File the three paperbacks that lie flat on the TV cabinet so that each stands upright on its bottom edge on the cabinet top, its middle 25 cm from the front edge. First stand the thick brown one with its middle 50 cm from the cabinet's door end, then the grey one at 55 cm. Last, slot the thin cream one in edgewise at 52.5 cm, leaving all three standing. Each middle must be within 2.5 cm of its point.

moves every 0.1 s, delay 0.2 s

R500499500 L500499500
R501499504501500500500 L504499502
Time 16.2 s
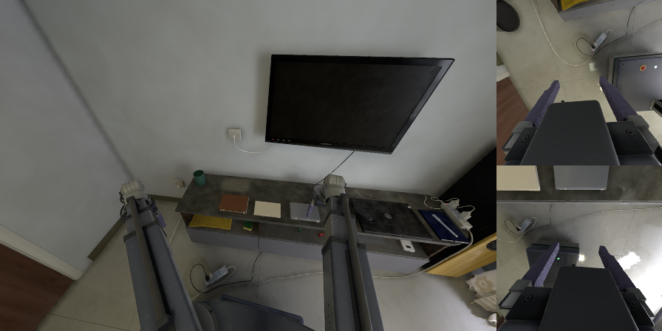C540 R588683366500600500598500478080e580620342 L392683358500600500598500478080e407620338

R502499510503500500500 L509499504501500500500
R504499521506499499500 L519499510502500500500
R506498533509499498500 L529499516504499499500
R508497546512498498500 L539499521505499499500
R509495554514498498500 L545498525506499499500
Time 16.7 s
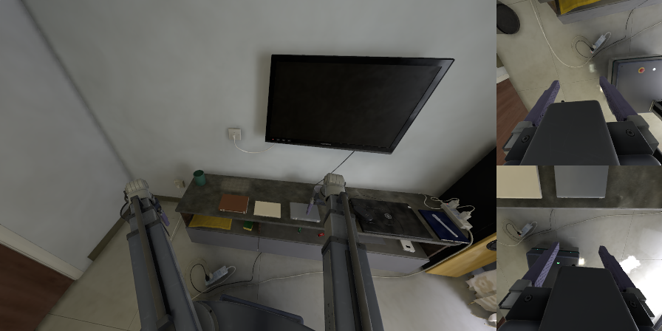C540 R589683372501600506598500479080e581620344 L397683360500600502598500478080e410620338

R510493559516498497500 L550498527506499499500
R510491559516498497500 L551498528506499498500
R509488560517498497500 L551497528507499498500
R509486559517498497500 L551497528507500498500
R509485558516498497500 L551497528507500499500
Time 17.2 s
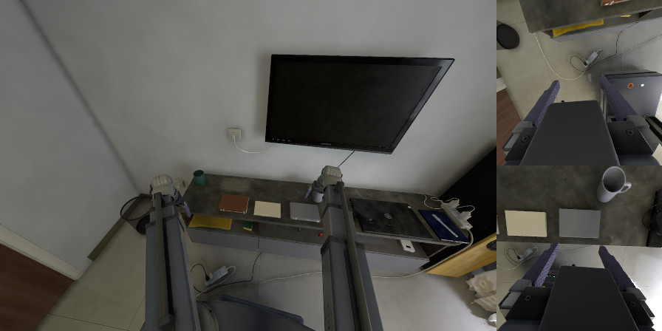C540 R593680400505595530598501482080e583620356 L420683373502599511598501480080e427620343

R510484556515498497500 L550496528507499499500
R509484550514498497500 L551496528507499498500
R507485541512498498500 L551496527506499498500
R504488528509499499500 L551495527506499498500
R503492516505500499500 L551495528507499498500
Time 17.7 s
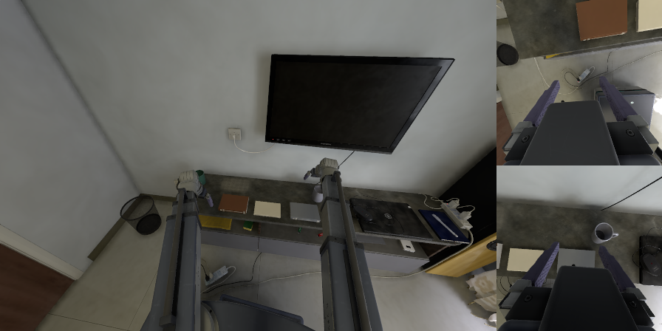C540 R597673428508584553599500486080e585620369 L446681387503597523598501481080e447620348

R501496507503500499500 L550495528507500498500
L551495528507500499500
L550494527507499499500
L550493527507499498500
L550493528506499498500
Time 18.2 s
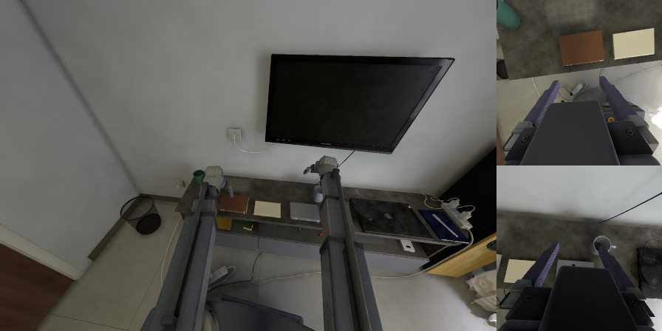C540 R598671434508580559599500486080e586620373 L471679402505594534598501483080e466620355

L550493528506500498500
L550493527506500499500
L550492527506499499500
L550492528507499498500
L549491527506499498500
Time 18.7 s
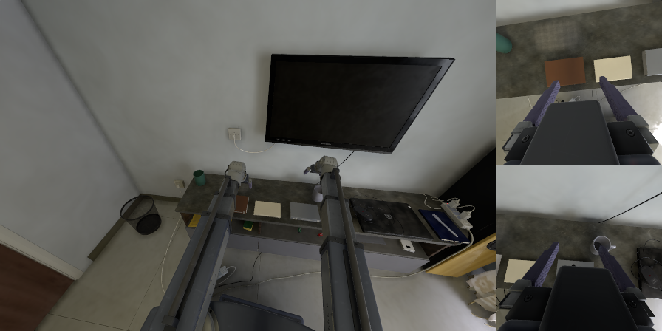C540 R598671434508580559599500486080e586620373 L497677416506590544599501484080e486620363

L550491527506500498500
L551491527506500499500
L548491526506499499500
L546491524506499499500
L538492521505500499500
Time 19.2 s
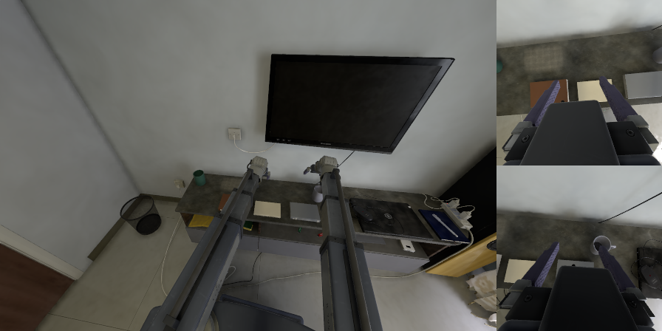C540 R598671434508580559599500486080e586620373 L522673430507584553599501486080e506620372

L528494515504500499500
L516495509
R500498499 L508497504
hold
hold
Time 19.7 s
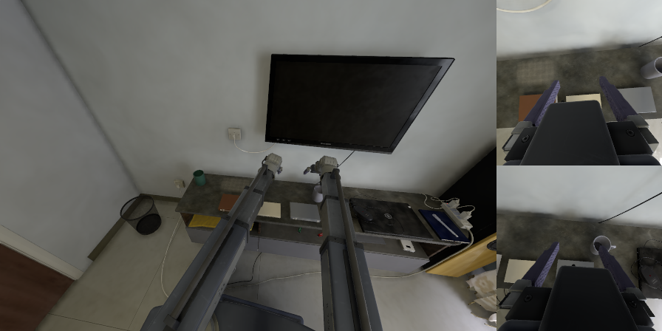C540 R598671434508580559599500486080e586620373 L537671438508580559599500487080e521620378

hold
hold
hold
L499498499
hold
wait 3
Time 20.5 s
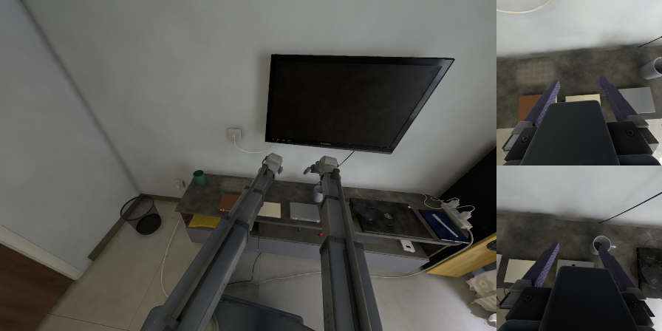C540 R598671434508580559599500486080e586620373 L537671438508580559599500486080e522620379

R500502499e501503500 L500501499e500503499
R500506499e501508500 L500506499e500508499
R500512500e501514500 L500512500e500514500
R499518500e500519500 L499517500e500519500
R499522500e500522501 L499522500e500522501
R500527499e501524502 L500526499e500524502
R500529499e501524504 L500529500e501524504
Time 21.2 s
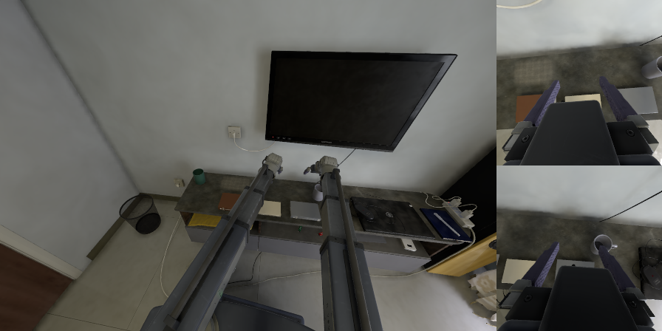C540 R598671434508580559599500486080e586620373 L537671438508580559599500486080e522620379

R500528500e501524503 L500528500e501524503
R499527500e501524502 L500527500e500524502
R500526500e501524501 L500526499e500524500
R500527499e501524501 L500527499e500524500
R500527499e501524501 L499527499e500524500
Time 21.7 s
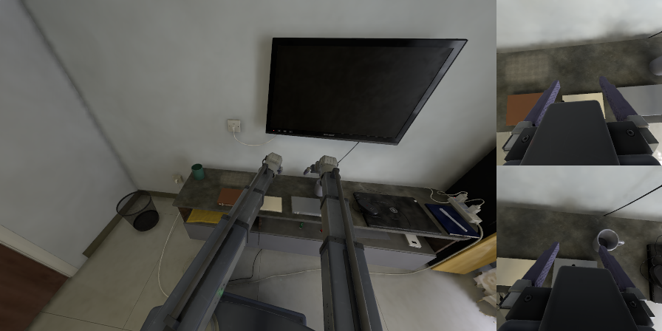C540 R598671434508581558599500486080e586620374 L537672438508581558599500487080e522620380

R499527499e500524501 L499527499e500524500
R500526500e500523501 L499526500e500523500
R500526500e501523501 L500525500e500523500
R500525500e501523500 L500525500e500523500
R499526499e501524501 L500526499e500524500
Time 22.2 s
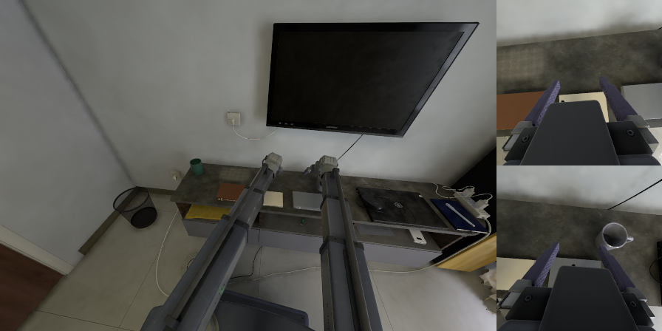C540 R598672434508581558599500486080e586620374 L537672438508582557599500486080e522620380

R500527499e501524501 L500527499e500524501
R500527500e501524502 L500527499e500524501
R500526500e501524501 L500526500e500524500
R499526500e500524500 L500525500e500524500
R499526499e500524500 L500525500e500524500
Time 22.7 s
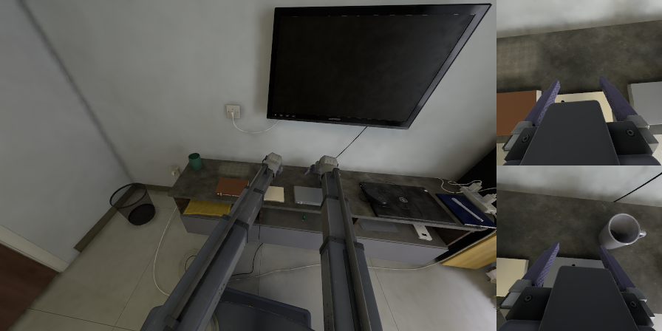C540 R598672434508581558599500486080e586620374 L537672438508582557599500486080e522620380

R500525500e501524500 L500525500e500524500
R500522500e501523498 L500522500e500523498
R500518500e500522497 L500518499e499522496
R500512499e500515498 L500512499e499515497
R500505499e501506499 Le499506499
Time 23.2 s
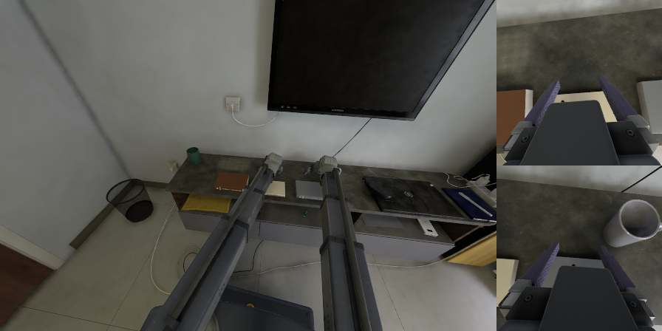C540 R598671434508581558599500486080e586620373 L537671438508581558599500486080e522620379

Re501501500
hold
hold
R500502500498500500500 L499502500498500500500
R500505500496500501500 L499505500496500500500
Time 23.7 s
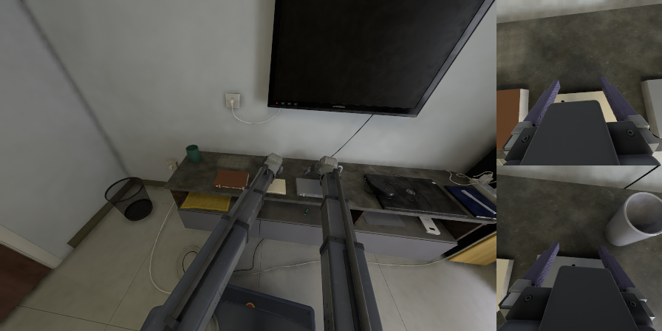C540 R598671434508580559599500486080e586620373 L537671438508580559599500486080e522620379

R499509501492500501500 L500509500493500501500
R500512501489500502500 L500512500489500502500
R500515502485500502500 L500514501485500502500
R500515501483500502500 L500515501483500502500
R499513501484500502500 L500513500484500502500
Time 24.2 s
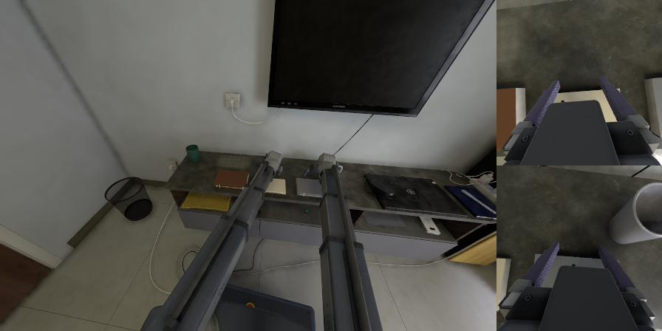C540 R598675434507587549599500486080e587620378 L537675438506587549599500487080e523620384

R500510499486500502500 L499510499485500502500
R500507496489500502500 L499507495489500502500
R498503492493500501500 L499504491493500501500
R497499486498500500500 L498500485
R497497482502500500500 L497498481500500500500
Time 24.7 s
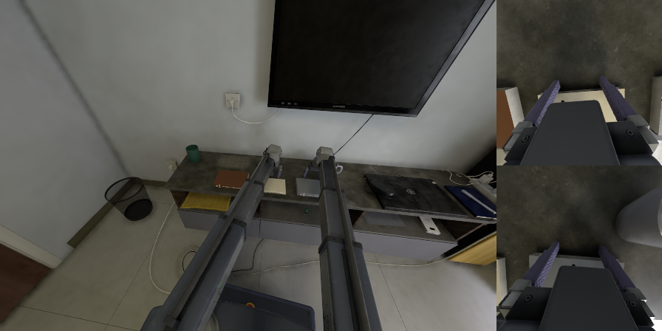C540 R598681434503596527599500486080e589620392 L537681437503596527599500486080e525620398

R497496478504500500500 L497497477502500500500
R497496477505500499500 L497497476503500499500
R497495476505500499500 L496497476503500499500
R497495476505500499500 L496498476502500500500
R497495476505500499500 L497498478502500500500
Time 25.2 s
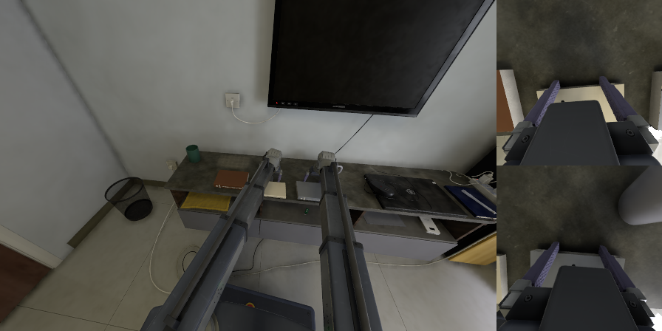C540 R597680424504595531599500486080e588620382 L536681428504596528599500487080e523620389

R497495477505500499500 L498498481502500500500
R497496480504500499500 L498498486502500500500
R498496484503500500500 L499498492502500500500
R498497490503500500500 L500497499503500499500
R499497496503500500500 L501495505506500499500
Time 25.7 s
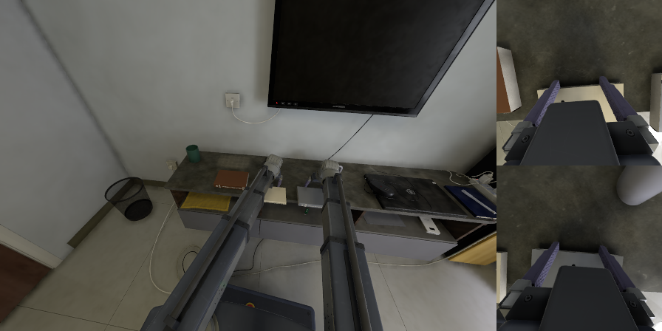C540 R595678413505592538599500486080e585620366 L535680418504595531599500487080e521620377

R500495503505500499500 L501492510510500499500
R501492509507500499500 L501488513513500498500
R499488512511500499500 L498484514515500497500
R495484513513500501500 L494481516516500498500
R485484509513500504500 L485483517514500498500
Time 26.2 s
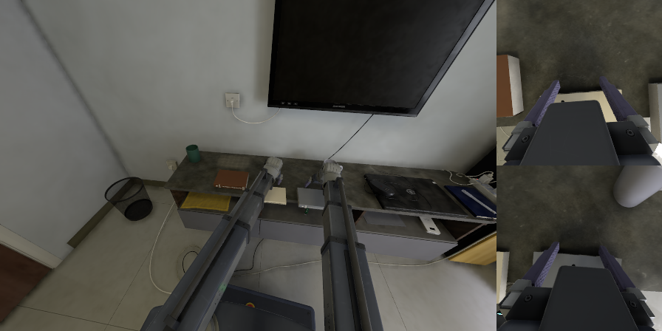C540 R595676414506588546599500486080e584621361 L535676422506589545599500487080e520621373

R475485503512501508500 L475486519510500499500
R462488496509501513500 L463492521506500499500
R452490490506501517500 L454496522
R447490488504500520500 L449498523
R446489487503500520500 L448499523
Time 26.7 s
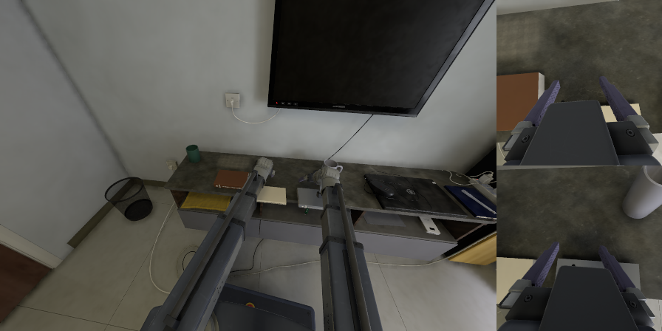C540 R583670416496578562598516486080e580620354 L523670432508580560599500486080e511620370

R449487487503500519500 L448500523
R455487488503500517500 L449500522
R465488491502500513500 L449500522
R476491494501500509500 L452499521499500501500
R487494497501500505500 L459500518
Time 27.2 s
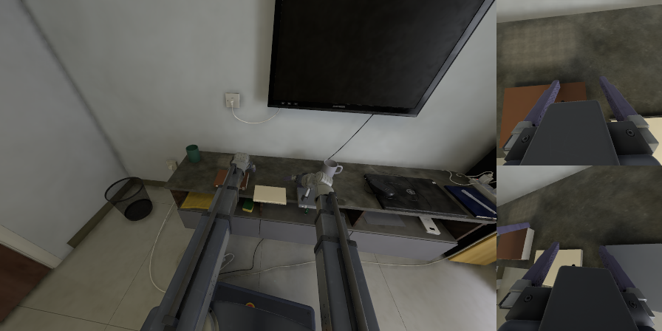C540 R558664410472569566587547487080e571620344 L497670443509580560599500486080e489620380

L469499514
L481499508
L490499504
L496499501
hold
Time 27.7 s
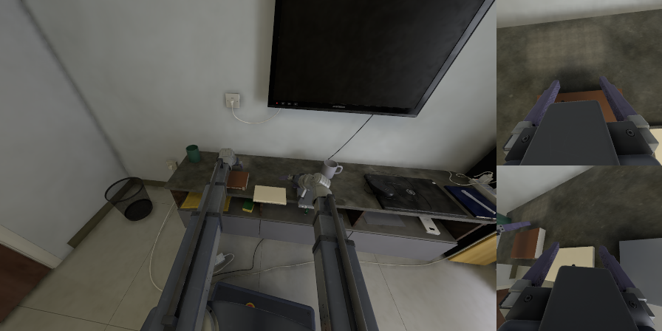C540 R554663409469567567584552487080e569620342 L481671451508580559599500486080e474620389

hold
L501499500
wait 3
L501499500
hold
hold
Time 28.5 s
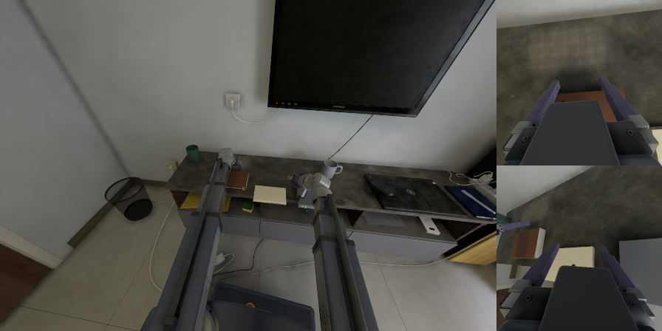C540 R554663409469567567584552488080e569620342 L480671451508580559599500486080e474620389

hold
L500502500499500500500
L500505500496500500500
L500509501492500501500
L500512501489500501500
R500499499 L500514502485500502500
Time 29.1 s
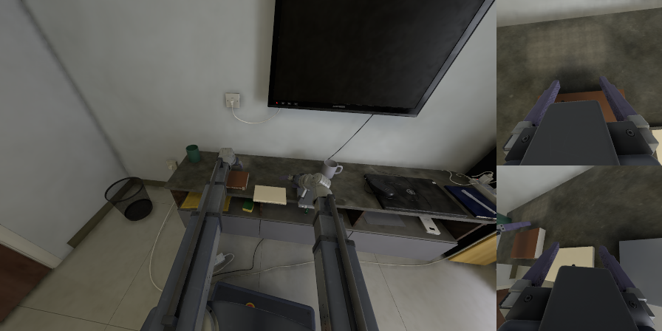C540 R554662409468567567584552488080e569620342 L481672451508582557599500486080e474620390

L500515501483499502500
L500513501483500503500
L500511500485500502500
L500507497489500501500
L499503493494500501500
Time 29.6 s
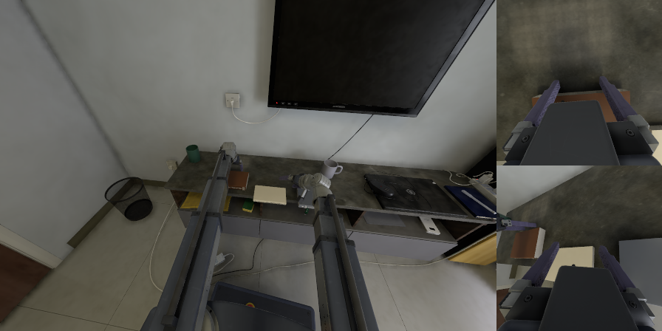C540 R554663408469567567584552488080e569620342 L481679452505593536599500487080e476620405

L498499487500500500500
L498497483503500500500
L497496479505500499500
R499499500500500501500 L497495477506500499500
R494497498500500502500 L496494476507500499500
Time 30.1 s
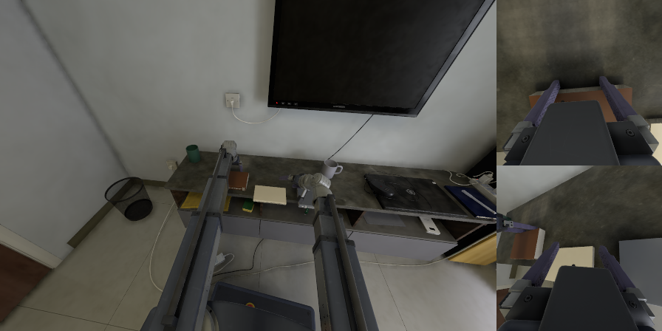C540 R554663408469567567584552488080e569620342 L480681448504596528599500487080e476620405

R488494496501500505500 L497494477507500499500
R476490493502500509500 L497494477507500499500
R466485491502500513500 L498493477507500499500
R456480489503500517500 L498493478506500499500
R450476487503500519500 L498494482505500499500
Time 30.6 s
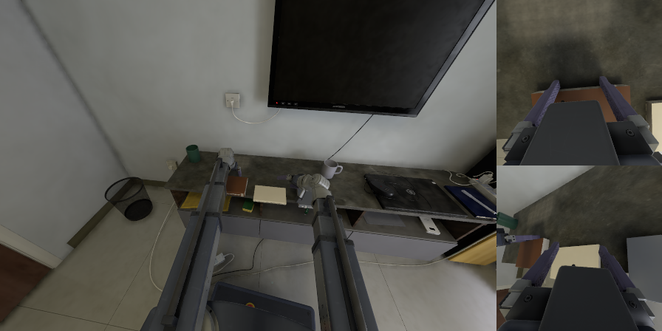C540 R549661407464564568581558488080e567620340 L478678436505592538599500487080e473620388

R447474486503500520500 L498496487504500500500
R447472486504500520500 L498496492503500500500
R448470486504500520500 L500495499504500500500
R449469486503500520500 L500493505505500499500
R451469487503500520500 L499490510508500499500
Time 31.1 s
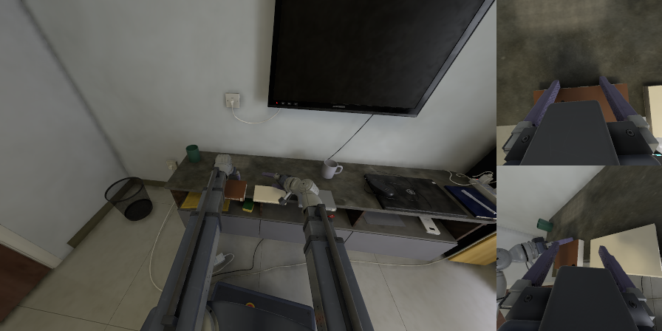C540 R524650401447547571559580491080e556620332 L477676429506588546599500487080e472620375

R451468487503500519500 L494487510510500499500
R451466487504500519500 L485485504511500498500
R451466486504500519500 L474485495510500498500
R453467487503500519500 L463487485508500499500
R457469488503500517500 L456490478507500500500
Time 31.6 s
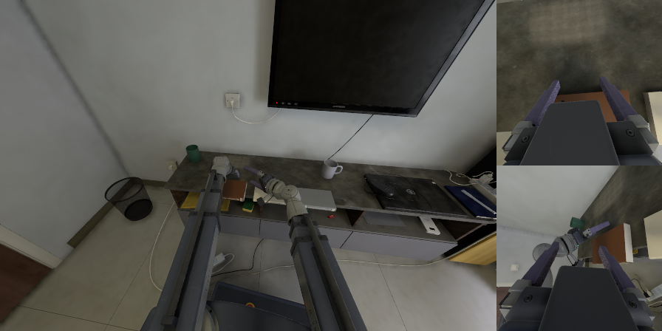C540 R499635394435523573529596496080e542620324 L475671432508581558599500487080e469620371

R466475490503500514500 L453491473506500499500
R476481492502500510500 L452492472505499499500
R487488496501500506500 L451492472505499500500
R494493498501500503500 L451491473505500500500
L452491473505500500500
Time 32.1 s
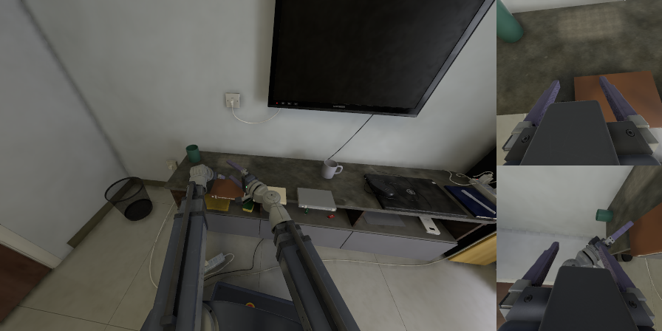C540 R480622389433502574503600500080e528620318 L454666421510573567599499487080e452620354

L452491472505500499500
L455492474504500499500
L458492476504500500500
L467494481503499500500
L477495486502499500500
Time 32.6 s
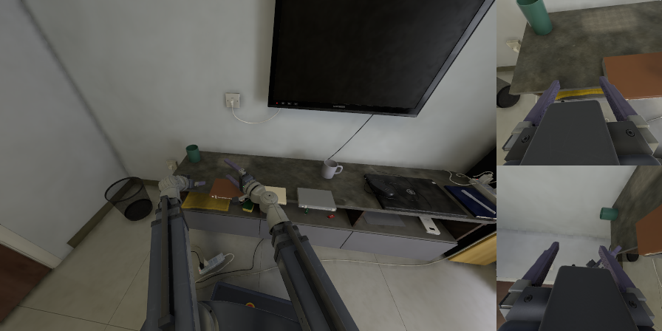C540 R478620388433500574500600501080e527620318 L429663407511567573599499486080e433620339

L488497493
L494498497
hold
hold
hold
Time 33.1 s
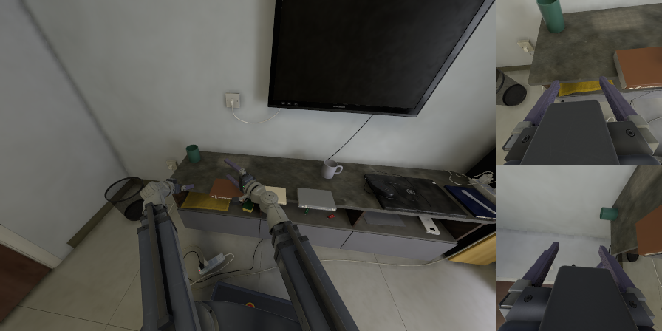C540 R478620388433500574500600501080e527620318 L419661401510564576599499487080e425620332

hold
hold
hold
R501499500
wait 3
R501501500 L501500500
R501504500e500504500 L501503500e500504500
R501509500e500510500 L500508500e500510500
R500515500e500516500 L500515500e500516499
R500520500e500520500 L500520500e500520500
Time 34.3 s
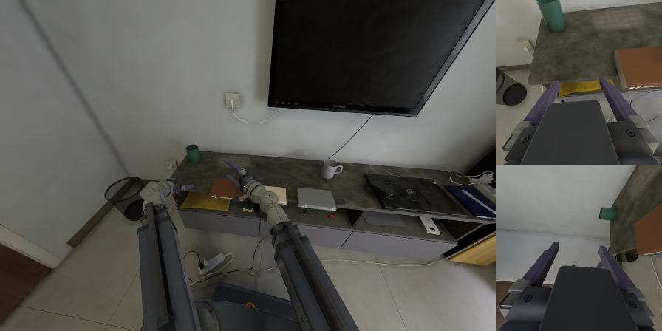C540 R478621388433500574500600500080e527620318 L419661401510564576599500487080e425620332

R500525500e500523500 L501524500e500523501
R501528500e500524500 L501528500e500524502
R501530500e500524500 L501529500e500524503
R501528500e500524500 L500528500e500524502
R500526500e500523500 L500526500502500500500e500523500
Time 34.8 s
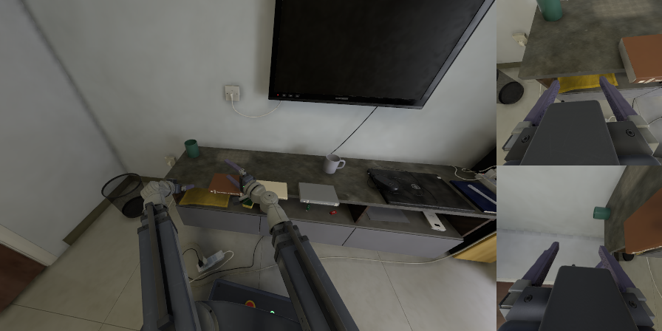C540 R478621388433501574501600500080e527619318 L419662401510565575599500487080e425619333

R500525500e500524500 L500525500e500524500
R500526500e500523500 L501526500e500523500
R501526500e500523500 L501526500e500523500
R501525500e500523500 L500526500e500523500
R500525500e500524500 L500526500e499524500
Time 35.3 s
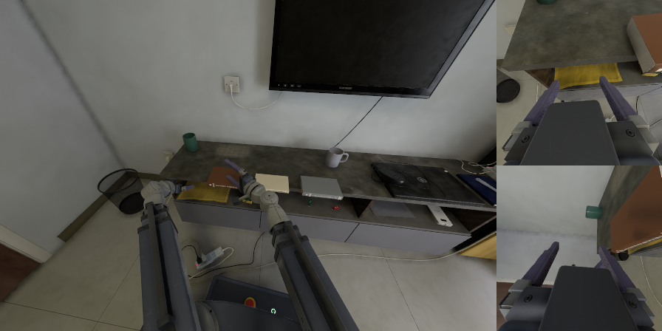C540 R478622388433502574501600499080e527619318 L419662401510566575599500487080e425619333

R500525500e500524500 L500525500e500524500
R500526500e500524500 L501526500e500524500
R501526500e500524500 L501526499e500524500
R501526500e500524500 L500526500e500524500
R501526500e500524500 L500526500e499524500
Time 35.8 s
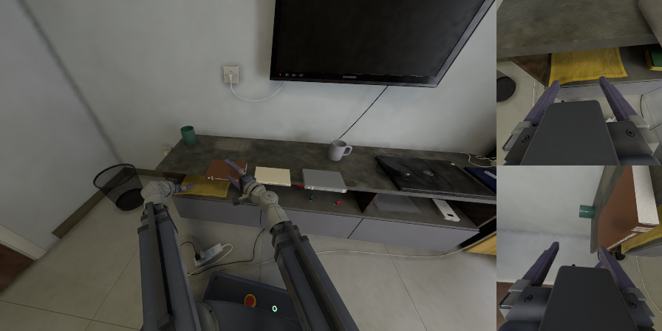C540 R478622388433502574501600499080e527619318 L419662401510566575599500487080e425619333

R500526500e500524500 L500526500e499524501
R500525500e500524500 L501526500e500524500
R500525500e500524500 L500526500e500524500
R500524500e500524500 L500524500e500524500
R500520500e500524500 L500520500e499524498
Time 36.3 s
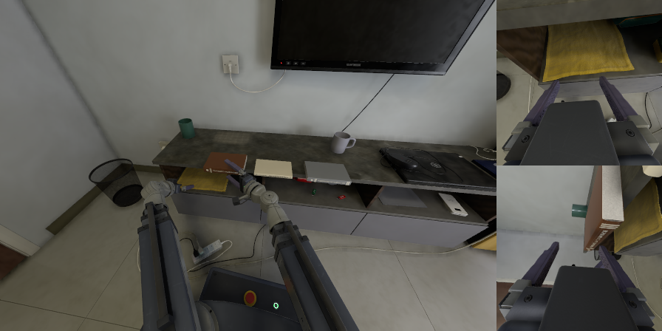C540 R478621388433501574501600499080e527619318 L419662401510566575599500487080e425619333

R501515500e500519500 L500515500e500519497
R501509500e500511500 L500509500e500511499
hold
hold
R499499502500500500481
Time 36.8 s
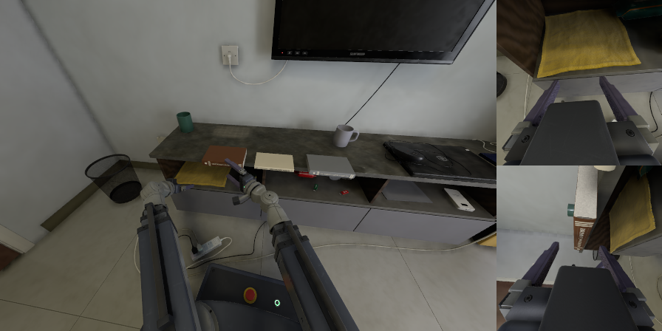C540 R478620388433500574500600501080e527620318 L419661401510564576599500487080e425620332

R498499506
R495499511
R493500516
R492500521499500500500
R491499523
R492499522
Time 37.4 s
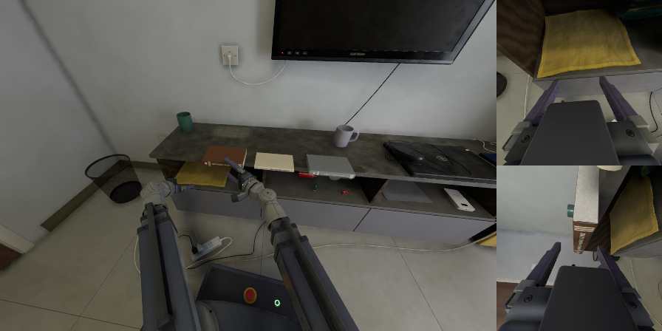C540 R477621392433500574500600500068e526620322 L419661401510564576599500487080e425620332

R493499518
R496499513
R497499508
hold
hold
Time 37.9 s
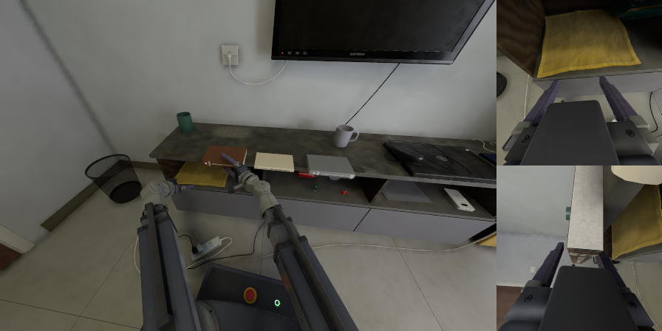C540 R473621402433500574500600500061e522620332 L419661401510564576599500487080e425620332

R501499500500500500460
R500499500500500500460
R500499500500500500460
hold
R501499500500500500460
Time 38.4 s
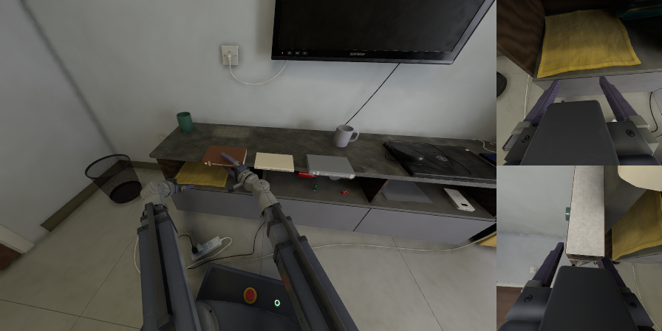C540 R472621403433500574500600500058e522620333 L419661401510564576599500487080e425620332

R501499500500500500460
R501499500500500500465
hold
hold
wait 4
R500497500 L500497499
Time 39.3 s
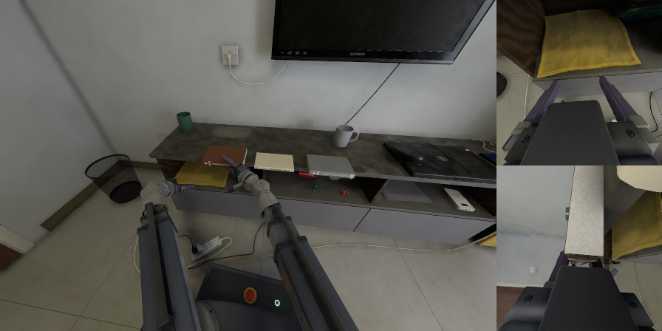C540 R472621403432500574500600500031e522620333 L419661401510564576599500487080e425620332

R500494500 L500494499
R500489500e500491500 L501490500e500491500
R500484500e500486500 L501485500e500486500
R501478499e500481500 L500480500e500481500
R501473499e500478500 L500475500e499478499
R501469500e500476500 L500471500e499476498
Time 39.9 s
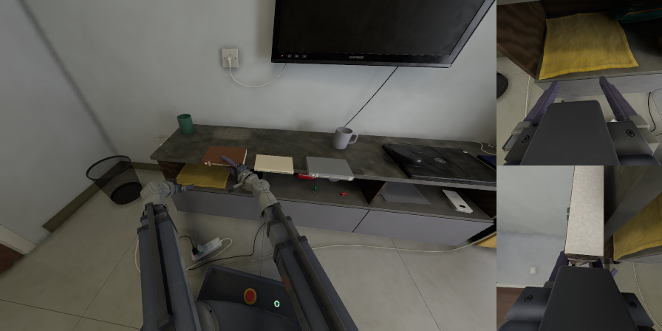C540 R472621403433501574500600499031e522621333 L419661401510564576599500487080e425621332

R500466500e500476501 L500468500e500476497
R500467500501500500500e500476501 L500469500e500476497
R500470499e500476500 L501471500e500476499
R500471500e500476500 L501472499e500476499
R501471500e500476500 L501472499e500476499
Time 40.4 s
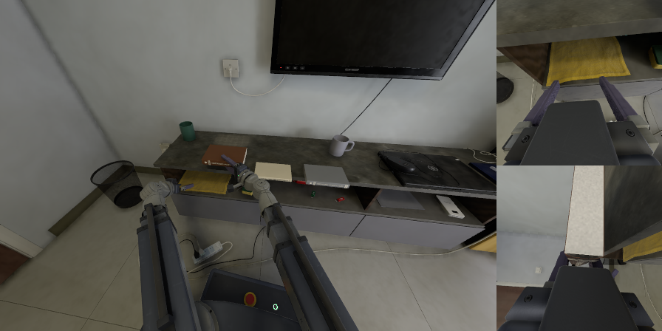C540 R472620403433499574499600501031e522622333 L419660401510563577599500487080e425622331

R501471500e500476500 L500472500e499476500
R501471499e501476500 L500472500e499476500
R500471499e500476500 L500472500e499476500
R500470500e500476500 L500471500e500476499
R500470500e500476501 L500470500e500476499
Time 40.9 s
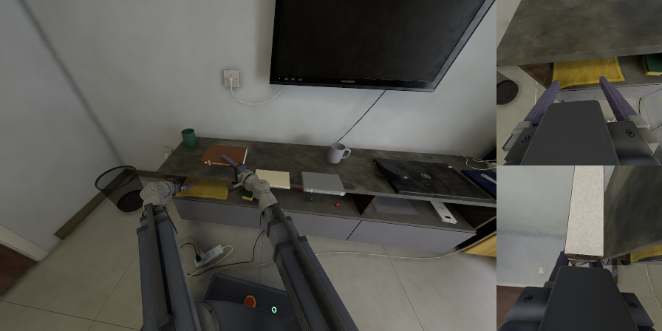C540 R472620403433499574499600501031e522622333 L419660401510563577599500487080e425622331

R501470500e500476500 L501471500e500476499
R501471499e501476500 L501472499e500476499
R501472500e500476500 L501473500e500476500
R500471500e500476500 L500472500e499476500
R500471500e500477501 L500472500e499477499
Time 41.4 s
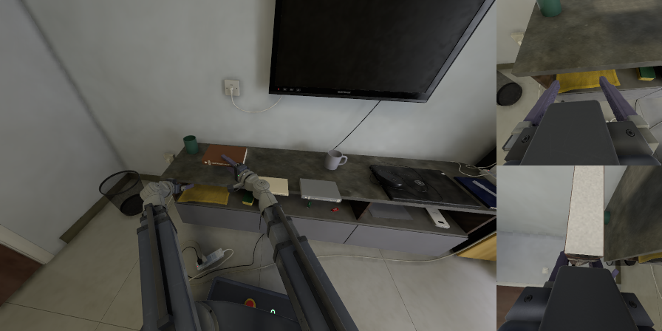C540 R472620403433499574499600501031e522622333 L419660401510563577599500487080e425622331

R500471499e500477500 L500472499e500477499
R501471499e501476500 L501472499e500476499
R501470499e501476500 L501471500e500476499
R501471500e500476501 L501471500e500476500
R500473500e500476501 L500474500e499476501
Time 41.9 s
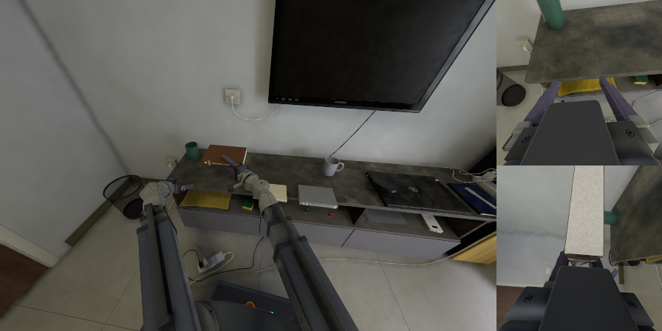C540 R472620403433499574499600501031e522622333 L419660401510563577599500487080e425622331

R500476500e500476501 L500477500e499476502
R501481499e500481500 L500482500e500481503
R501487500501500500500e501488500 L501488500e500488501
hold
hold
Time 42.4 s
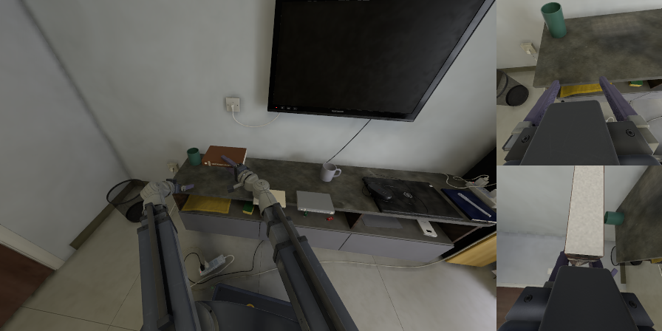C540 R472621403433501574500600499031e522621333 L419661401510564576599500487080e425621332

hold
R501497499
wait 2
R501500501501500498500
R502505503501500496500
R504512507500500491500
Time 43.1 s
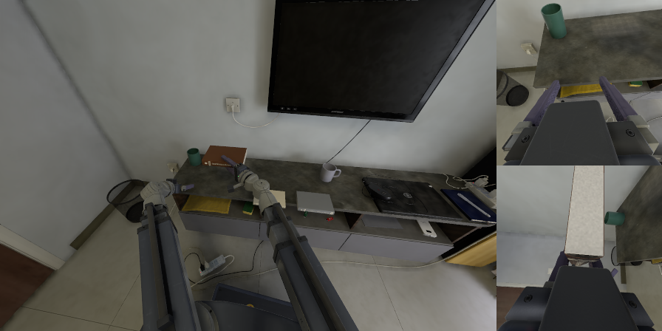C540 R472621403433500574500600500031e522620333 L419661401510564576599500487080e425620332

R506518509500501488500
R507523512500501484500
R508526513500501481500
R509528515500501480500
R509527515500502480500
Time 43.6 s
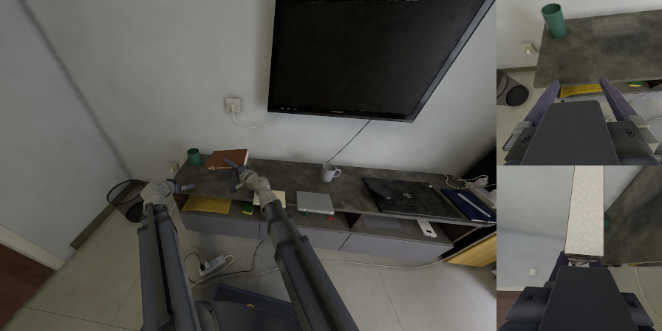C540 R475630408435515574521598498031e522620336 L419661401510564576599500487080e425620332

R509526514500502480500
R509524513500501480500
R510523514500501480500
R510522514500501480500
R510521514499501480500
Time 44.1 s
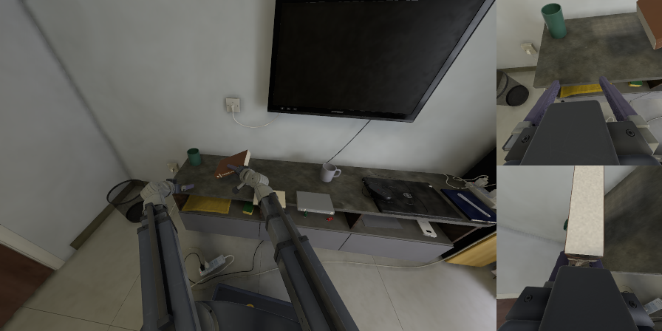C540 R479645415446539575554584495031e520620343 L419661401510564576599500487080e425620332

R510519514499501480500
R511517514500501480500
R511515514500501480500
R511513514500501480500
R510511514500501480500
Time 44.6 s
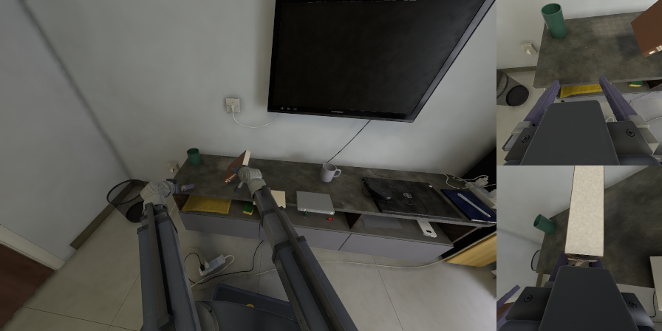C540 R484656423465556575579560492031e514620351 L419661401510564576599500487080e425620332

R511509514500501480500
R511507514499502480500
R511505514499501480500
R511503514500501480500
R513501517499501482500
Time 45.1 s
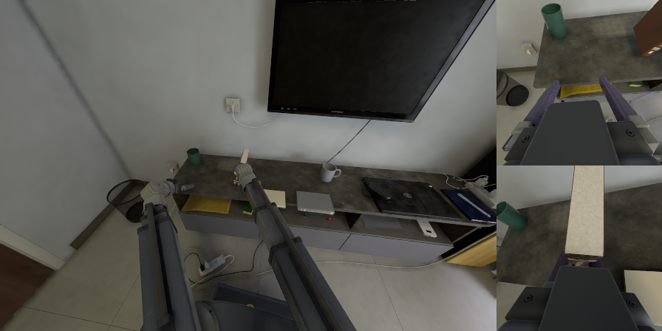C540 R489662430489567574595529488031e506620360 L419661401510564576599500487080e425620332

R513499520499501485500
R516500526499500489500
R518500531498500493500
R520501535498500497500
R519502536498500499500
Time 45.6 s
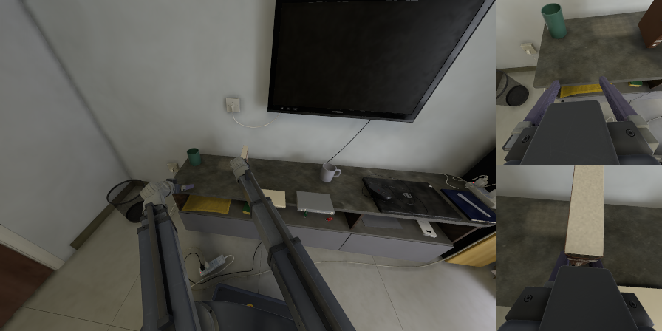C540 R496664441508570571599502487031e500620371 L419661401510564576599500487080e425620332

R516502532498500500500
R512502527498500501500
R507501518498500501500
R505501511498500500500
R502501504498500500500
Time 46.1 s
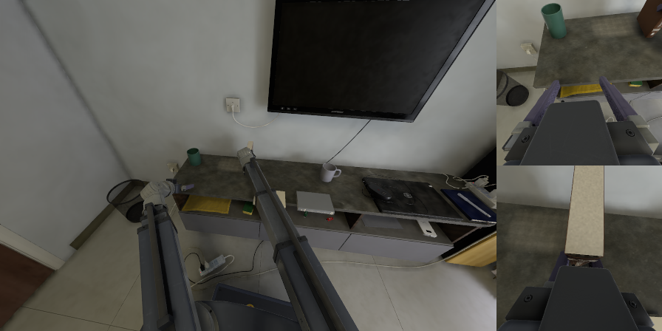C540 R503667457508574567599501487031e505620390 L419661401510564576599500487080e425620332

R501500501
R500499499499500500500
R500499499
hold
hold
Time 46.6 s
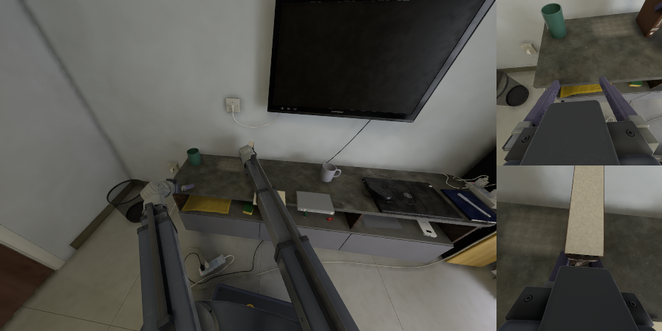C540 R504668459508576564599500487031e506620395 L419661401510564576599500487080e425620332

hold
R500500499499500500515
hold
hold
hold
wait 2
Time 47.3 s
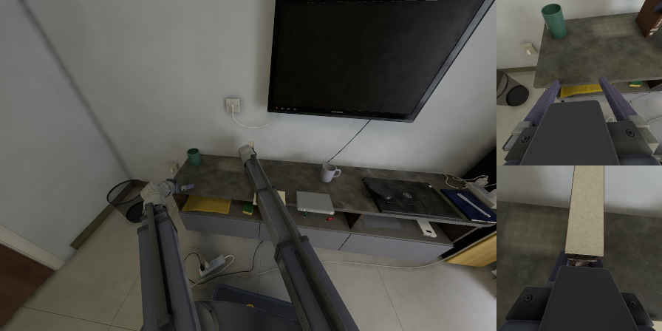C540 R504669459508577563599500487035e506620395 L419661401510564576599500487080e425620332

R500498498 L503498499500500501485
R500498494 L508497500501501503500
R499498487 L516496502502501507500
R498498480 L525496507502501511500
R497498473500500501500 L534494513503502514500
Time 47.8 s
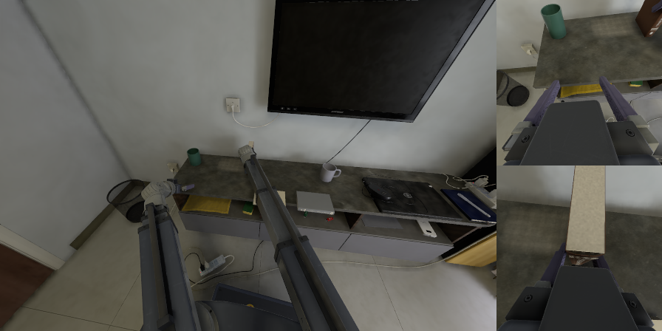C540 R504669458509577563599500487046e506620394 L420661401509564576599501487080e426620332

R497499467 L541492518504502517500
R501499465501501502519 L545490520505502518500
R507498465502501505500 L548489520505502518500
R516497467503501509500 L551488518505502518500
R526495468504502514500 L553487513505502517500
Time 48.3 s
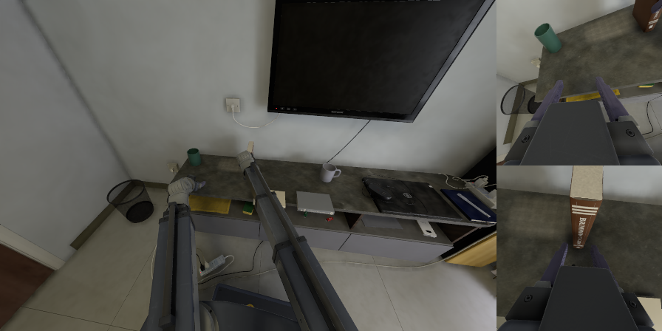C540 R503669445508577564599501487046e506620381 L437658408496560580595527485065e446620334

R533493470504502517500 L553486508505503516500
R536490470505502519500 L553486503504502515500
R538487471505502519500 L553486498504502515500
R539485471505503519500 L553485494504502515500
R540483471505503520500 L552484490504502515500
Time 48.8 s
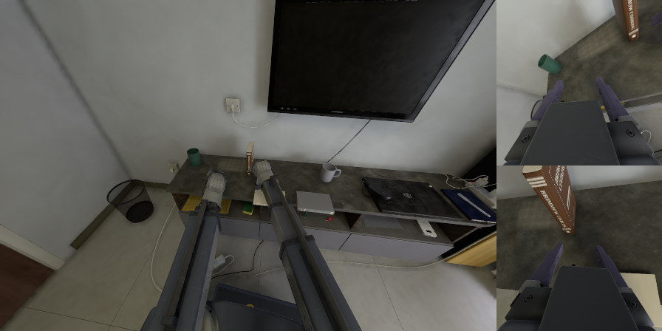C540 R516666429492572568595526485065e526620361 L463652414483551584583554485065e472620337

R539482472505503520500 L551483486504502515500
R539480472505502520500 L550482482504502516500
R539478471505502519500 L549481479504502517500
R539476471505503519500 L547480476504502517500
R538475471505503519500 L544480474504502517500
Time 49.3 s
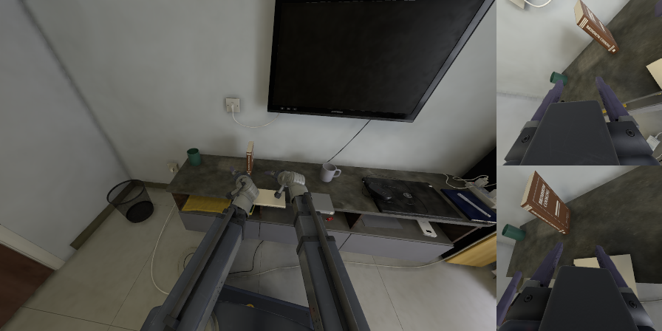C540 R535658414472560575580557484065e552620342 L489645409473539588565575487065e496620331

R539474472505503520500 L542479471504502517500
R540473471506502520500 L541477469505503518500
R540472472506502520500 L539476470505503519500
R540471471506503520500 L538475473505502520500
R540470471506503520500 L540475477505502519500
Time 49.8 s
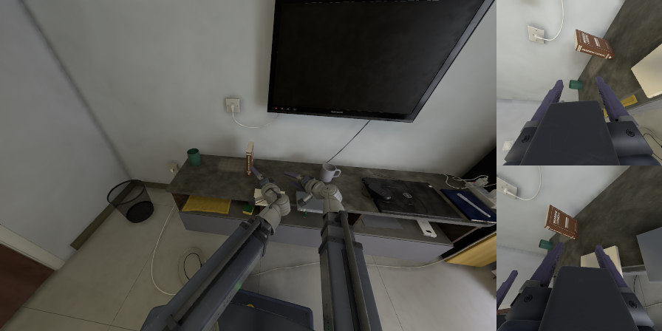C540 R555646400458541581556582487065e574620325 L512635395467523592539592491065e516620319

R539470471506502519500 L541476483505502518500
R539470473505502519500 L538480488504502515500
R541470472505503520500 L532484493503502512500
R537472475505503518500 L521489496503501508500
R531476478505502515500 L511494499
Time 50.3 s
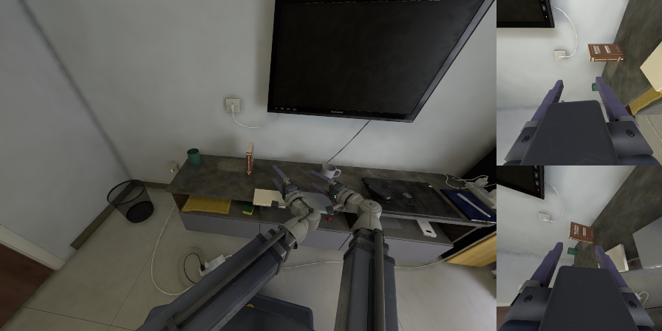C540 R576632385452518586524597494065e592620310 L532624384466505594508600498065e533620311

R523481484504501511500 L504497500501500502500
R514488490502501507500
R507493495501501504500
hold
R500498500500500500500
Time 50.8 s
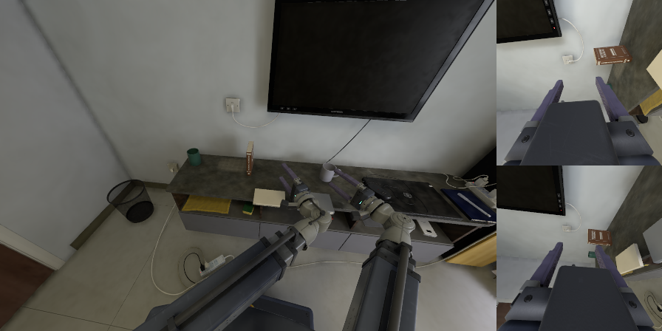C539 R590621375453501588501600500065e603620301 L538620383467499594500600500065e538620310

hold
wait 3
R499499501 L498499501
hold
hold
R499499500
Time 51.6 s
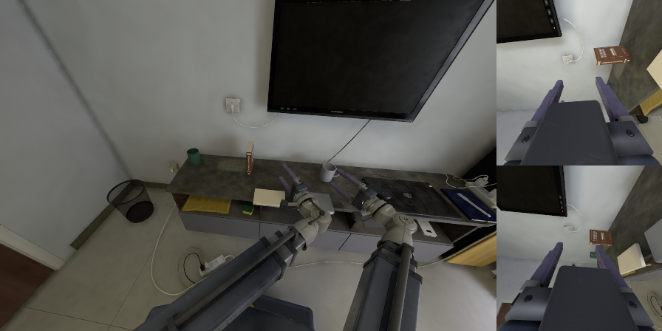C539 R591620375453500588500600500065e603620301 L538620383467499594500600500065e538620310

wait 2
R499500500 L500500500
R499503500e500503500 L500503500e499503499
R500508500e500508500 L499508500e499508499
R500513500e501514500 L499514500e499514499
R500518500e501519500 L499518500e499519500
R499522500e500522500 L500523500e499522500
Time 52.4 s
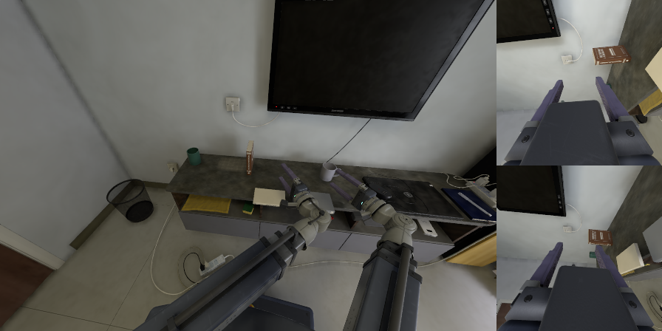C539 R591621375453500588500600500065e603620301 L538620383467500594500600500065e538620310

R500526500e500524500 L500527500e499524500
R500529500e500524501 L500530500e500524500
R500528501e500524501 L500528500e499524500
R499527501e500524501 L499527500e499524500
R499525500e500523500 L499525500e499523500
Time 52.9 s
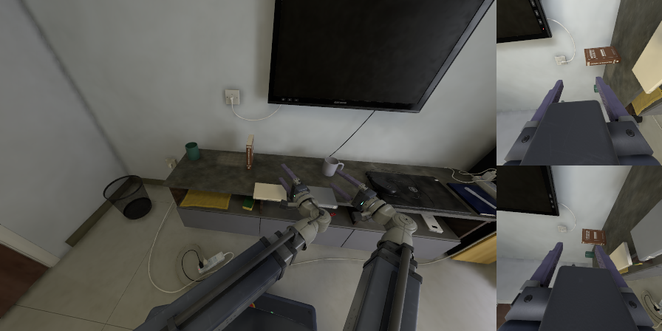C539 R591621375453501588500600499065e603619301 L538621383467501594500600499065e538619310

R499527500e500524500 L499527500e499524500
R500527500e500524500 L500527500e500524500
R500526500e501524500 L500526500e500524500
R500525500e500524500 L500525500e499524500
R499525500e500523500 L500525500e499523500
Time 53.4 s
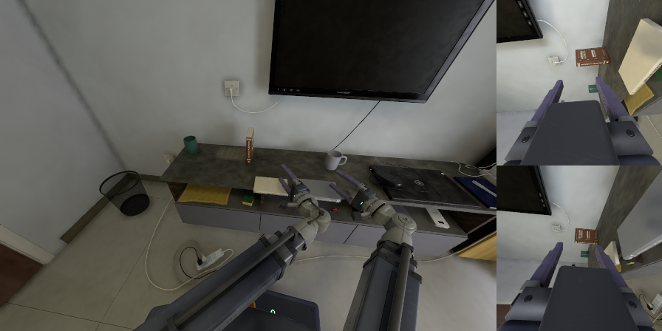C539 R591622375453502588501600498065e603619301 L538622383467502594501600498065e538619310

R499525500e500523500 L500526500e499523500
R499525500e500524500 L499526500e499524500
R500525500e501524500 L499525500e499524500
R500526500e501524500 L499526501e499524500
R500526500e501524500 L500526501e500524500
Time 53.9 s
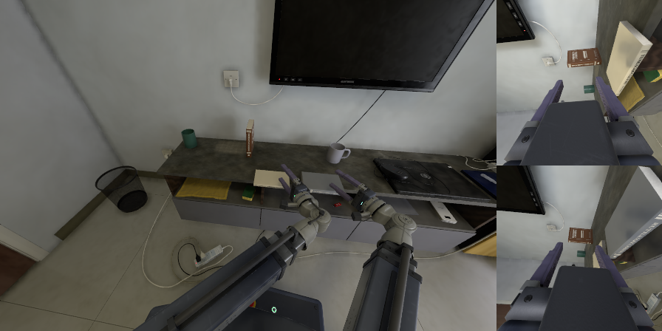C539 R590622375453501588501600499065e603619301 L538622383467502594500600499065e538619310

R500526500e500524500 L500526500e499524500
R500525500e500524500 L500525500e499524499
R500526500e500524500 L500526500e499524499
R499525500e500524500 L500526500e499524500
R499525500e500524500 L499526500e499524499
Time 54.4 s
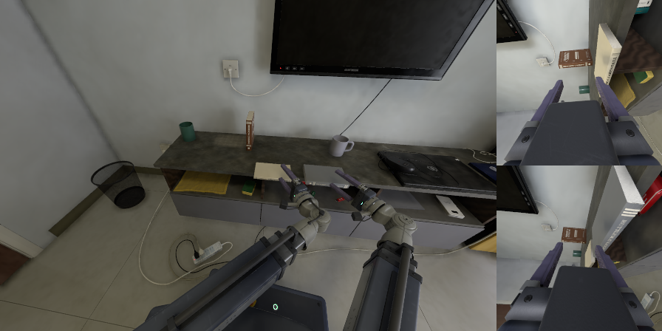C539 R591622375453502588501600499065e603619301 L538621383467501594500600499065e538619310

R499524500e500524501 L499524500e499524500
R500522501e501523501 L499522500e499523500
R500517501e501522501 L500518500e499522500
R500512500e501516500 L500513500e499516500
R499506500e500508500 L500506500e500508500
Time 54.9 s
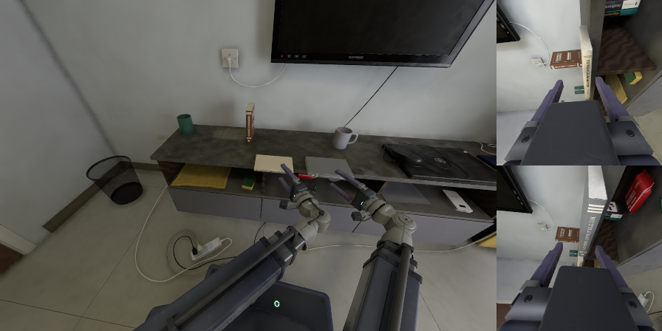C539 R591621375453501588500600499065e603619301 L538621383467500594500600500065e538619310

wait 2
R500499500
L500500500
hold
R500499500500500500489 L500500500500500500481
R499499502 L499500502
R498499505 L497500505
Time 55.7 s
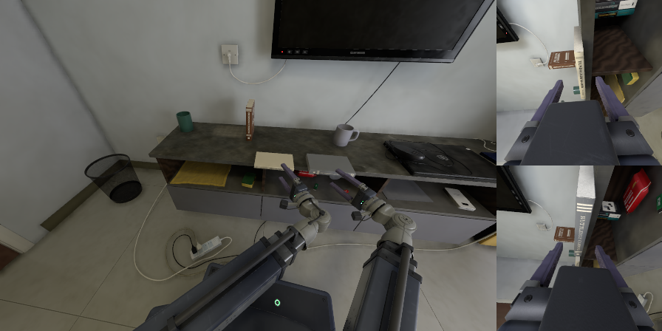C539 R590621375453500588500600500065e603620301 L538621383467500594500600500065e538620310

R495500510 L495500511
R493500515 L494500516
R490500520 L493500520
R490499522 L492500521500501500500
R490499521 L493500519
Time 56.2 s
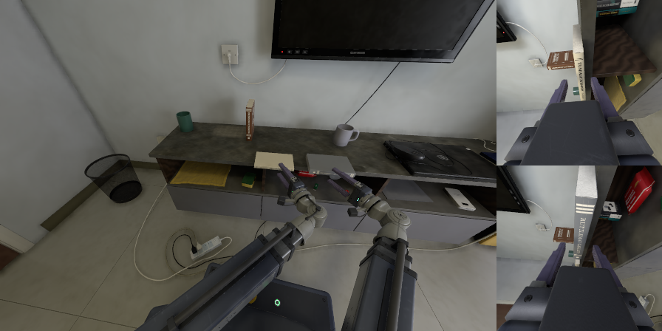C540 R589621379453500588500600500054e602620304 L536621388467500594500600500046e537620313

R492499518 L494499515
R494499512 L497499509
R496499507 L498499504
R499499503
hold
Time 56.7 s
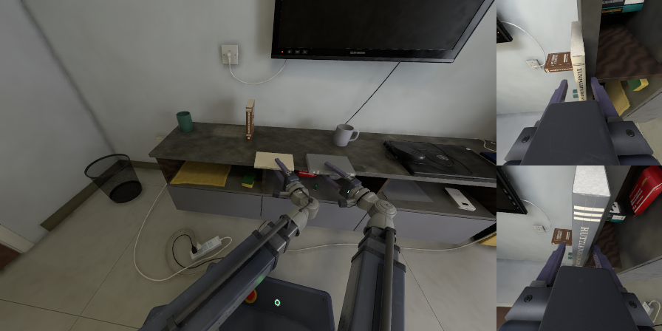C540 R584621388453500588500600500054e599620312 L533621396467500595500600500046e535620320

R500500500500500500460 L500499500500500500460
R499500500500500500460 L500500500500500500460
R499499500500500500460 L500500500500500500460
R500499500500500500460
R500499500500500500461 L499499500500500500460
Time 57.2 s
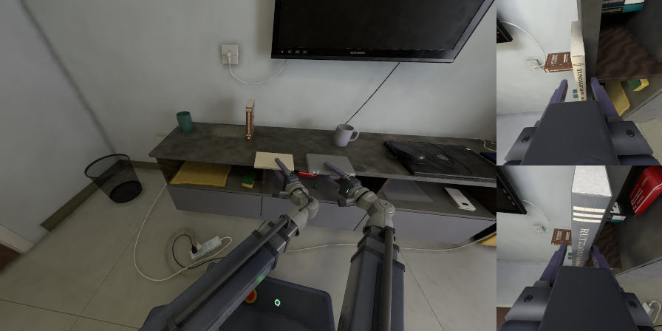C540 R584621389453500588500600500043e599620313 L533621396467500595500600500046e535620320

L499499500500500500464
hold
L500499500
hold
hold
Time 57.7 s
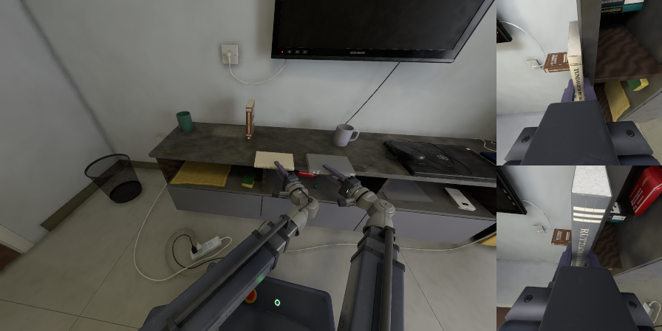C540 R584621389453500588500600500024e599620313 L533621396467500595500600500016e534620320

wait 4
L500498500
hold
hold
L500498500
R500495499e501496500 L500494500e501496500
R500490499e501490500 L500488500e501490500
R500482500e501484500 L500482500e501484500
R500476500e500480501 L500476500e501480500
R500470500e500477501 L499471500e501477500
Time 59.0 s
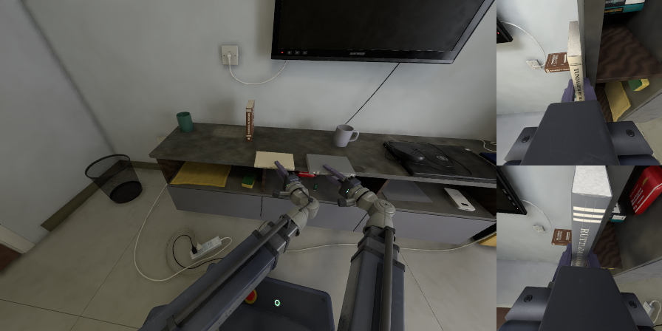C540 R584621388453501588500600499024e599620313 L533621396467500595500600500016e535620320

R500466500e500476500 L499467500e500476500
R499467500501500499500e500476500 L499468500e500476500
R499471500e500476500 L500471500e501476500
R499472500e500476500 L500471499499500499500e501476500
R500472500e501477500 L500472499e501477500
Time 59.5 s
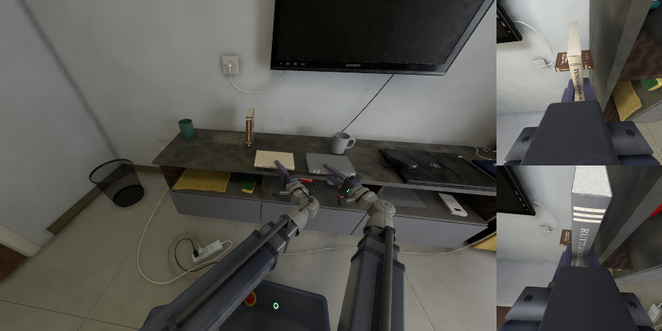C540 R584620389453499588499600501024e599620313 L533620396467499595499600501016e535620320

R500472500e501477500 L499473500e500477500
R500471500e500476500 L499472500e500476501
R499472500e500476500 L499472500e501476501
R499472499e500477500 L500472500e501477500
R499471499e500476500 L500472500e501476500
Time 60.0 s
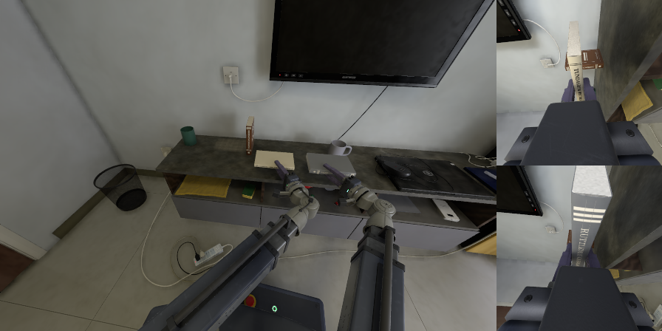C540 R584620389453499588499600501024e599620313 L533620396467499595500600501016e535620320

R500472500e501476500 L500472500e501476500
R500472500e501477501 L499472500e501477500
R500472500e501476500 L499473500e501476500
R499473500e500477500 L499474499e501477500
R500476500e500476500 L500476499e501476500
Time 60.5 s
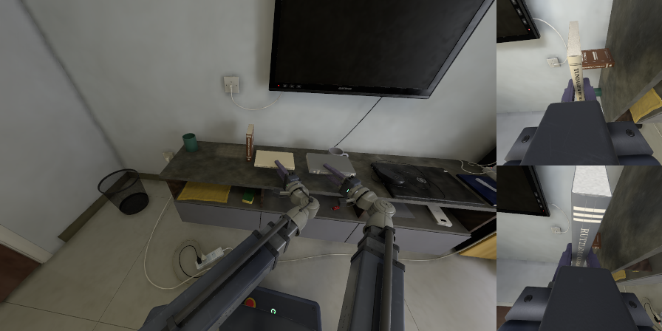C540 R584620389453499588499600501024e599620313 L533620396467499595500600501016e535620320

R500482500e500480500 L500481500e501480500
R500488499e500488500 L500488500e501488501
hold
hold
hold
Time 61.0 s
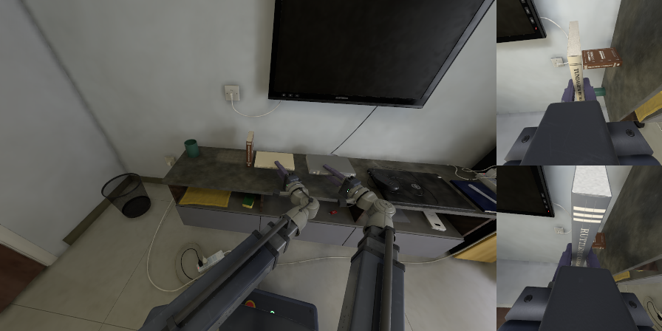C540 R584621389453501588500600499024e599620313 L533621396467500595500600500016e535620320

hold
R496500502501500498500 L496500501500500498500
R493503505501500495500 L493503503500500495500
R487508509500500490500 L487506506500500491500
R482513512500501486500 L483509508499500487500
R477517515499501483500 L477513510499501484500
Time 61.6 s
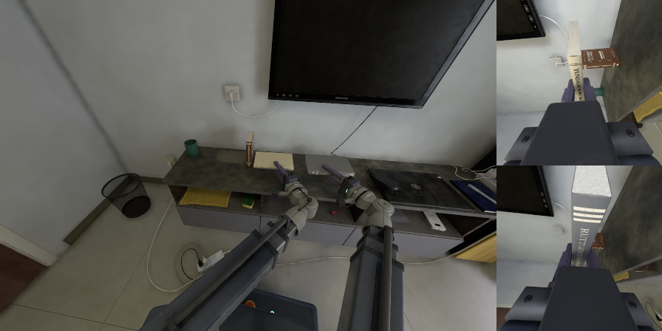C540 R583622389453502588503600500024e598620313 L532622396467501595503600500016e534620320

R475519517499501481500 L475514511499501481500
R474520519499501480500 L473515512499501480500
R474520519499501479500 L474515512499501480500
R473519518499501479500 L473514511499501480500
R473518518499501479500 L473513511499501480500
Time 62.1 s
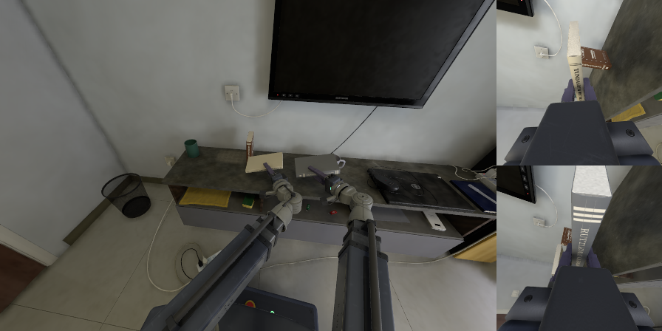C540 R572631397457517589531595497024e588620319 L521628401471512595531595497016e523620323

R474516518499501480500 L474512512499501480500
R475516519499501480500 L475512513499501480500
R475514519499501480500 L475511513499501480500
R475513518499501479500 L475510513499501480500
R475512518499501479500 L475509514499501480500
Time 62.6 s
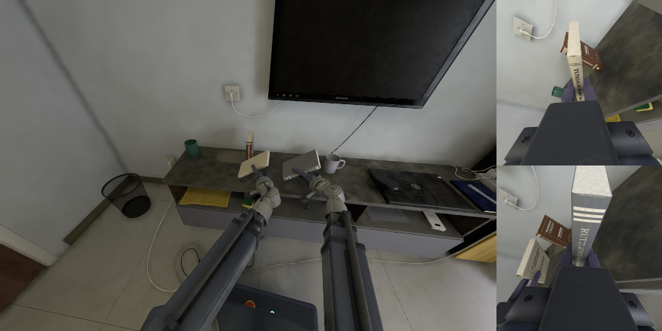C540 R559641407468533589562578494024e573620327 L508636408479524595562578494016e508620327

R475511518499501479500 L475508515499501480500
R475509519499501480500 L475507515499501480500
R475507518499501480500 L475505513499501480500
R475506518500501479500 L474504511499501480500
R475504518500501479500 L474503510499501480500
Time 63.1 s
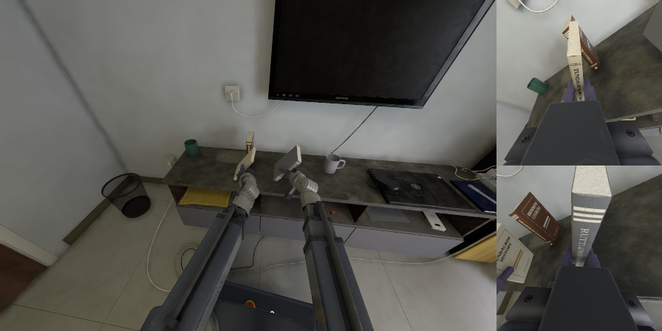C540 R547648416483544588585551491024e555620336 L496641415491532594585551490016e493620333

R476502518499501480500 L474502509498501480500
R476501519499501480500 L474500508498500480500
R477500522499501481500 L477499507499500482500
R479500525499501484500 L481498507499500484500
R483500531499500489500 L487498506500501488500
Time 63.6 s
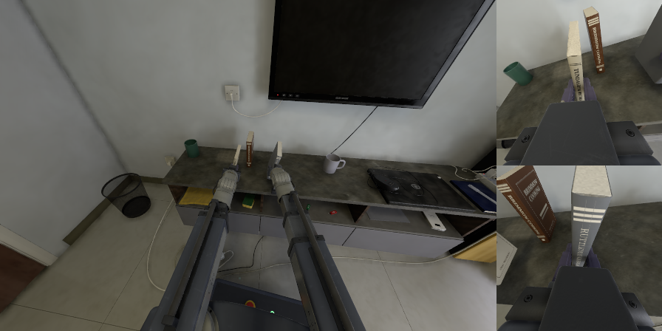C540 R534651426502549587597519488024e536620346 L483643420505536593597518488016e476620337

R486501536498500493500 L491497504500501492500
R489503539498500497500
R492503539498500499500
R495503535498500500500
R497503529498500500500
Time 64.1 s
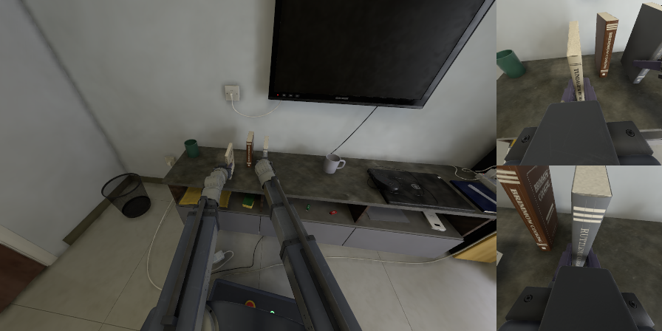C540 R525653442511552585599500487024e523620365 L476643423513536593599500486016e468620340

R499503519498500500500
R500503511498500501500
R500502505498500501500
R500502502
R500501499499500500500
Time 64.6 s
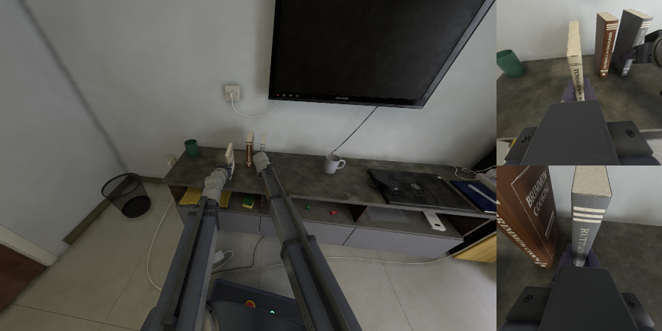C540 R524656455511556582599500487024e522620380 L476643423512536593599500487016e468620340

R501500499
R501500499500500500500
hold
L500499500
hold
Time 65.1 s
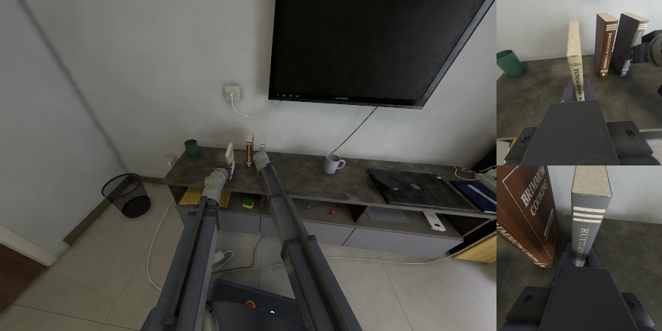C539 R523657456511559580599500487024e522620382 L476643423512535593599500486016e468620340

hold
hold
hold
L501500500
hold
hold
hold
R501500500500500500515
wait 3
R500498500
hold
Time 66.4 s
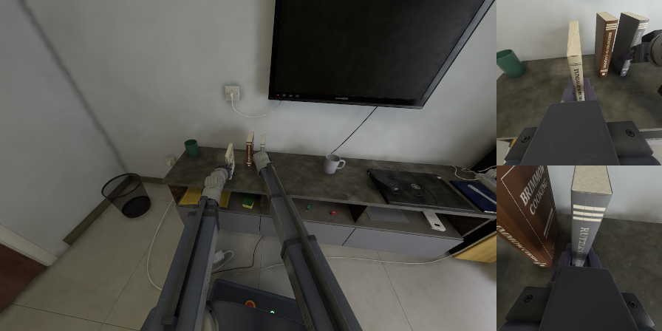C540 R524658456511559580599500487031e522620381 L477643423512536593599500487016e468620340

R500498497
R499498494
R498499487
R497499480
R497499472
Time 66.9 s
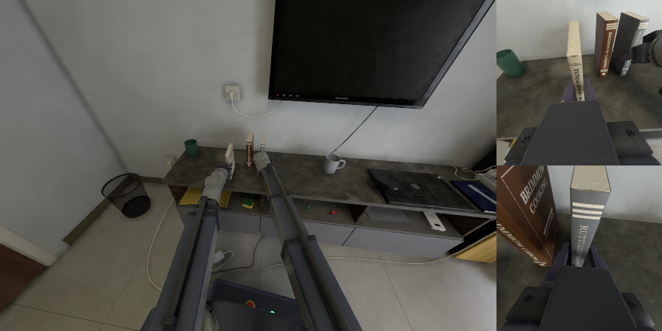C540 R523657455511559580599500487039e522620380 L476643423512536593599500487016e468620340

R497499467
R501499464500500500540 L503498499
R508500463499500500540 L509498499
R519501463499500500540 L520499498500500500500
R529502463498500500540 L531501497
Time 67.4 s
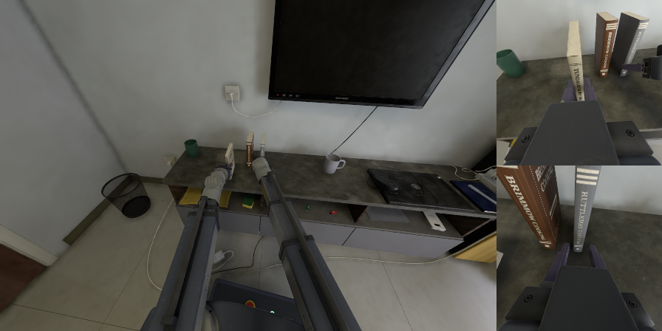C540 R522657442511559580599500487039e521620367 L477643423512536593599500487016e468620340

R536503463498500500532 L542502496499500500500
R541504463497500501500 L551503496498500500500
R543503463 L552502499
R544503463497500500500 L547502504499500500500
R540503466 L536501511499501500500
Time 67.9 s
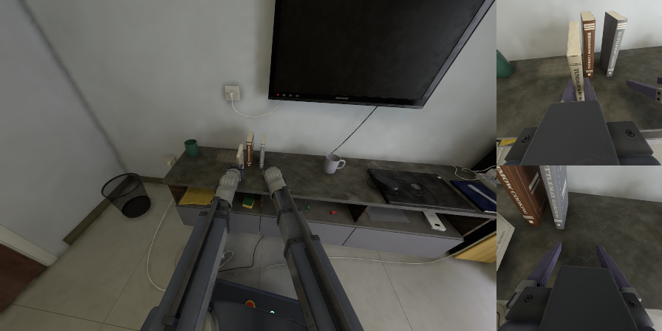C540 R537659423510561579599500487075e534620349 L493644421512538592599500487016e481620340

R534503472498501500500 L525501520499501500500
R526502478 L516501528
R516501487499500500500 L509500533499500500500
R508500493499500500500 L506500535
L505500535
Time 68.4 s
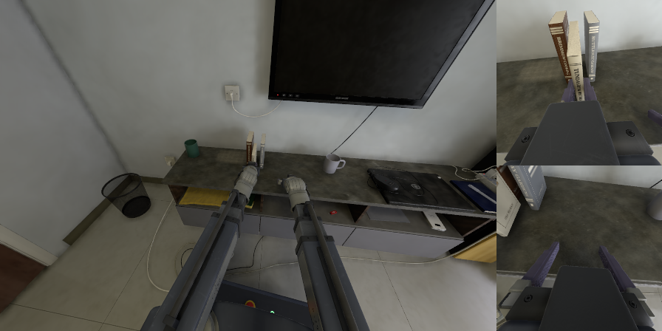C540 R555660407510564576599500487080e549620334 L510646429512540591599500486016e495620348

L504500532
R500499500 L503500529500500500500
L503500524
L502500520500500500500
L502500516499500500500
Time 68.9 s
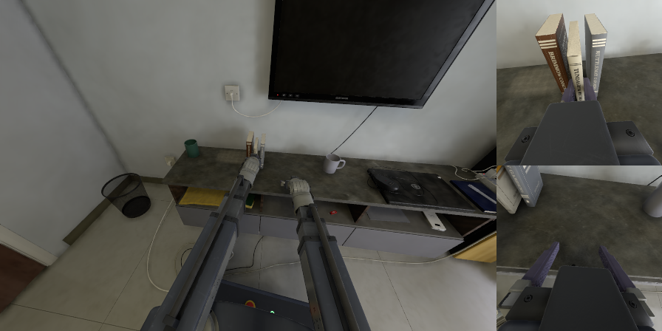C540 R557661406510564576599500487080e551620333 L513646446512541590599500486016e498620365

L502501513
L502501510499500500500
L501502506499500500500
L500502503498500500500
L500502500
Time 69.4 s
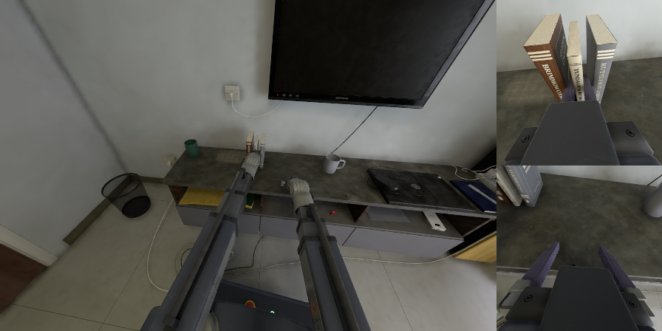C540 R557661406510564576599500487080e550620333 L514648454512543589599500486016e499620374

L500501500499500500500
hold
hold
L500501499
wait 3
L500501500499500500510
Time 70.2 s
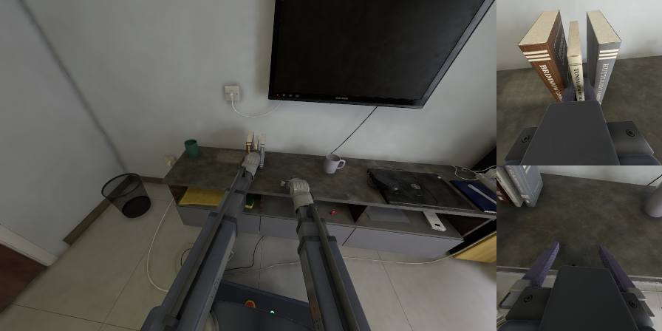C540 R557661406510564576599500487080e550620333 L514649455512545588599500486016e499620376

L500501500499500500506
hold
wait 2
L500499497
L499499495
L499499491
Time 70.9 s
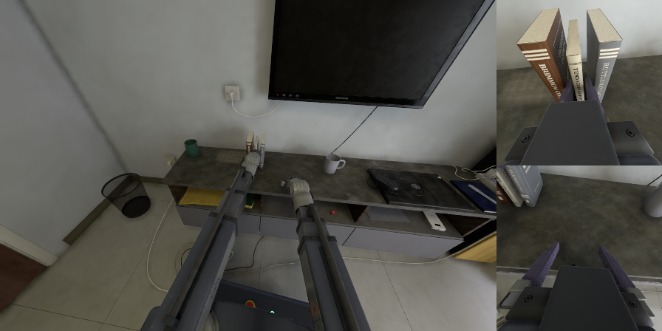C540 R557661406510564576599500487080e550620333 L514649455512546588599500486022e499620376

L498499487
L498499483
L497499480
L497499478
L497499474500500500540
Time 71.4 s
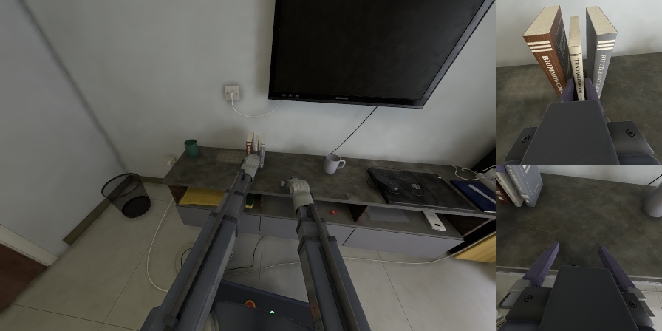C540 R557661406510564576599500487080e550620333 L513649450512546588599500486022e498620371

L496499469500500500540
L495499464500500500540
L494499461500500500540
L495499461500500500540
L496499466500500500536
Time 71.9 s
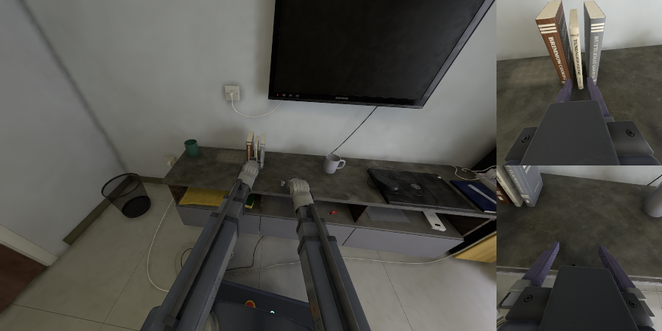C540 R557661406510564576599500487080e551620333 L511649436512546588599500486035e496620357

L497499474
L498499485
L499500492
hold
hold
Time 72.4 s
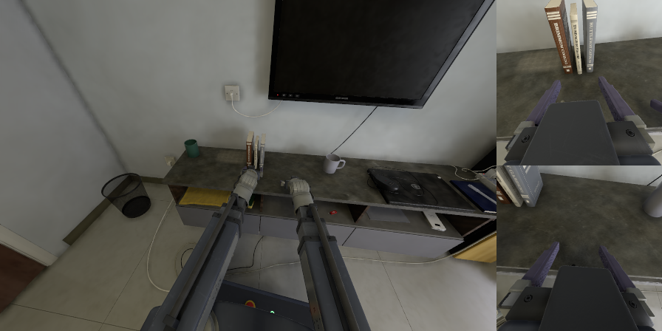C540 R557661406510564576599500487080e551620333 L509649421512545588599500486079e494620342

L500499500
hold
hold
hold
hold
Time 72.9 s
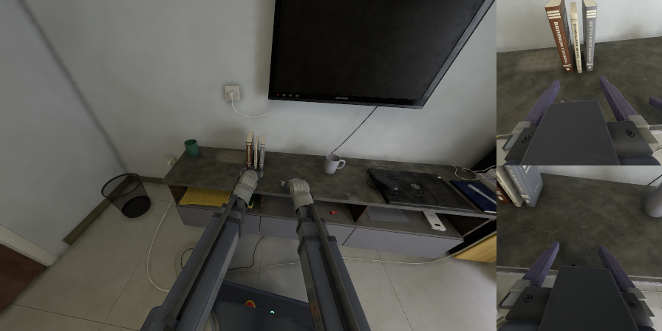C540 R557661406510564576599500487080e551620333 L509649420512546588599500486080e494620341

hold
hold
hold
hold
hold
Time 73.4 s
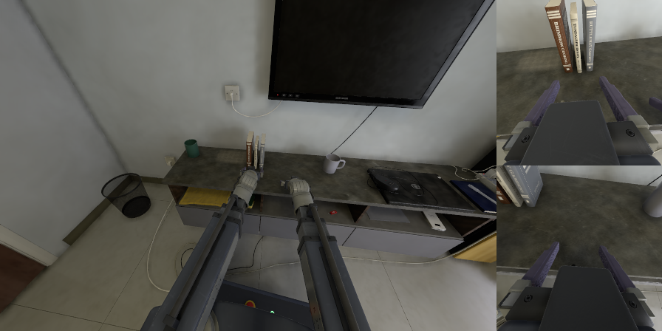C540 R557661406510564576599500487080e551620333 L509649420512546588599500486080e494620341

done
